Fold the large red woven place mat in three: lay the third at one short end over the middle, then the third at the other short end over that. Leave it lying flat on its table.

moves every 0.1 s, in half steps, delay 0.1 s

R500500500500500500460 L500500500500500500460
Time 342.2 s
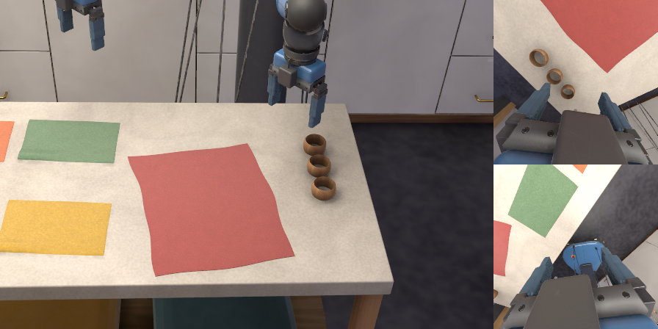C541 R422717602500600500425500567094e442677677 L536726554500600500425500567094e537692630

R509500487496484507460 L494500500499504499460
R525502463493460517460 L485498502497510497460
R534504450490444526500 L479498503494514498500
R536502447489440528466 L476500503494516498500
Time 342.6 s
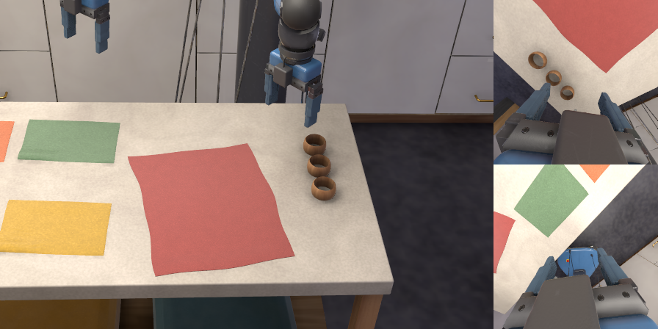C541 R426718597492600496414495551073e444677676 L534726554501600498429502570088e536692630

R536502447489440528500 L476502503494516498466
R535502445489440528500 L475500502494514498500
R535504448489440528500 L475498502496514496500
R535504448489440528500 L475500502496516496500
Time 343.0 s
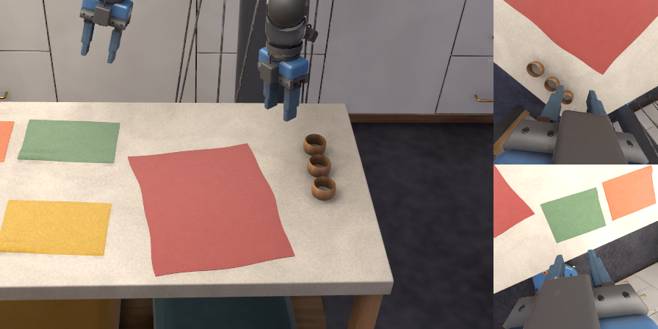C541 R434718585476595480403478508046e452677675 L528726554503600494437507578046e534693633

R534504447489442528500 L476500503494516498500
R536504447489442528500 L476500503494514498500
R536504447487440526500 L476500503494514498500
R535504448489440525500 L476500503494516498500
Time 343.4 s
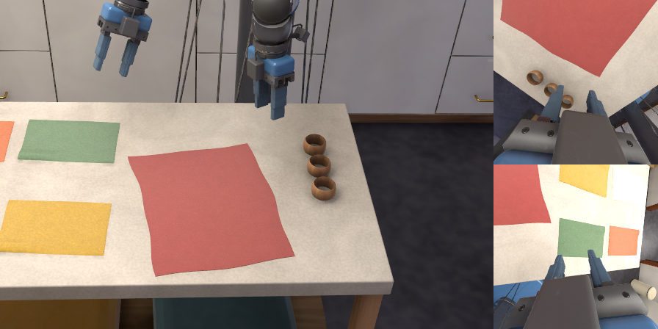C541 R442719573470587461415457469046e457678675 L523726555505599489447512584046e533694635

R535504448490440526500 L477500501494516498500
R535504445489440528500 L475500502496514496500
R535504445487440526500 L475500502494514495500
R535504448489440525500 L476500503493516496500
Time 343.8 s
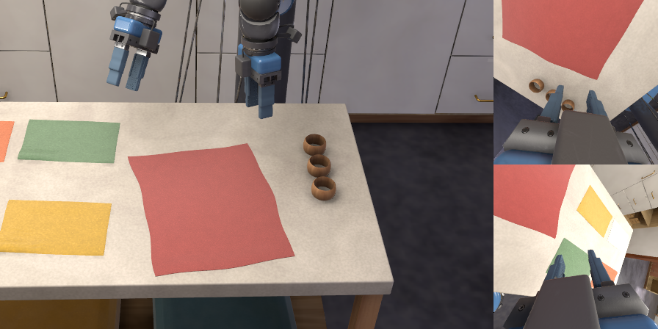C541 R450721560478576439452437439046e459677675 L517726555506598484459517589046e531694638

R535502448489440528500 L477500501494516498500
R534502447489440528500 L477498501494514498500
R535504445490440526500 L476500503494514498500
R535502445489440525500 L475500502496516496500
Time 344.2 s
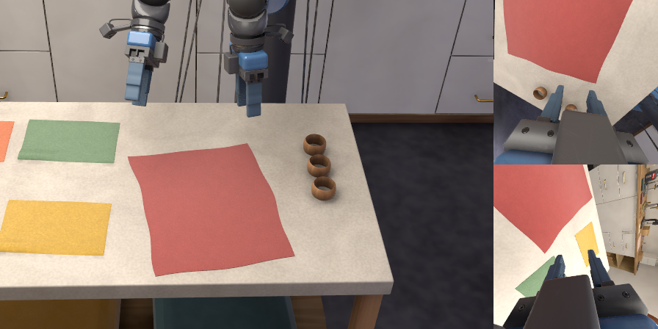C541 R458722548493568427497427432046e459673670 L512726555506597478470522593046e531695640

R523500462491456519500 L482500500497512497500
R508500485 L492500501
R501500499499496501500
hold
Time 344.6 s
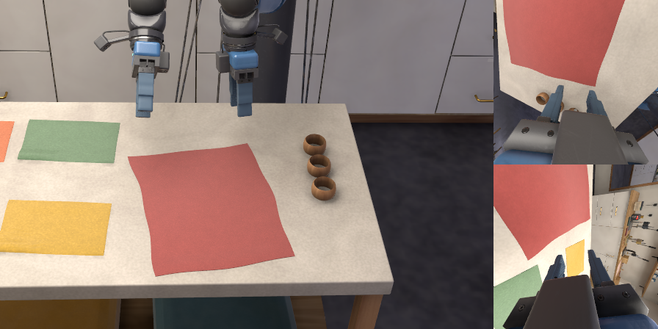C541 R461722543502565424517425436046e458669666 L509726555506597477475524594046e530695641

hold
hold
hold
L500502500
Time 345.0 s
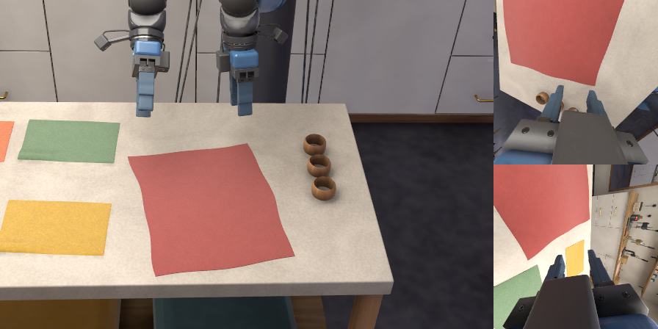C541 R461722543502565424517425437046e458669666 L509726555506597477475524594046e530695641

R500510500e499510499 L500510500e501510501
R500524500e499526499 L501524501e500526500
R500540500e499538499 L501538501e501540501
R500548500e500540497 L500548500e500544503
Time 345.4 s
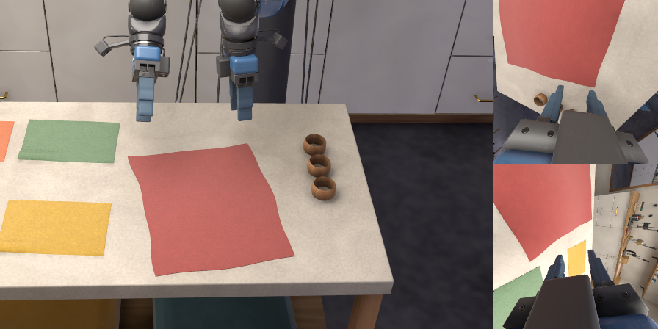C541 R461727543502565424517425436046e458674666 L510732556506597477475524594046e530700641

R500550500e500538497 L499552499e500542503
R500542500e499538499 L500544500e501540501
R500538500e500540500 L500538500e500540500
R500538500e500542500 L500536500e500540500
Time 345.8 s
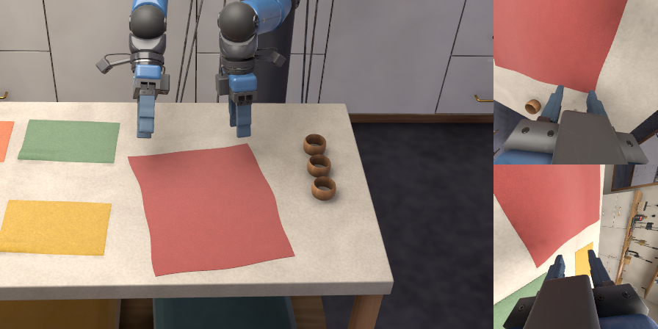C541 R461736543502565424517425436046e458680666 L509741555506597477475524594046e530707641

R501538501e500542500 L500536500e500542500
R500532500e500544503 L500532500e499540499
R500518500e500534503 L500518500e500530497
hold
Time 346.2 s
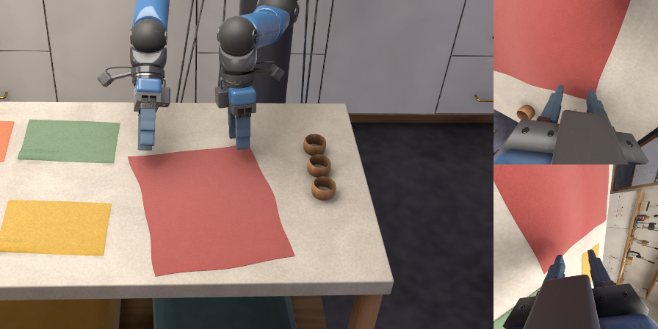C541 R461744543502565424517425436046e458689666 L509749555506597477475524594046e530716641

hold
R500500503
hold
hold
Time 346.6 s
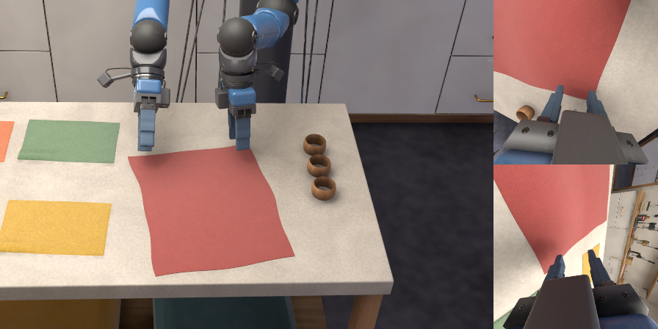C541 R461744543502565424517425436046e458691666 L509748555506597477475524594046e530717641

R499508499 L500510500
R500522497497502500500 L499522499
R500530497494502500500 L499532499
R501532499 L500534497
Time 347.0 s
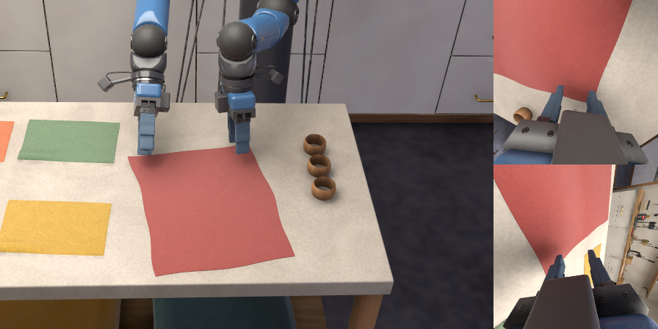C541 R461748542502563423516423438046e458690665 L509753555506597477475524594046e530717641

R499524499497502500500 L499524499
hold
hold
L500500500
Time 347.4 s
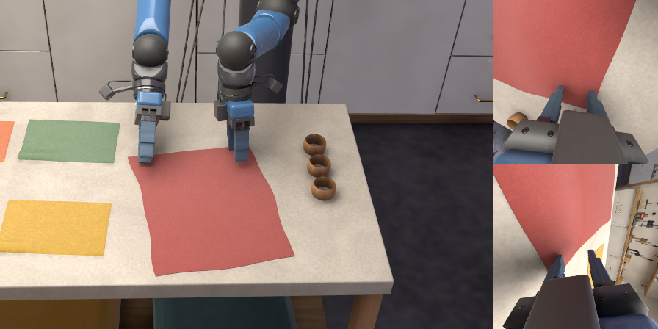C541 R461751542501562422516423439046e458689664 L509756555506597477475524594046e531718642

hold
R500502500 L500502500
R500504500
L500504500
hold
R500504500
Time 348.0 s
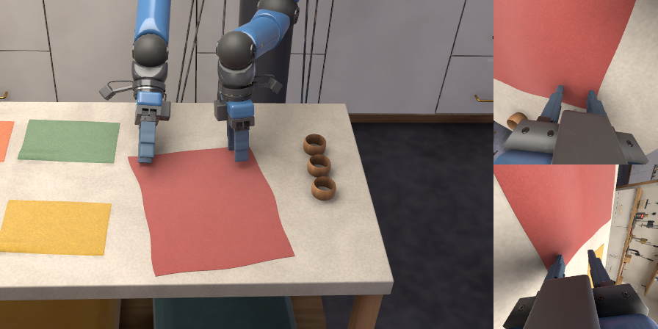C541 R461751542501562422516422439046e458688663 L509756555506597477475524594046e531717642

R500506500 L500506500
R499506513 L499506510
R499506531501502501500 L500504527500502500500
R498506544 L501506538500504500500
R499506550500504500500 L500506543500504500500
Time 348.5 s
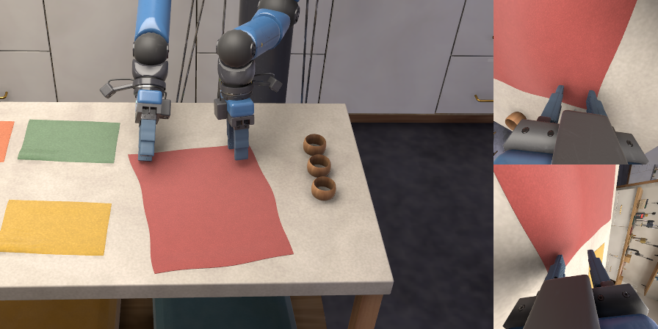C541 R461751546500562422516423439045e458696671 L509756558506597477476524594046e532718646

R496506550 L498504544500504500500
R497506548501504501500 L500504543
R497506546 L501504541500502500500
R497508546501502501500 L500506543500504500500
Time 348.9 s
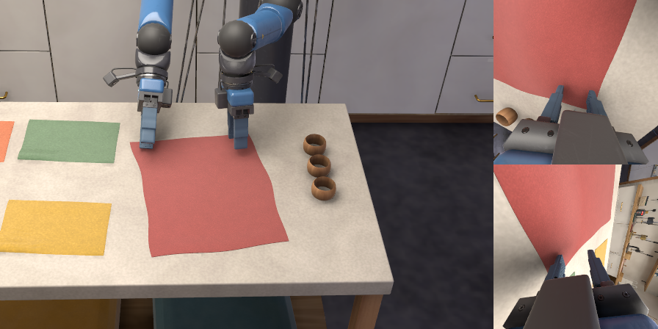C541 R461751555498562421514422439045e459703680 L509756566505597476478524594046e534719652

R497508548503504500500 L498504541
R499508550503504500500 L500504543501504499500
R497508548 L500504543
R497508548500502500500 L500504543500504500500
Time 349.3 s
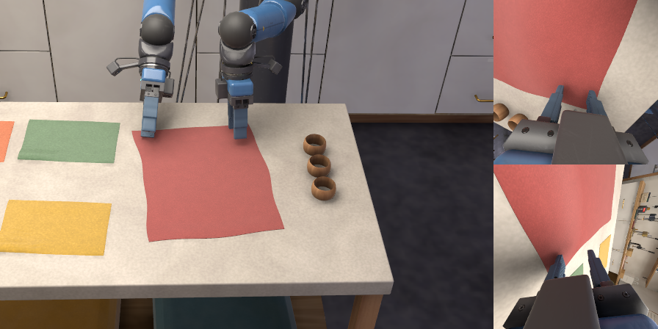C541 R460751565496562422513423438045e458709690 L509756575505597476480524595046e537720660

R497508548500504500500 L498504541
R499508547503504500500 L498504541500504500500
R498508536 L500504530
R498508517 L501504514
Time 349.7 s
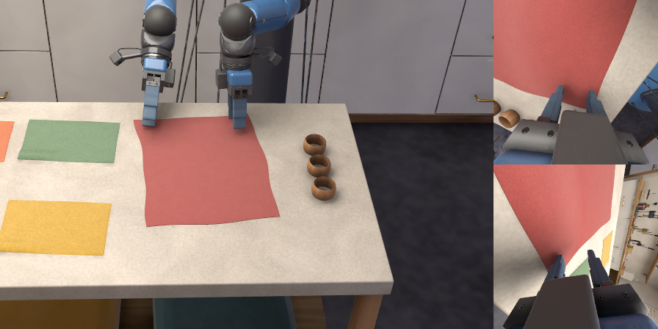C541 R460751575495562421511422438045e458714700 L508756584504597476483525595046e540719667

hold
hold
R499506501506500502500 L499502501503500500500
R498498506527498503500 L498492506506500502500
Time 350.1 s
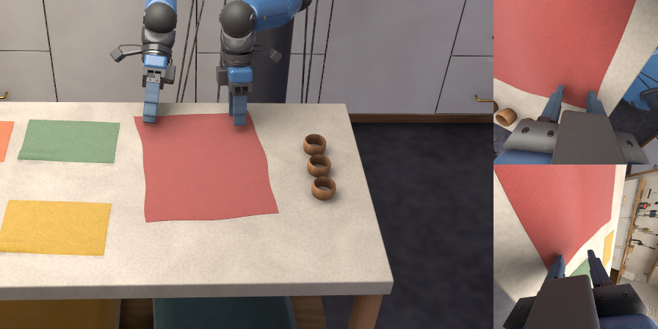C541 R460751577495562422511423438045e458714702 L509756586504597476483524595046e541719668

R497492513550496501500 L496480510506502505500
R497490513558494501500 L495480512507502507500
R498496514561494501500 L497490513510500506500
R497500516562494499500 L498496514512500505500
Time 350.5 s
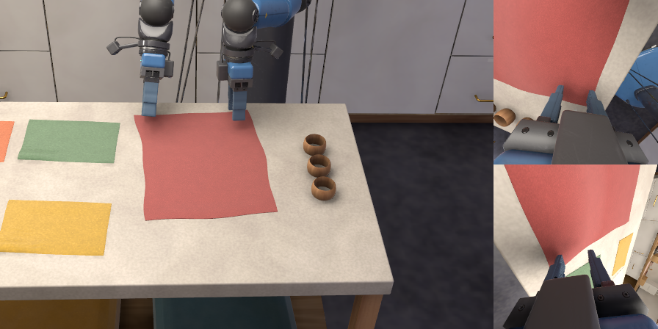C541 R459750579496585448515449415046e458708687 L508753588500598481483518597046e540719667

R497504516561496498500 L498498517513500503500
R498510514554496497500 L497498516513500503500
R498514514548498497500 L499500513513500503500
R498510511538498499500 L499500510509500502500
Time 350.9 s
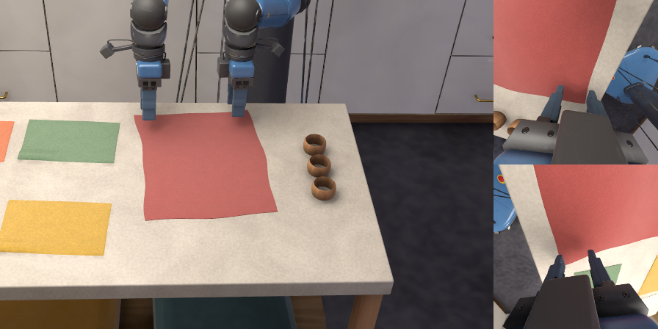C541 R459752582499599488517489402046e458692667 L507752591497600491482509598046e539719666

R499504507520500499500 L499498504504500501500
hold
R500500503500500500500
L500500503
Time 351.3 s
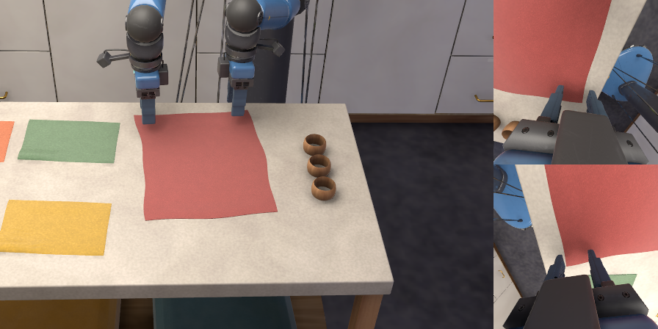C541 R458753584499600502517502402046e457687662 L507752592496600494482505598046e539719665

R501504501 L500504500501502499500
R500512503 L501514499505502497500
R499518504499500499500 L501522496508500497500
R499518504 L501524496508500497500
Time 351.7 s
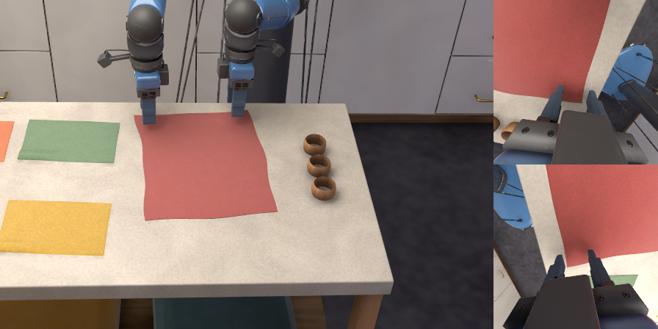C541 R458754584499600501518502402046e458688663 L507754592497600496483504599046e539719664

R499514504499500499500 L501518499505500497500
hold
hold
L500500500
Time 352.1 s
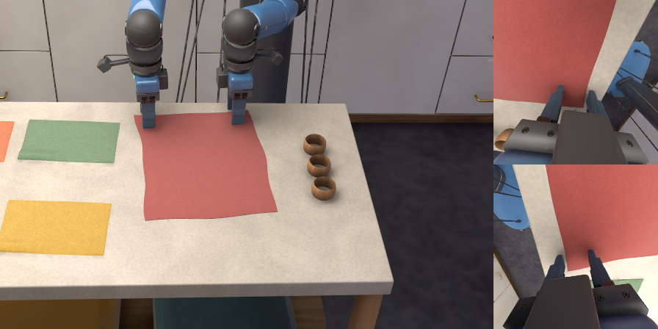C541 R458757585500600500518500402046e457689664 L508758591499600500483500599046e538720662

R501500501
hold
R500502500
R500504500 L499502501
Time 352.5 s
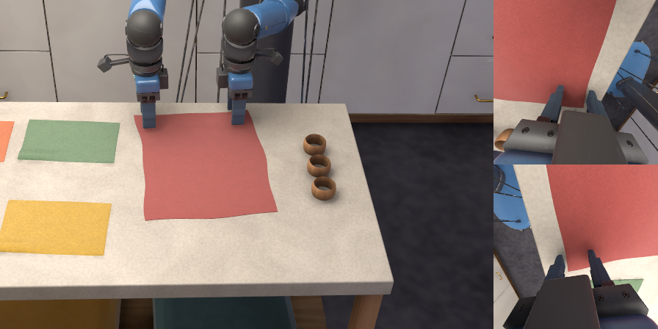C541 R458757585500600500518500402046e457689664 L508758591499600500483500599046e538720662

R500506500 L499506501
R500506500 L501508501
R500508500 L501508501
hold
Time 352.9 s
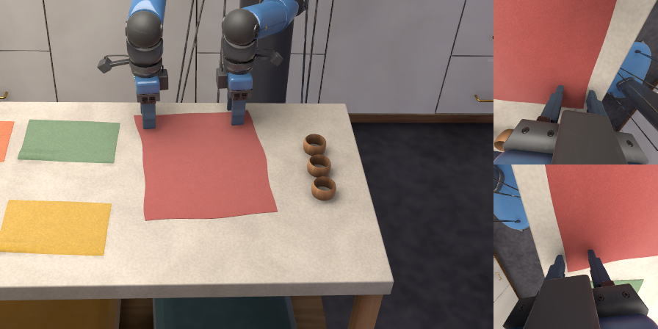C541 R458758585500600500518500402046e457689664 L507758591499600499483501599047e538719663

R500508500501500501492 L500508500503500500491
L501508499
R501508499501500499484 L501508499503500500484
R501508496 L501506496
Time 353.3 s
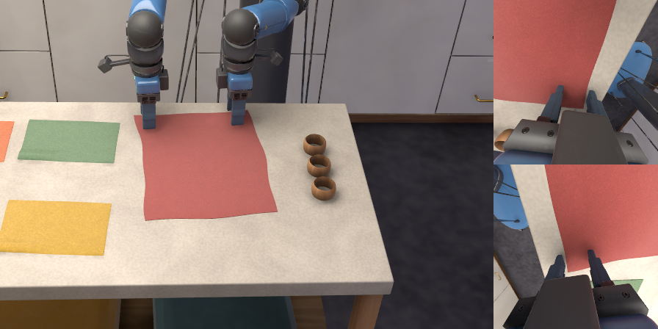C541 R458758585500600499518499402046e457689664 L508758591500600499483501599037e538720662

R500508497503500500477 L500508497503500500490
R500508500 L500508497
R499510501503500500490 L501508501503500500490
R500510500 L501508499
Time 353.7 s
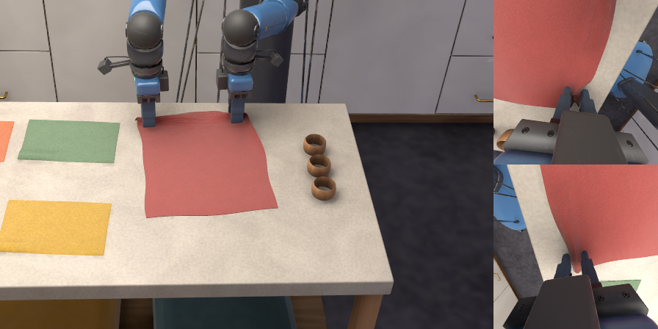C541 R459758583500600499518499402016e457687662 L508758590500600499483501599015e538720662

R499510501501500501493 L501508499503500500494
R500510500501500501494 L501508499503500500494
R500508500503500500495 L501508499
L501508496
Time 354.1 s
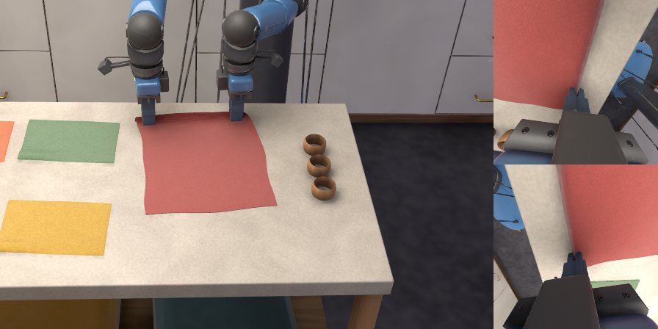C541 R459758583500600499518499402003e457687662 L508758590500600499483500599004e537720661

R499508499
hold
hold
hold
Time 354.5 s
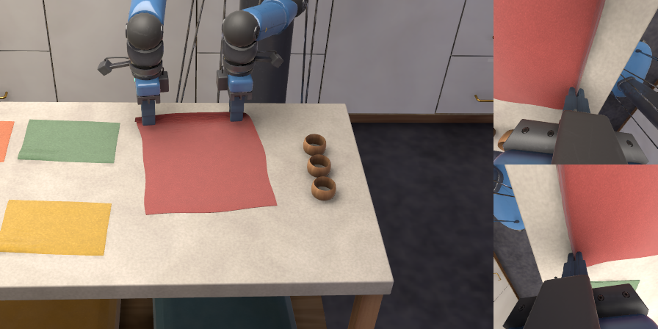C541 R459758583500600500518500402003e457686661 L508758590500600500483500599004e537720661

hold
R498492514497500500500 L499488510494500500500
R495474530493502499500 L497470524486500501500
R493460542491502498500 L494458537482500503500
R495454551490500499500 L493454550479500503500
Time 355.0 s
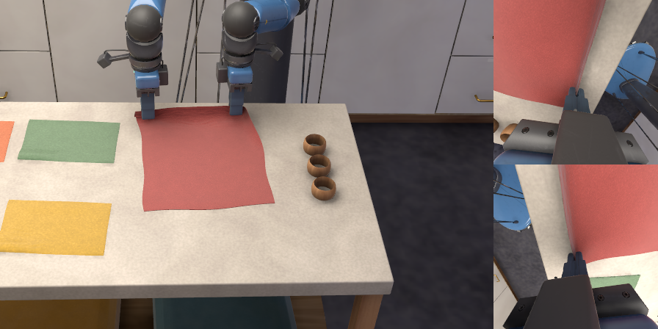C541 R458753587501600495517495402003e457696670 L507753594499600491483508598004e540719668

R494452546490500499500 L496452544477500501500
R497452519493500499500 L500450518482500500500
R502458483 L502456486487500499500
R508476448 L506476454492500501500
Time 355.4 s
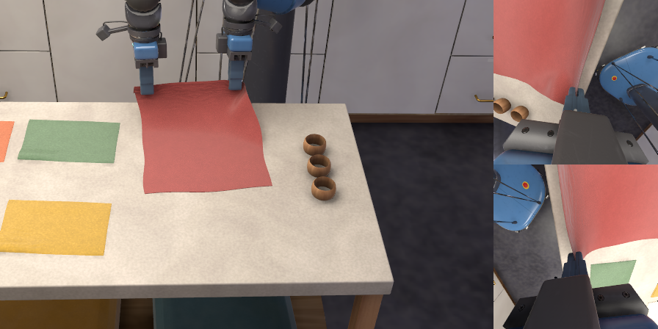C541 R457743592502599490517489402003e456700676 L506742599499597477483522596004e545718674

R511496430500500500500 L509498436499500499500
R510512431492500501500 L510516434508500499500
R509524441486500501500 L511528443516500500500
R509534454483502501500 L510534453516500500500
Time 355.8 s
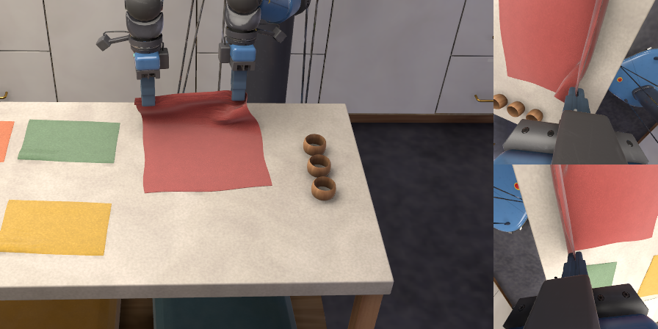C541 R459744579501599487517487402003e457693667 L508744586498598480483519597004e540719666

R508530467486502501500 L506532466513500501500
R505518483 L503518484
hold
hold
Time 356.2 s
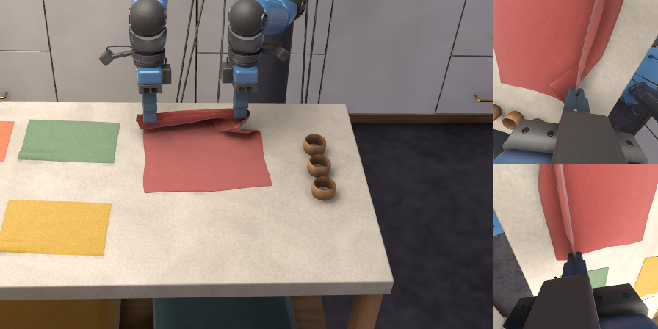C541 R461749573501598480516480403003e458689664 L510749580498599488483512598004e536720658

hold
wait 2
R500500500
hold
hold
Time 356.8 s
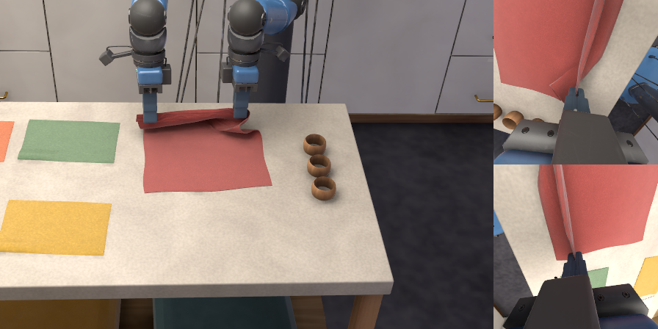C541 R461749573501598480516480403003e458690664 L509749580498599488483512598004e536720658

R499496504 L500496503
R495478527511498499500 L496476523493500502500
R492462552521498500500 L493458544487500502500
R490472566523498499500 L489470560492500503500
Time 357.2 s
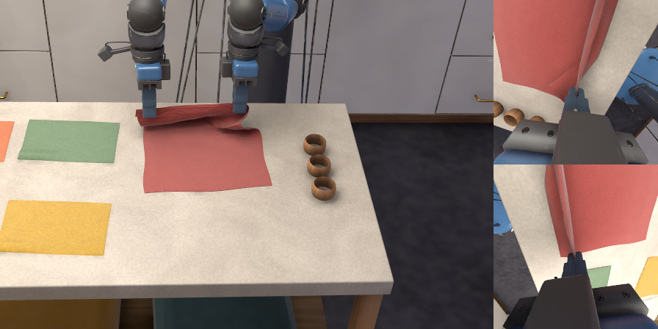C541 R460745578501599487517487402003e458691665 L509744585497599483483516597004e538720662

R487496574520500502500 L488494567502500504500
R489516570514500502500 L488516567509500502500
R488530562510500501500 L489530560514500499500
R490540550 L492542549517500496500
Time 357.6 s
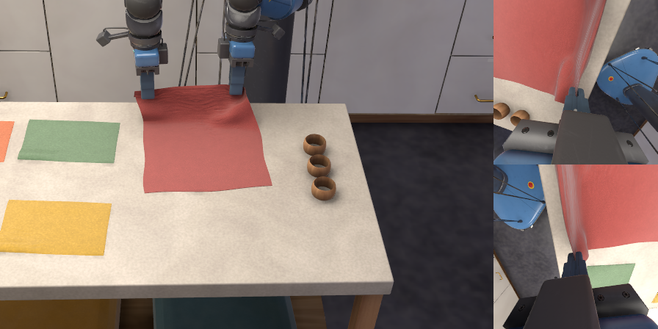C541 R457747593501600498517498402003e457698673 L506746599496599488483512598004e543719672

R492542536503500500540 L494544537515500495540
R497528519501500501540 L496528520510500498540
R500510506501500501540 L500510506504500498540
R501500501500500500540 L501500499501500499540
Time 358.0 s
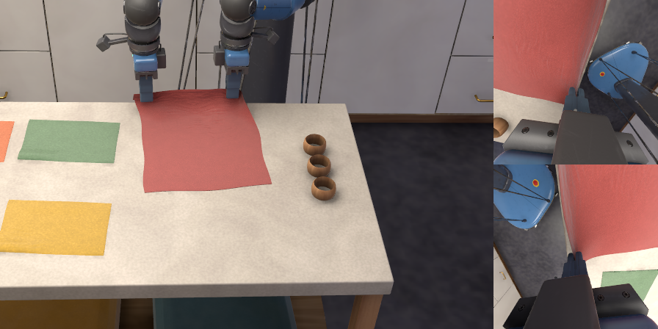C541 R456753598500600500517499402003e456702678 L505753604499600495483505598004e544718673

R500498500500500500540 L500500500500500500540
R500500500500500500532 L500500500499500501540
L500498500500500500540
L500498500500500500530
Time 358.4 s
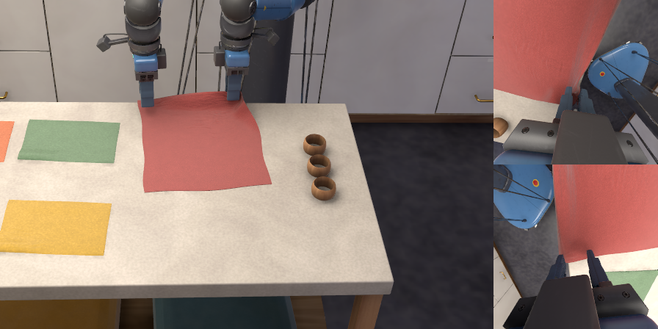C541 R456753598500600499517499401046e456702678 L505753604499600495483505598031e544718673

hold
hold
R500496500 L500496500
R501478496 L501480496495500503500
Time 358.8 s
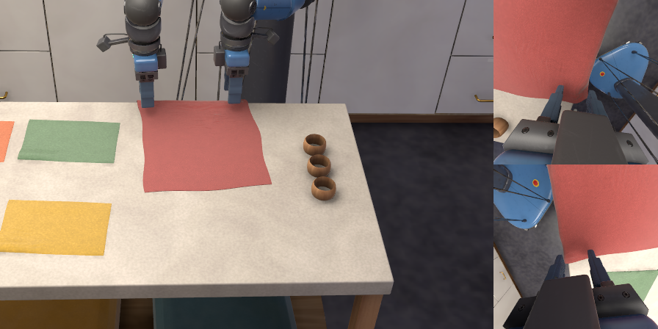C541 R456753598500600499517499401046e456702678 L505753604498600495483505598046e544718673

R502464489 L502464491492500506500
R504472477 L503468487492500506500
R505492464 L502482480492500503500
R507514450 L496494465492500501500
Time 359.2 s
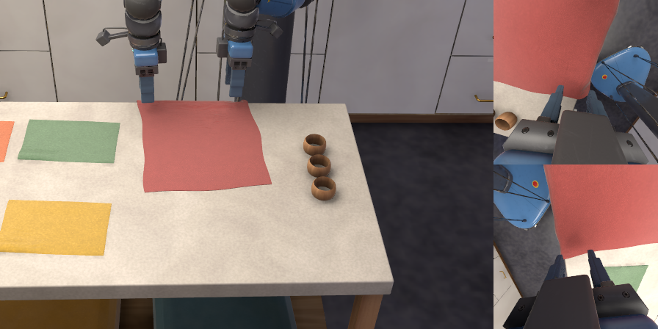C541 R457748593500600499517499402046e457698673 L506747601495599489483510598046e544718673

R508526443501500501500 L493498448493500499500
R505518461 L489500431493500499500
L487502419491500498500
R500500500499500499500 L483500410490500496500
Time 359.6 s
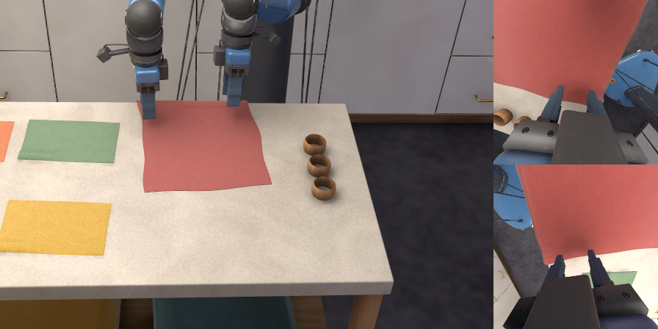C541 R458752585500600500517501402046e457690665 L504747586496598483483516597046e538720663

L480498405491500495500
L478500401491498495500
L480502396491498495500
L480502399491500495500
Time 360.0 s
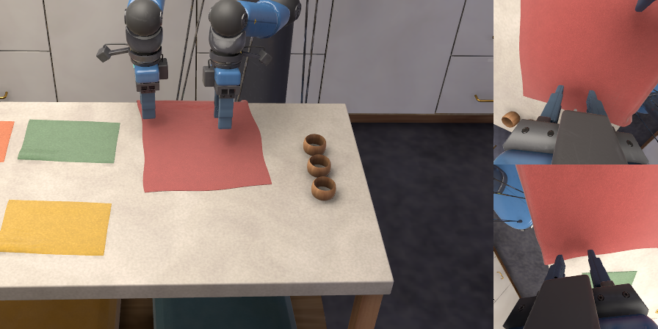C541 R458751585500600500517500402046e457690665 L499747565500597477483523596046e530718646

L480502405493500496500
L482500415493500496500
L484500427493500496500
L487502443494500498500
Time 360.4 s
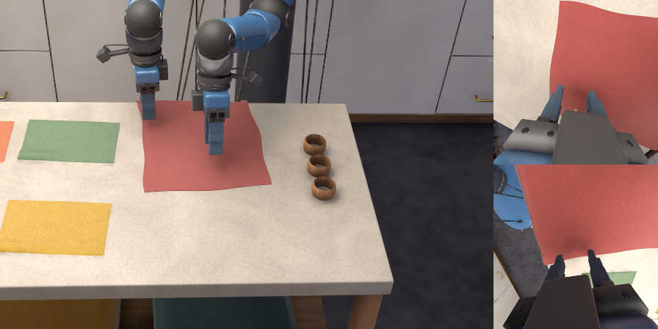C541 R458752585500600500517500402046e457690665 L495748546503596472484528595046e524714632

L492502458496500499500
L496504478
L498508493
L500516500500498500500
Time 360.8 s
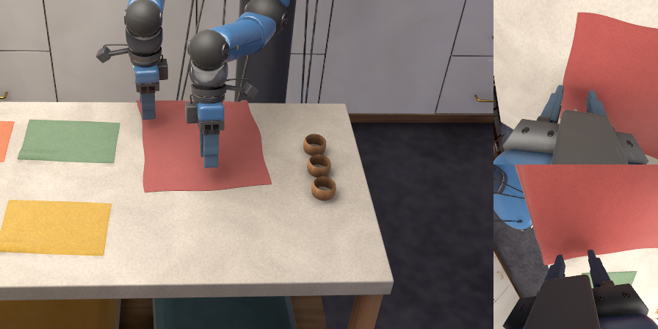C541 R458752585500600500517500402046e457690665 L494749539503596471484529594046e523712628

L499522501
L499528501501500499500
L501528501
L500516500
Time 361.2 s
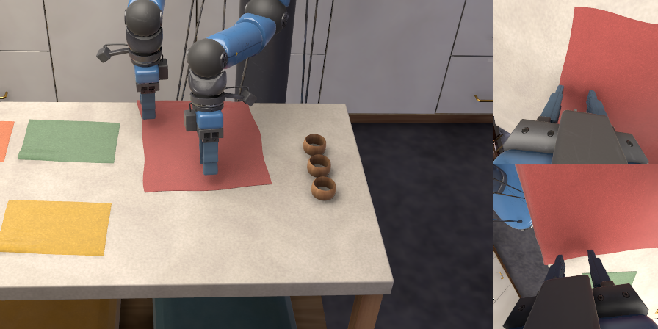C541 R458752585500600500517500402046e457690665 L494754540504596471484529594046e523713628

hold
hold
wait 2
L500500500
L500502500
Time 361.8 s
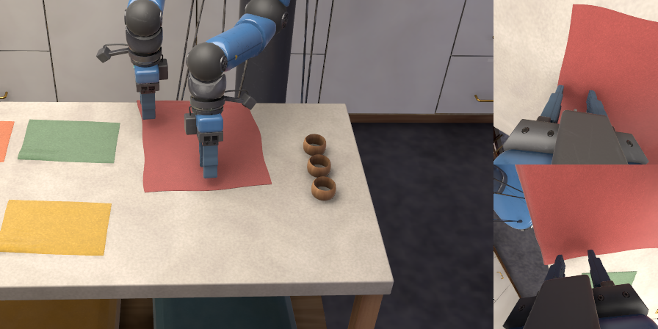C541 R458752585500600500517500402046e457690665 L494755540504596471484529594046e523713628

hold
L501502501
L501502501
L500502500
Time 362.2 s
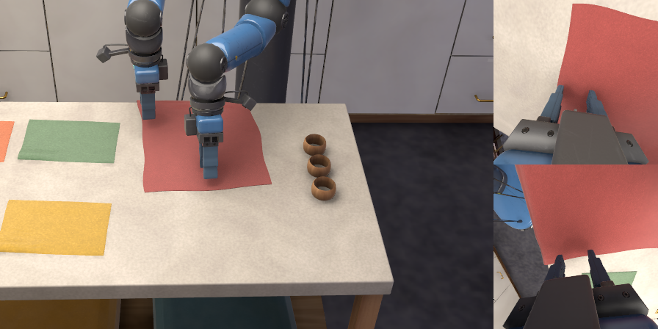C541 R458752585500600500517500402046e457690665 L494756540504596471484529594046e523713629

L500502497
L502504486
L505504470
L508504451
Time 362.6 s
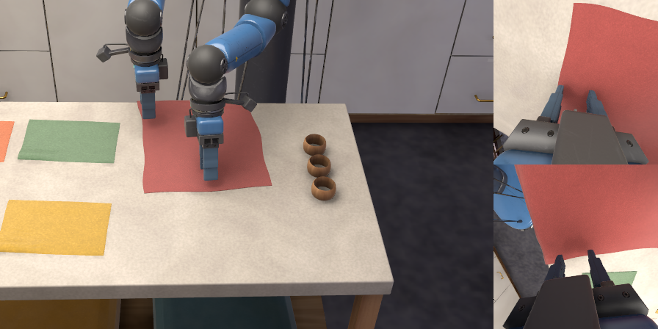C541 R458751585500600500517500402046e457690665 L494756537504596472484529594046e522712626

L511504440
L512504438
L511504443
L509504454
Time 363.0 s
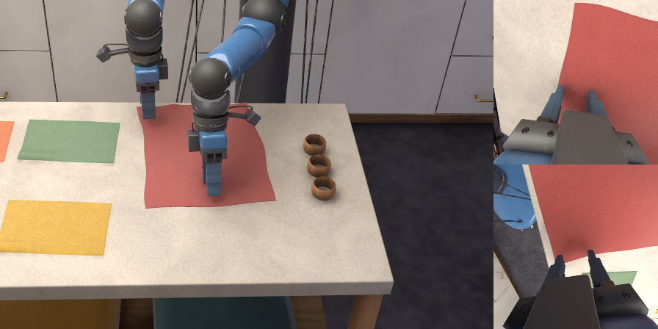C541 R458752585500600500517500402046e457690665 L496756524504596472483528594046e521706616

L507504468
L505504483
hold
hold
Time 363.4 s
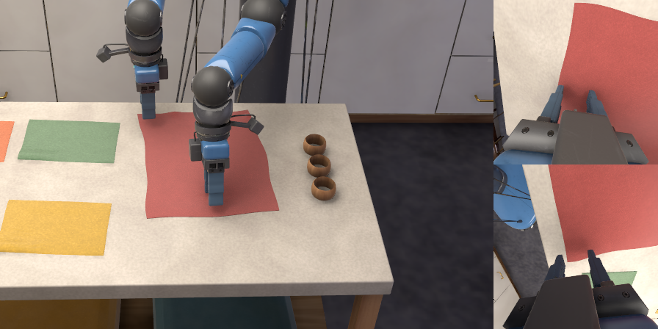C541 R458751585500600500517500402046e457690665 L497756520504596472484528594046e520704612

hold
L500486506
L500470516501500499500
L501472535504500498500
L506484559506500500500
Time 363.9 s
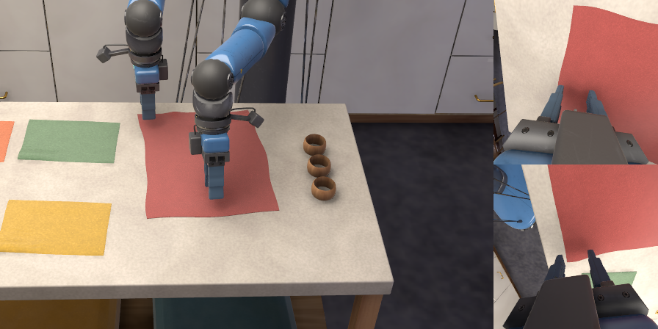C541 R458752585500600500517500402046e457690665 L497751524505596473484527595046e521706615

L515490591510500501500
R501498501 L523492619513500501500
L530496638516500503500
L533498647517502505500
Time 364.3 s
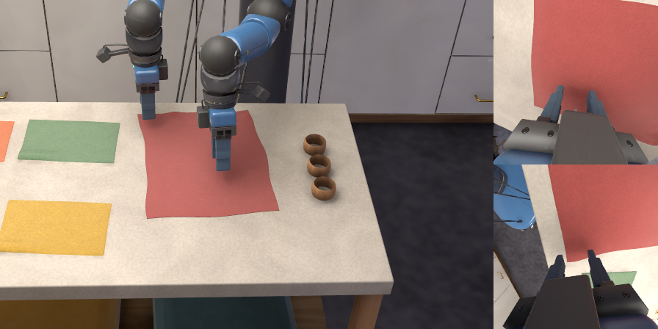C541 R458752585500600500517500402046e457690665 L501750544504598480484520597046e524712626

L533498644517502505500
L529500636517500502500
L524502620516500500500
L518506604514500502500
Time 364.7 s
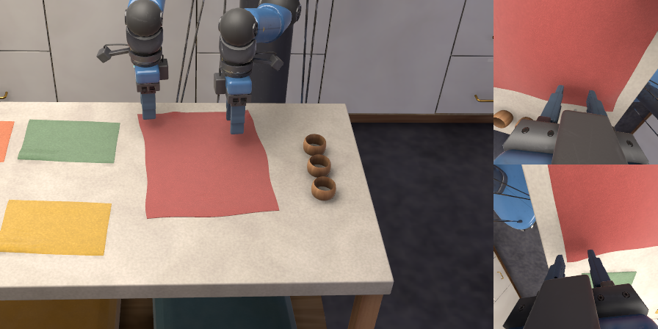C541 R458751585500600500517500402046e457690665 L508749578501600493484507598046e534719652

L515514591511500502500
L512518580509500502500
L507512549507500501500
hold
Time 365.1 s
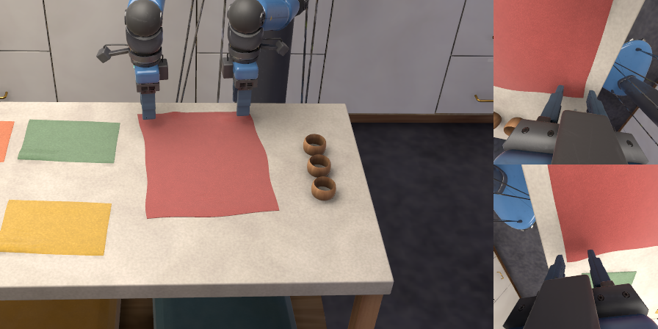C541 R458751585500600500517500402046e457690665 L511752593500600499484501599046e538720663

hold
hold
hold
R507524504 L499516492
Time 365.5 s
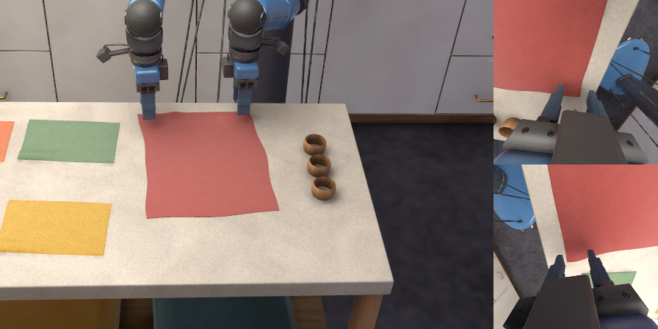C541 R458752585500600500517500402046e457690665 L511752594500600500484500599046e539719664

R513542506501502501500 L498532485501498501500
R512532505 L496526489
hold
hold
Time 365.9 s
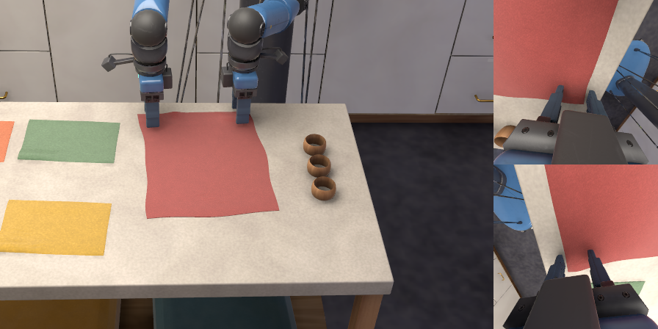C541 R460758586500600501516501401046e458690665 L510757592499600501483499599046e538720663

hold
hold
L500500500
R500502500 L501502499
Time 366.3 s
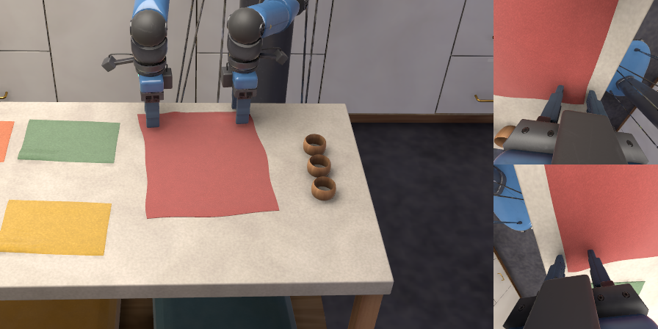C541 R460758586500600501516501401046e458690665 L510757592499600501483499599046e538720663

R500506500 L501504499
R500508500 L500506500
R500512500 L500506500
L500506500
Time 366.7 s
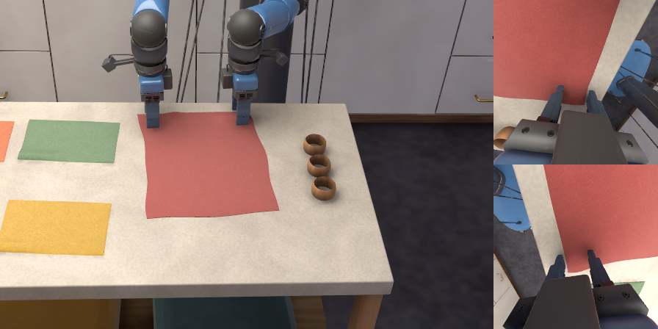C541 R460758586500600500516500401045e458690665 L510758592499600500483500599046e538719663

R499510501 L500508500
R500508500503500500493 L499508499503500500492
L500508497
R500508497503500500485 L500506497503500500490
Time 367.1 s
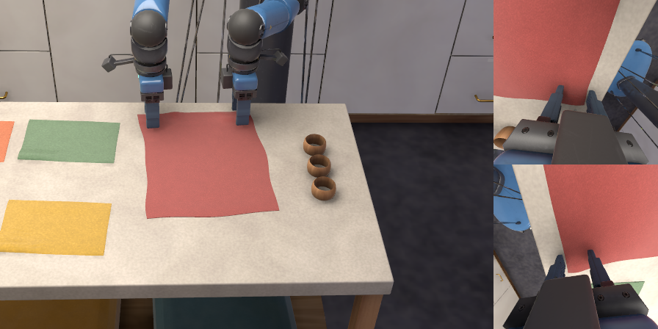C541 R460758586500600500516500401045e458690665 L510758591500600500483500599046e538719663

L501506496
R501508496503500500477 L500508494501500501490
L501508496501500501490
R500510500501500501490 L500506497503500500490
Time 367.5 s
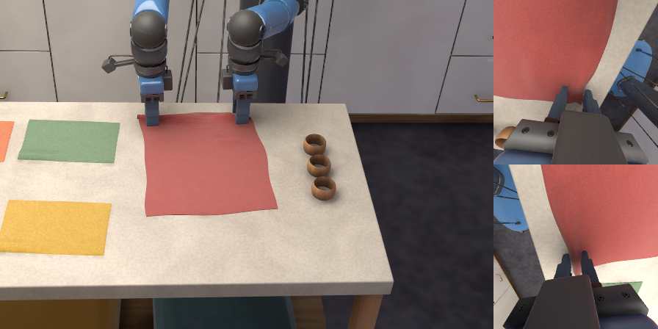C541 R460758584500600500516500401022e458688663 L510758590499600500483500599026e538720663

R500510500500500500490 L501506499503500500490
R500510500503500500494 L501506499501500501490
R500510500503500500494 L501506499501500501492
R500508500 L500506497503500500493
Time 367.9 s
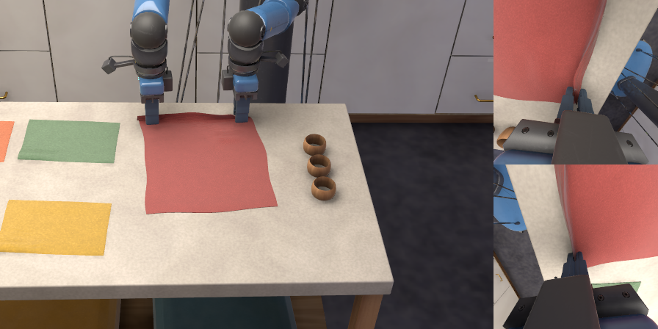C541 R461758584500600500516500401003e458687662 L510758590499600500483500599007e538720662

L500508497
R500510500
hold
hold
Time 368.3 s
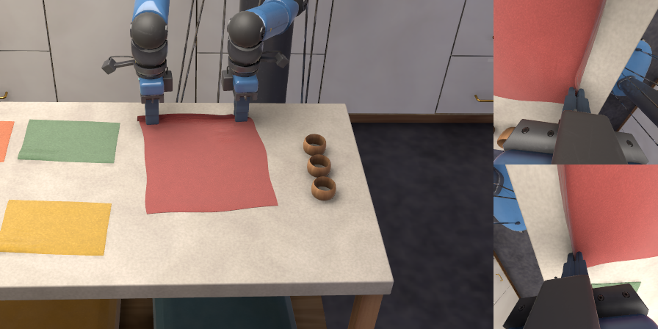C541 R461758584500600500516500401003e458687662 L510758590500600501483499599005e537720661

R502492491 L501490490493500502500
R505474483 L502472483486500504500
R506460478 L503460479486502504500
R505460483501498499500 L503460481486502504500
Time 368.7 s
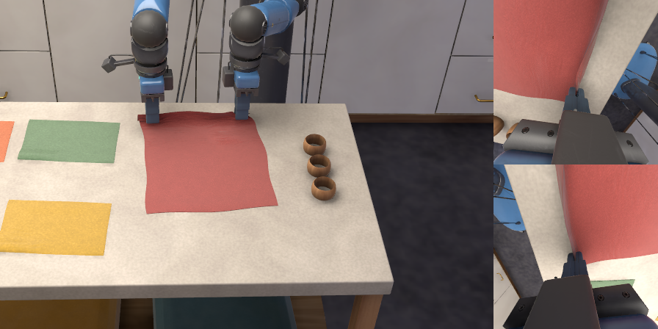C541 R461755581500600501516501401003e459685661 L511754587498600494483505598004e538720662

R502474491 L501474490
R500490500500500500500 L500490500
hold
hold
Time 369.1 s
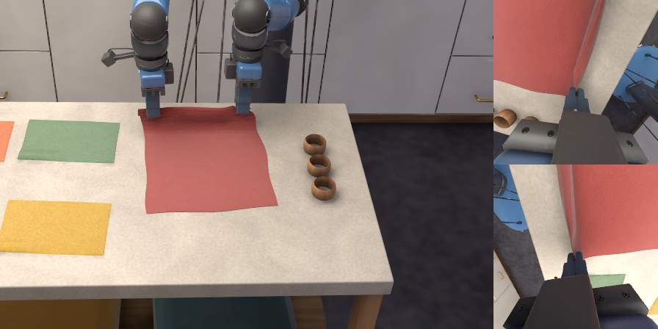C541 R462750580500600501517501401003e459682658 L511749585497599489484510598004e537720662

hold
R497498521496500499500 L497498521497500500500
R493494544491502498500 L494494546496500499500
R492492557490502499500 L493492556496500499500
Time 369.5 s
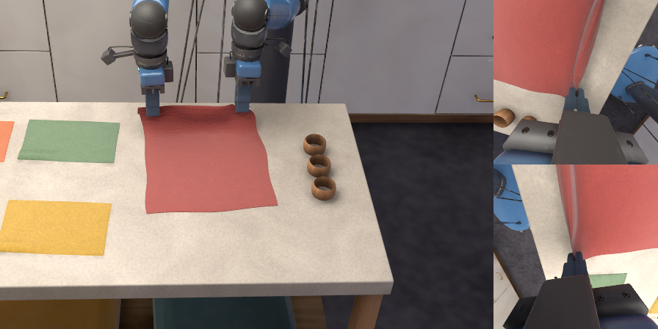C541 R461750584501600498516498401003e458691665 L510749589497599488484512598004e539719667

R492482554489502501500 L492482552493500499500
R493474547489500498500 L493474544489500498500
R497466519493500499500 L497468519486500498500
R502464489 L502464491486502498500
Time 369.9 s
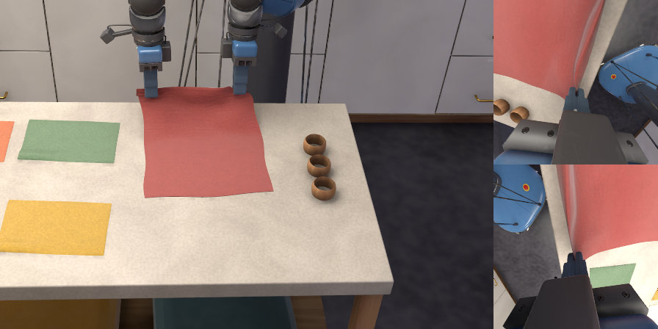C541 R459744593502599490516490402003e457701677 L509744598498598479484520597004e545718675

R507476458500500500500 L506476466490500499500
R511494440 L507494447497500500500
R510510437494500500500 L509510441507500501500
R508520443489500501500 L509524444514500499500
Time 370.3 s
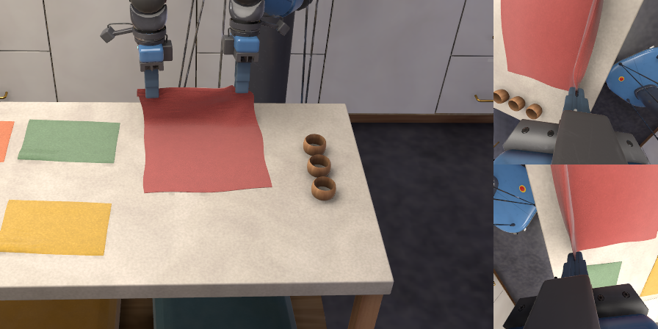C541 R461742582501599488516488402003e458693668 L511742589498597478484522596004e540719668

R507530453486500501500 L507532453516500500500
R506532460486502501500 L505534461514500502500
R504522477 L504522477
R501508493 L501508493503500500500
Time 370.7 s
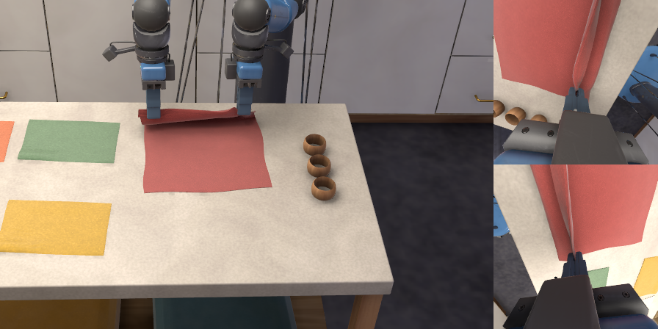C541 R463748573501598481515481403003e459690665 L512748580498599487484512598004e536720659

hold
hold
hold
hold
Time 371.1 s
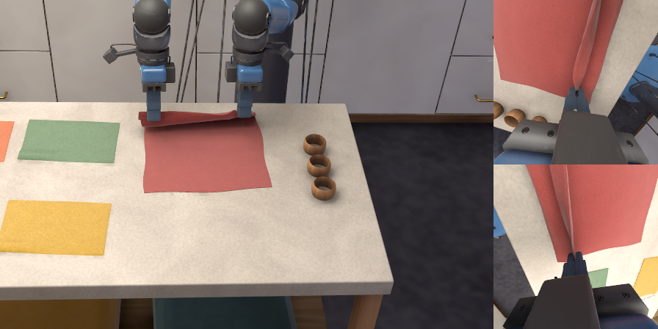C541 R463748573501598480515480403003e459690665 L512748580498599488484512598004e536720658

R507510493 L508510491
R513522485 L516520482
R517524483 L517524478
R516522485499498499511 L516522479500500500510
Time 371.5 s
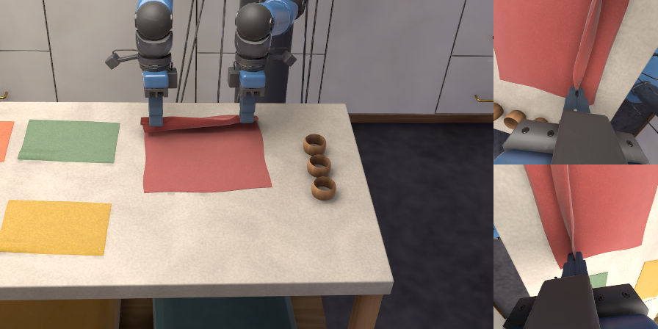C541 R465752571501598480515480403003e460686662 L514752577498599488484512598004e536720657

R509514490 L509514490
R501504499500500500500
hold
R500498503
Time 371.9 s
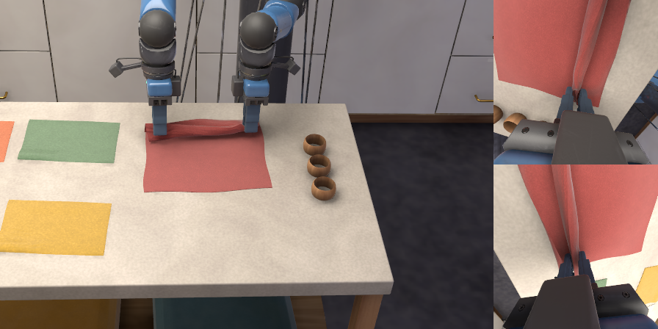C541 R466754569501598480515480403014e461684660 L515754575498599488484512598014e536719656

hold
hold
hold
hold
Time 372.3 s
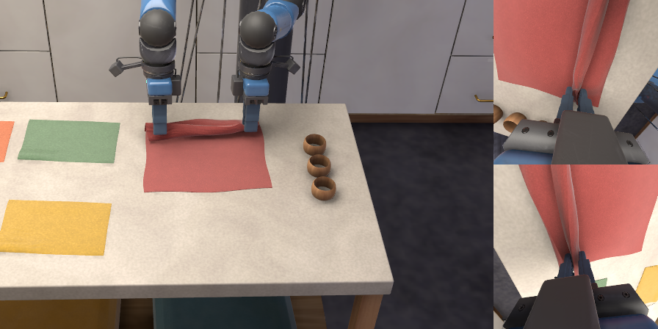C541 R466754569501598480515480403014e461684660 L515754575498599488484512598014e536719656

hold
hold
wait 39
R500500497497500500532 L500498497499500499532
R502496486490500499500 L502498486491500498500
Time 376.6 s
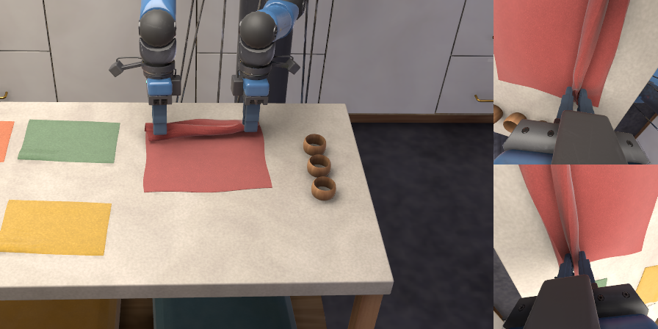C541 R466754569501598479515479403014e461685660 L515754575498599487484512598014e536719656

R505494473486500498500 L504496474483500498500
R508494461481500497500 L506494466479500497500
R509492454481500497500 L507494458477500496500
R505490459487500499500 L507492453483500498500
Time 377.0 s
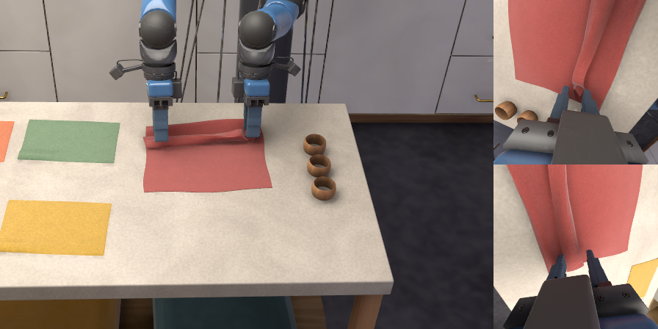C541 R467752561503594467515467407046e461683659 L516753568501596473485527595042e536720657

R499486467492500501500 L505488449
R493478475 L502478440500500500500
R489466482 L499466432507500498500
R492458491501500499500 L501460426511500499500
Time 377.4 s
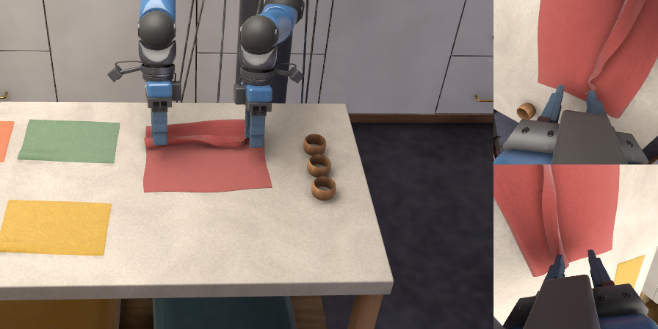C541 R467748556503593464515464408046e461678656 L517749557501596471485528595046e534719650

R496454499507500498500 L505456425513500501500
R496452510511500499500 L510452423516500500500
R498452517514498499500 L511452424518500500500
R501472514511498499500 L510468453
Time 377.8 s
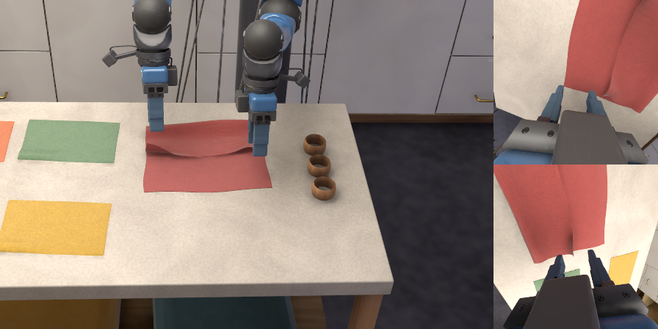C541 R466737557504595471515470406046e460676654 L519738538501599484485516598046e530710620

R500488506
L499500501500500500500
hold
L499498501
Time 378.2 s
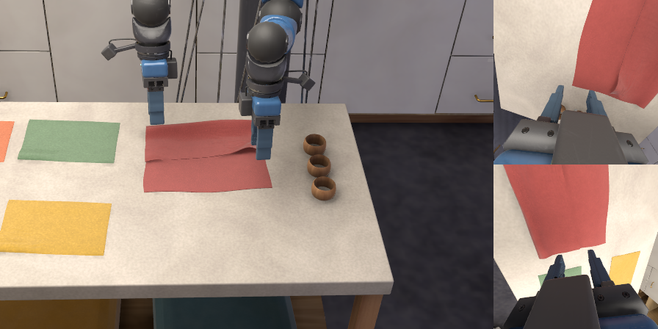C541 R466736558504596473515472405046e460675654 L519737536501599486485514598046e530709618

R500502500
R501510499e500508500 L500510500e501510501
R500526500e500524500 L500526500e501526501
R500540500e500536500 L501540501e501538501
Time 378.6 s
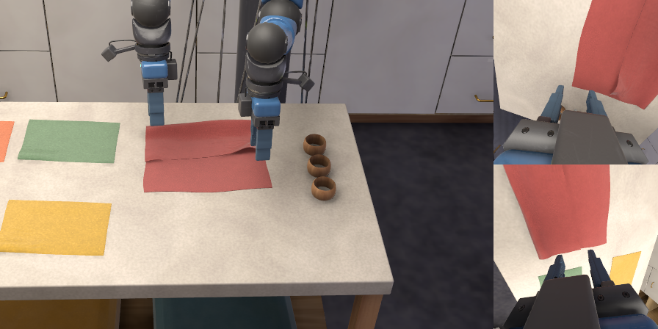C541 R466738558504596472515472405046e460675654 L519739536501599486485514598046e530709618

R500550500e500540500 L500548500e500542503
R500548500e500540500 L500548500e500542503
R500542500e500540500 L500542500e501542501
R500538500e500540500 L500540500e500542500
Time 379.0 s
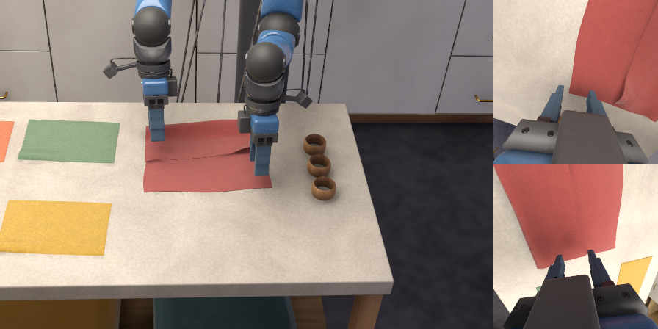C541 R466749558504596473515472405046e460686653 L519750536501599486485514598046e530721618

R500536500e500542500 L500536500e500540500
R500526500e499544501 L499526501e500538497
hold
hold
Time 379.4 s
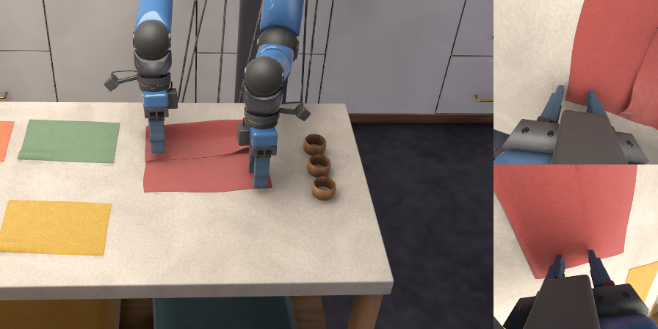C541 R466755558504596473515472405046e460694654 L519756536501599486485514598046e530728618

L501498501
hold
hold
hold
R500504500 L500502500
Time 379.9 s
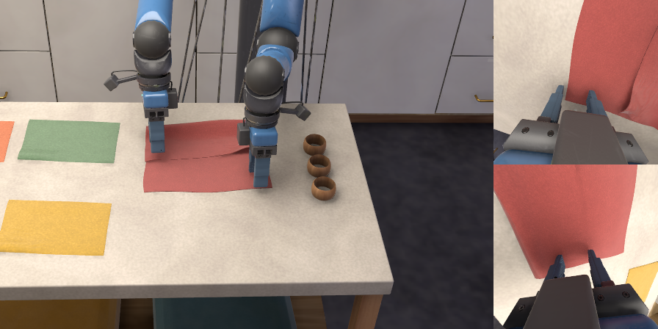C541 R466755558504596472515472405046e460693653 L519756536501599485485514598046e530728618

R499506501 L500504500
R500506503
R500508503
L500500500
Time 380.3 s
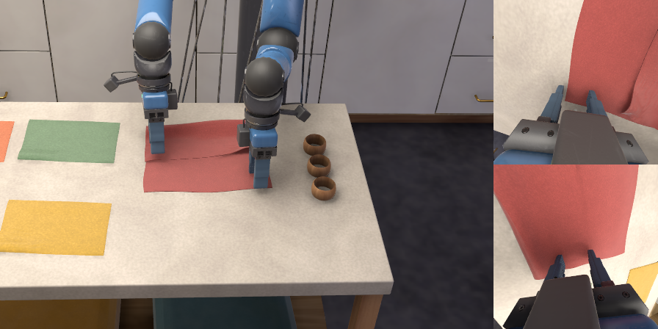C541 R466755558504596472515472405046e460693653 L519756536501599486485514598046e530728618

R500508503501504499500 L497502497500502500500
R501508514505516494500 L486504485499514501500
R500508527508526491500 L474502475499528501500
R502508531509530490500 L470500471499534501500
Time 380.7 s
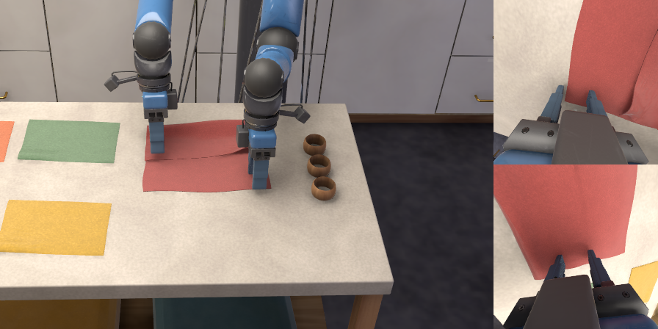C541 R466756559504596473510473404046e460694654 L518757535500599485489515598046e530727617

R505508531508530488500 L470500471497534503500
R508506531506530487500 L467502474497532503500
R508506531505532486500 L466502478497532503500
R509508529503532484500 L465502479497534503500
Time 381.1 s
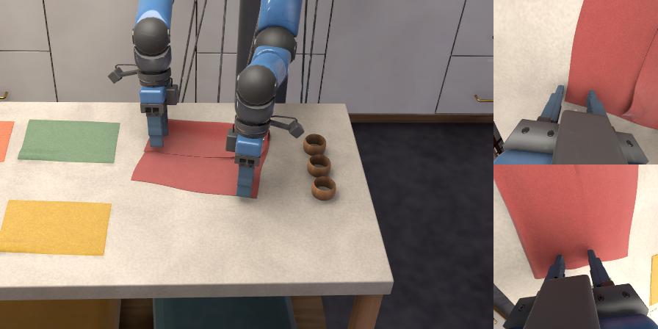C541 R467756565507597477487478403046e459700658 L512757529494599485514516598046e528724612

R512506529500532484500 L462504480497534503500
R513506528500530484500 L461504481496532504500
R514508526500530484500 L459504485496532504500
R516508525498532485500 L460504488499534504500
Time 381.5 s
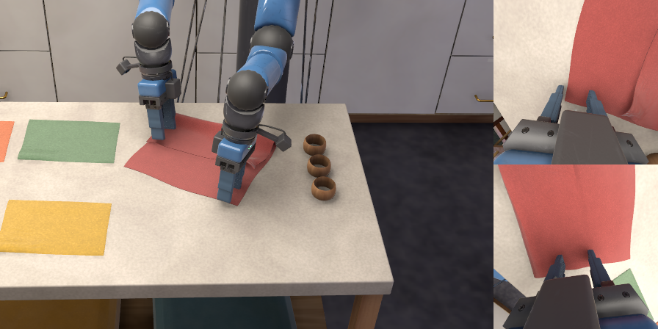C541 R469756571512596476462482409046e459708664 L504756525489598485538518591046e526721608

R520506523498532485500 L458504490499534504500
R521508521498530485500 L458506493498532506500
R521508521496530486500 L457506494498532506500
R521508521495532488500 L457504497499532504500
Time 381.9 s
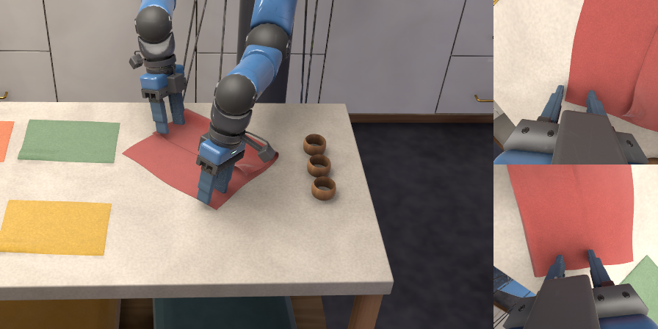C541 R472756576517594470441486421046e459715671 L495756523483598488559520578046e523718605

R524508518494532486500 L457504500499532504500
R524508516494530486500 L458504503500534506500
R525508514492530488500 L459506504500532506500
R526506513492532488500 L459506507500532506500
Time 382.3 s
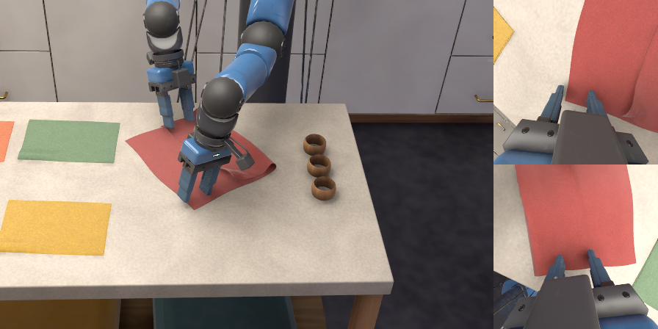C541 R477756580518591462423489437046e460722679 L486756523478597493576522561046e520715602

R528506511492532491500 L459506510500532506500
R527506508490530491500 L460506512500532506500
R526506507491528492500 L464506514502530504500
R514506505495518493500 L478506510
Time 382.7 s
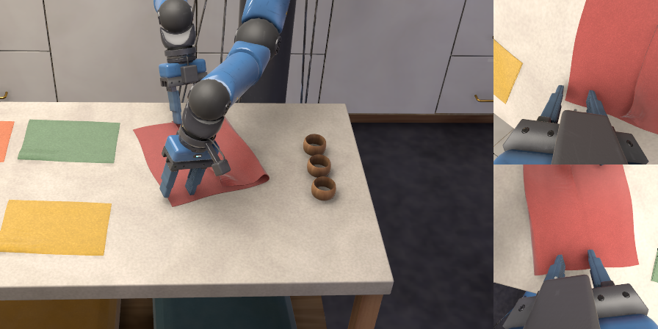C541 R483756582515586450409493460046e463727688 L476756525474596499589525539046e516712599

L492506503500504503500
hold
L500506500501500501500
hold
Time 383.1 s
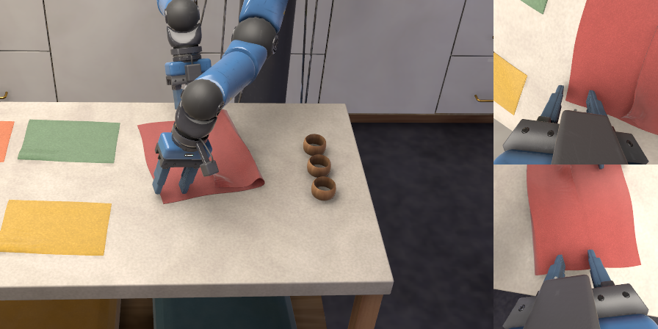C541 R484756583514584448406494465046e463727689 L475756526473596501591525534046e516712599

hold
R494492495504500504500 L500494500500498500500
R482480490510500506500 L500482500500498497500
R461478484522502509500 L500478500499500489500
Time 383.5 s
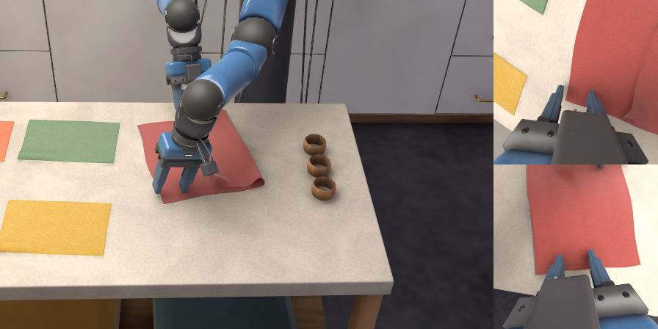C541 R483754582513586450407494465046e464726686 L474755526474596501591525534046e516712599

R441484480535504509500 L499482504499500483500
R426490478545504510500 L499490507499500477500
R421494475546504511500 L502496507498502475500
R429500477542502510500 L502504504500502479500
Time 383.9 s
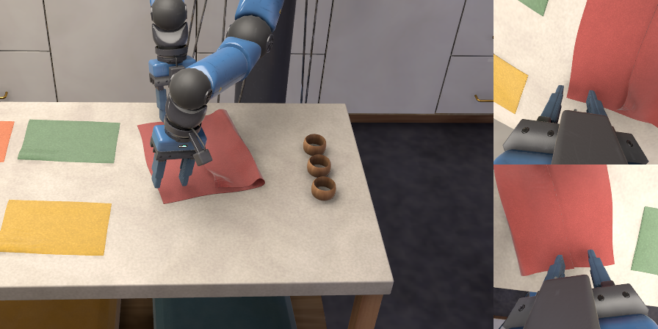C541 R470752578505597476406497466046e460711667 L474751527487599500593512534046e511709599

R444508482535502509500 L504510501499500483500
R458510487524500506500 L504510501498500487500
R478506494513500503500 L501506501
R496502502
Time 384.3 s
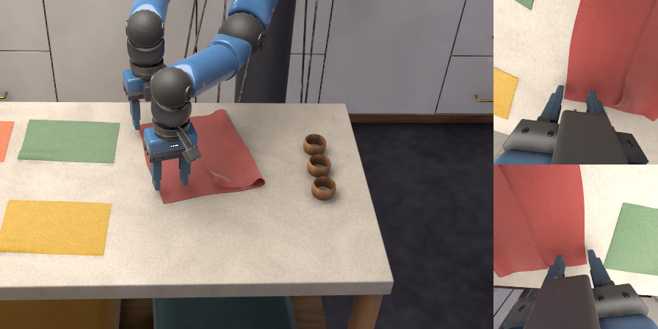C541 R458753573500600498406500466046e457695654 L475753527499600499594501533046e509708599

hold
hold
hold
R506518502500502500500 L501516493501500499500
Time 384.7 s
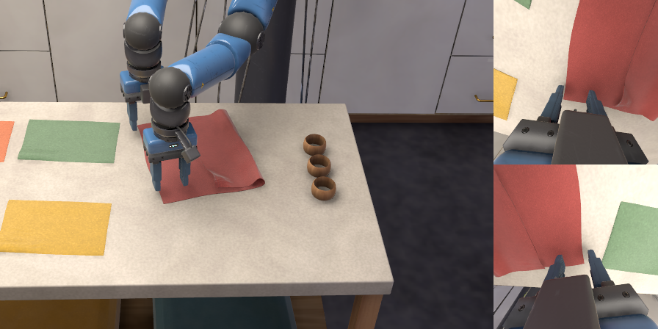C541 R458753574500600499406499466046e458695654 L475753527499600499594501533046e509708599

R510534504 L501530490
R507526504 L501522493501500499500
hold
hold
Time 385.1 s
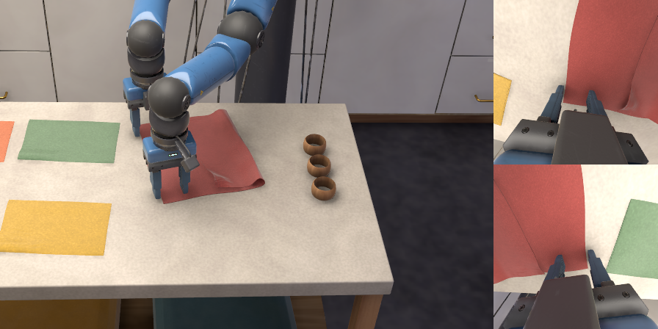C541 R460758574500600499406499467046e458696655 L475758526500600500594500533046e508707598

hold
hold
L500500500
R500502500 L500502500
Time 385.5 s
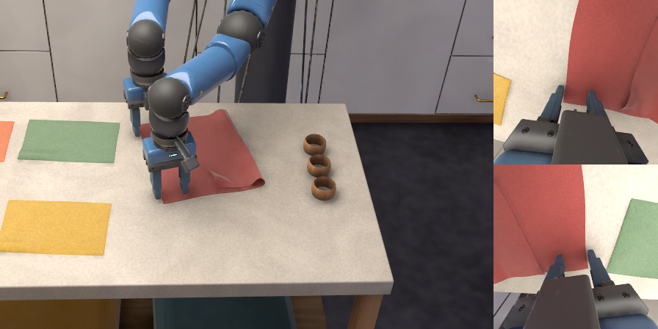C541 R460758574500600499406499467046e458696655 L475758525500600500594500533046e508707598

R500506500 L500506500
R501508501 L500508500
L500510500
R500510500 L500512500
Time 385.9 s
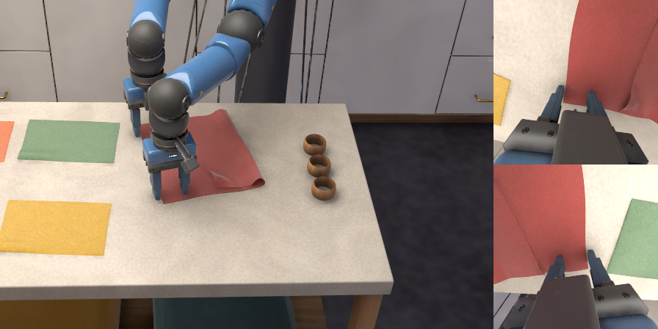C541 R460758575500600499406499467046e458696655 L475758525500600500594500533046e508707597

hold
R500510500501500501492 L500512500501500501492
R501510501 L501512501
R503510500501500501484 L503512503501500501484
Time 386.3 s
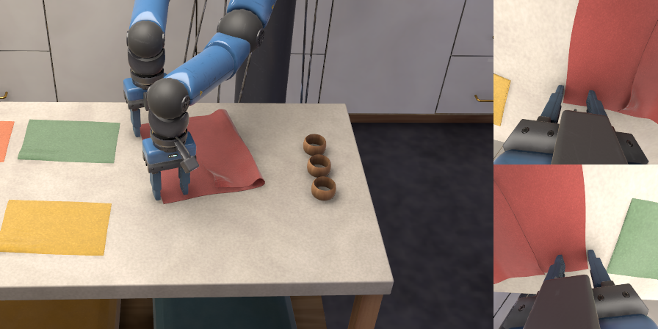C541 R460758575500600499406499467046e458695655 L475758525500600500594500533046e508707597

R504510501 L504512501
R504510501500500500481 L506512502501500501477
R501510501
R500510500500502500490 L501512501501500501490
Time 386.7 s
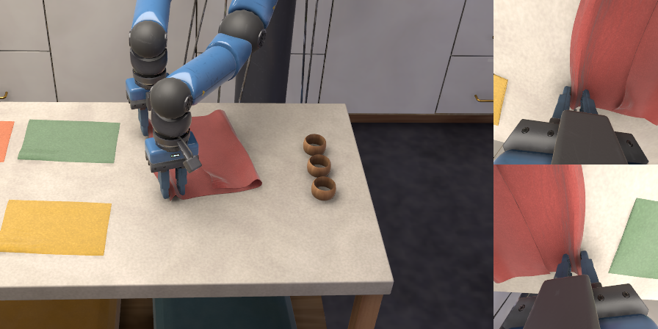C541 R461758575500600499406500467022e459695655 L476758526500600500594500533023e509707598

R500510500501500501490
R500512500501500501494 L501512501501500501494
R501510501500500500494 L503512500501500501494
R501510501500500500495 L503512500501500501495
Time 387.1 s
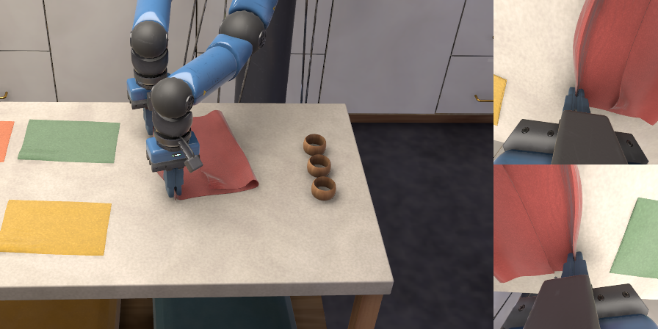C541 R462758575500600499406500467004e459696655 L477758526500600500594500533004e509708598

R501512501
L501512501
hold
hold
R503496503 L506496502500502503500
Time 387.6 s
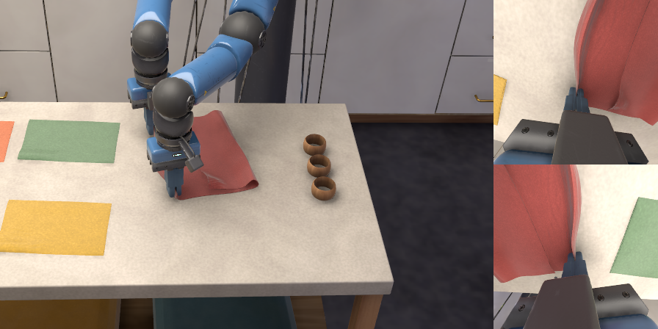C541 R462758575500600499406500467003e459696655 L477758526500600500594501533003e509708598

R507480504 L509480505499502504500
R513466503 L514464505495502506500
R519460506 L519458509492500509500
R528460511 L526458513491500510500
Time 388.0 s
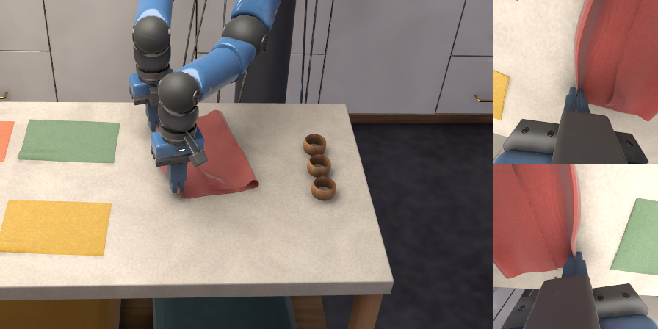C541 R464753575500600499406500467003e460698656 L479753527496600497595505532003e513712601

R533464514 L533462514489500512500
R539472513 L539470513487498512500
R542478513 L542478513487498512500
R543482514499500499500 L543482514488498511500
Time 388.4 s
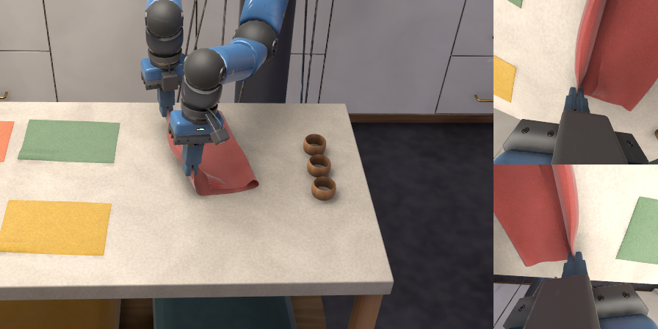C541 R472746578500600499406500467003e464699658 L487745530487598488593517532003e519720608

R542488516 L542488516491498508500
R538496515500500494500 L538496515495500503500
R530502511502500491500 L532502512497500500500
R526508510506500484500 L525508508497500497500
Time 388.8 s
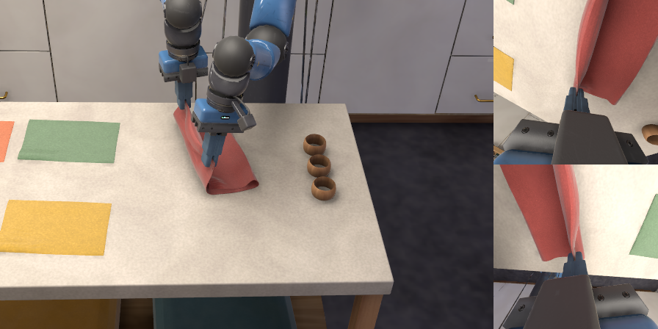C541 R480744581503600499405502467003e467702660 L496743533482597481592523531003e524724613

R525514508508500475500 L523516507498500496500
R519520506509500468500 L519522506500498494500
R514520505509500468500 L516526506501498493500
R507512504507500480500 L509518505500500494500
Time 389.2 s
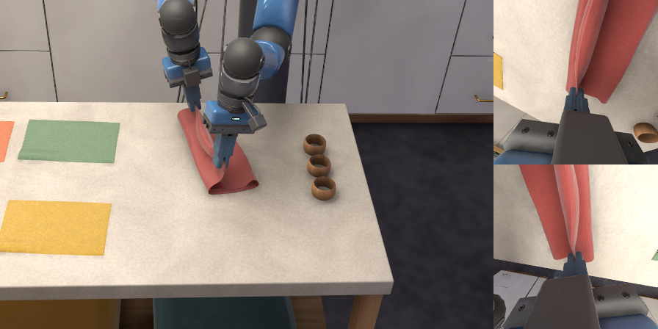C541 R485748583521598505408522468003e464701659 L500747534486597480593520532003e526726616

R501504501
hold
hold
R505514497499500499500 L504512496499500501500
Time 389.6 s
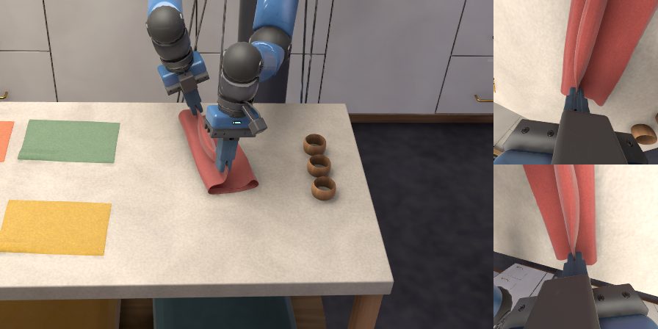C541 R486749583527596508409528469003e463700658 L501749535488597480593518532003e526726616

R508526494499502499511 L508524491499500501511
R505520497 L507518495
hold
hold
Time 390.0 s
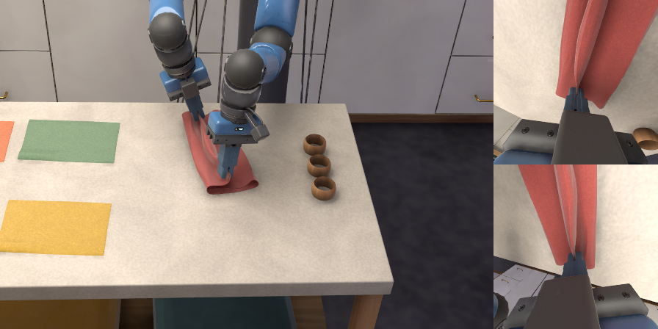C541 R487753582527596507409528469003e463700658 L502752534487597480593519532007e527727617

hold
hold
R501498501499500499532 L501500501500500500532
R509494502500500494500 L509498502502500494500
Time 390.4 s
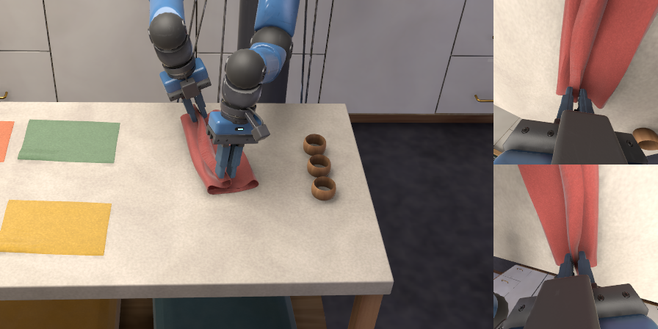C541 R487752582528596506409528469020e463700658 L502752534487597480593519532020e527727617

R519490506501500490500 L519494506505500488500
R529488510501500490500 L529496510505500483500
R535492512501502490500 L535500512503498476500
R538494515499502492500 L538500515500498473500
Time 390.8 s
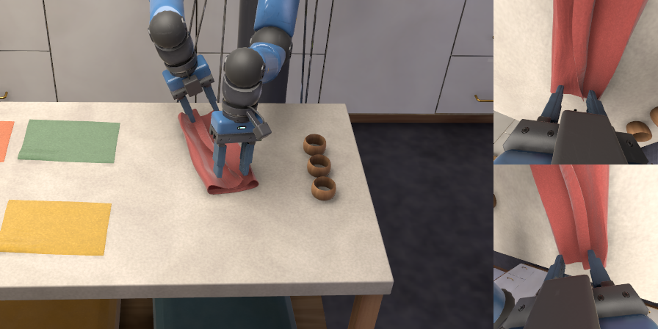C541 R492750584534594507411534469046e464702660 L507752535497598482594509532046e526726616

R538492515497502492500 L538496515496500478500
R535470512493504493500 L532474512485500490500
R527444508486506495500 L526446510476500503500
R515426508484506494500 L516426506471500509500
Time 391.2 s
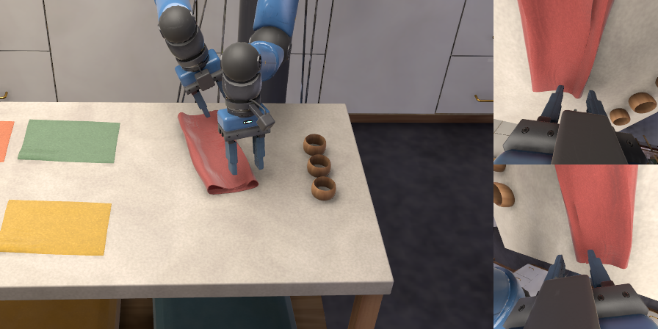C541 R498747586539592503412538470046e466706663 L514749538509597478594498533046e526728620

R504418504485506492500 L506416502468498506500
R496410499485508490500 L496408499469498502500
R494414498487506488500 L491410498472498499500
R494446498492504491500 L494442498482498500500
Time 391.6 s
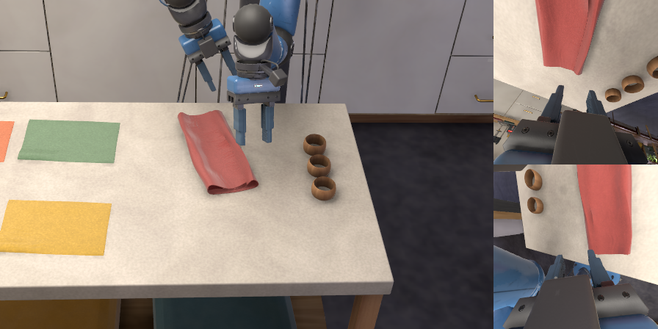C541 R500727587544589488413540470046e465709665 L515729538506588453594511532046e527730623

hold
hold
hold
L500500500
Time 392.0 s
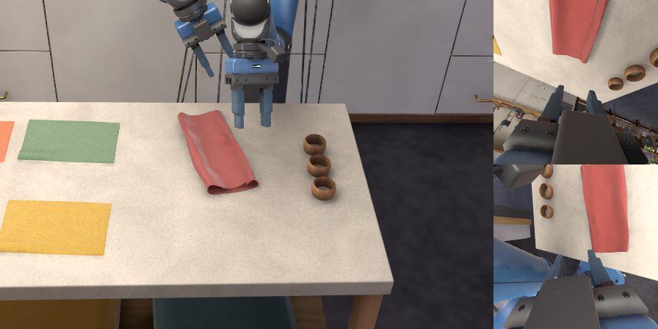C541 R500723587547587486414542471046e464709665 L515724538506586449594513532046e527730623

hold
hold
L499498501
hold
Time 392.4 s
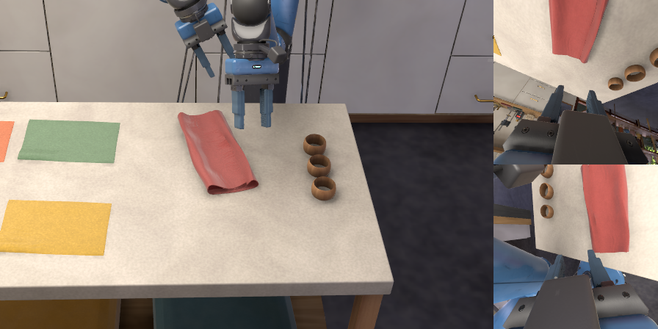C541 R500723587547587486414542470046e464709665 L515724538506586449594513532046e527730623

hold
L500500500
hold
hold
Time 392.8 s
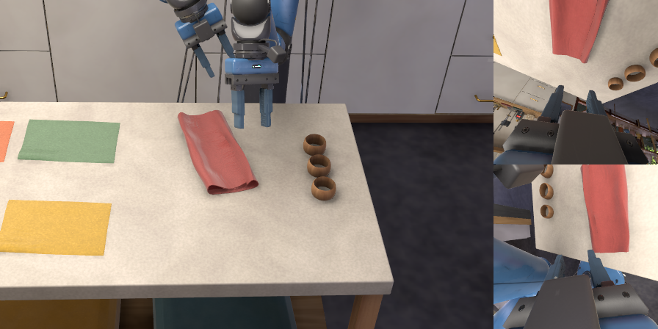C541 R500723587547587486414542470046e464709665 L515724538506586449594513532046e526730623

hold
hold
hold
hold
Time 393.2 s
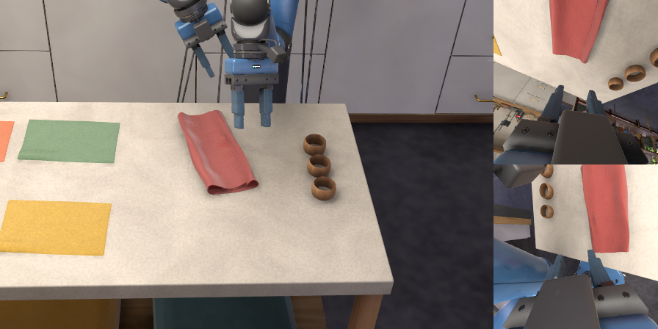C541 R500723587547587486414542470046e464709665 L515724538506586449594513532046e526730623

done
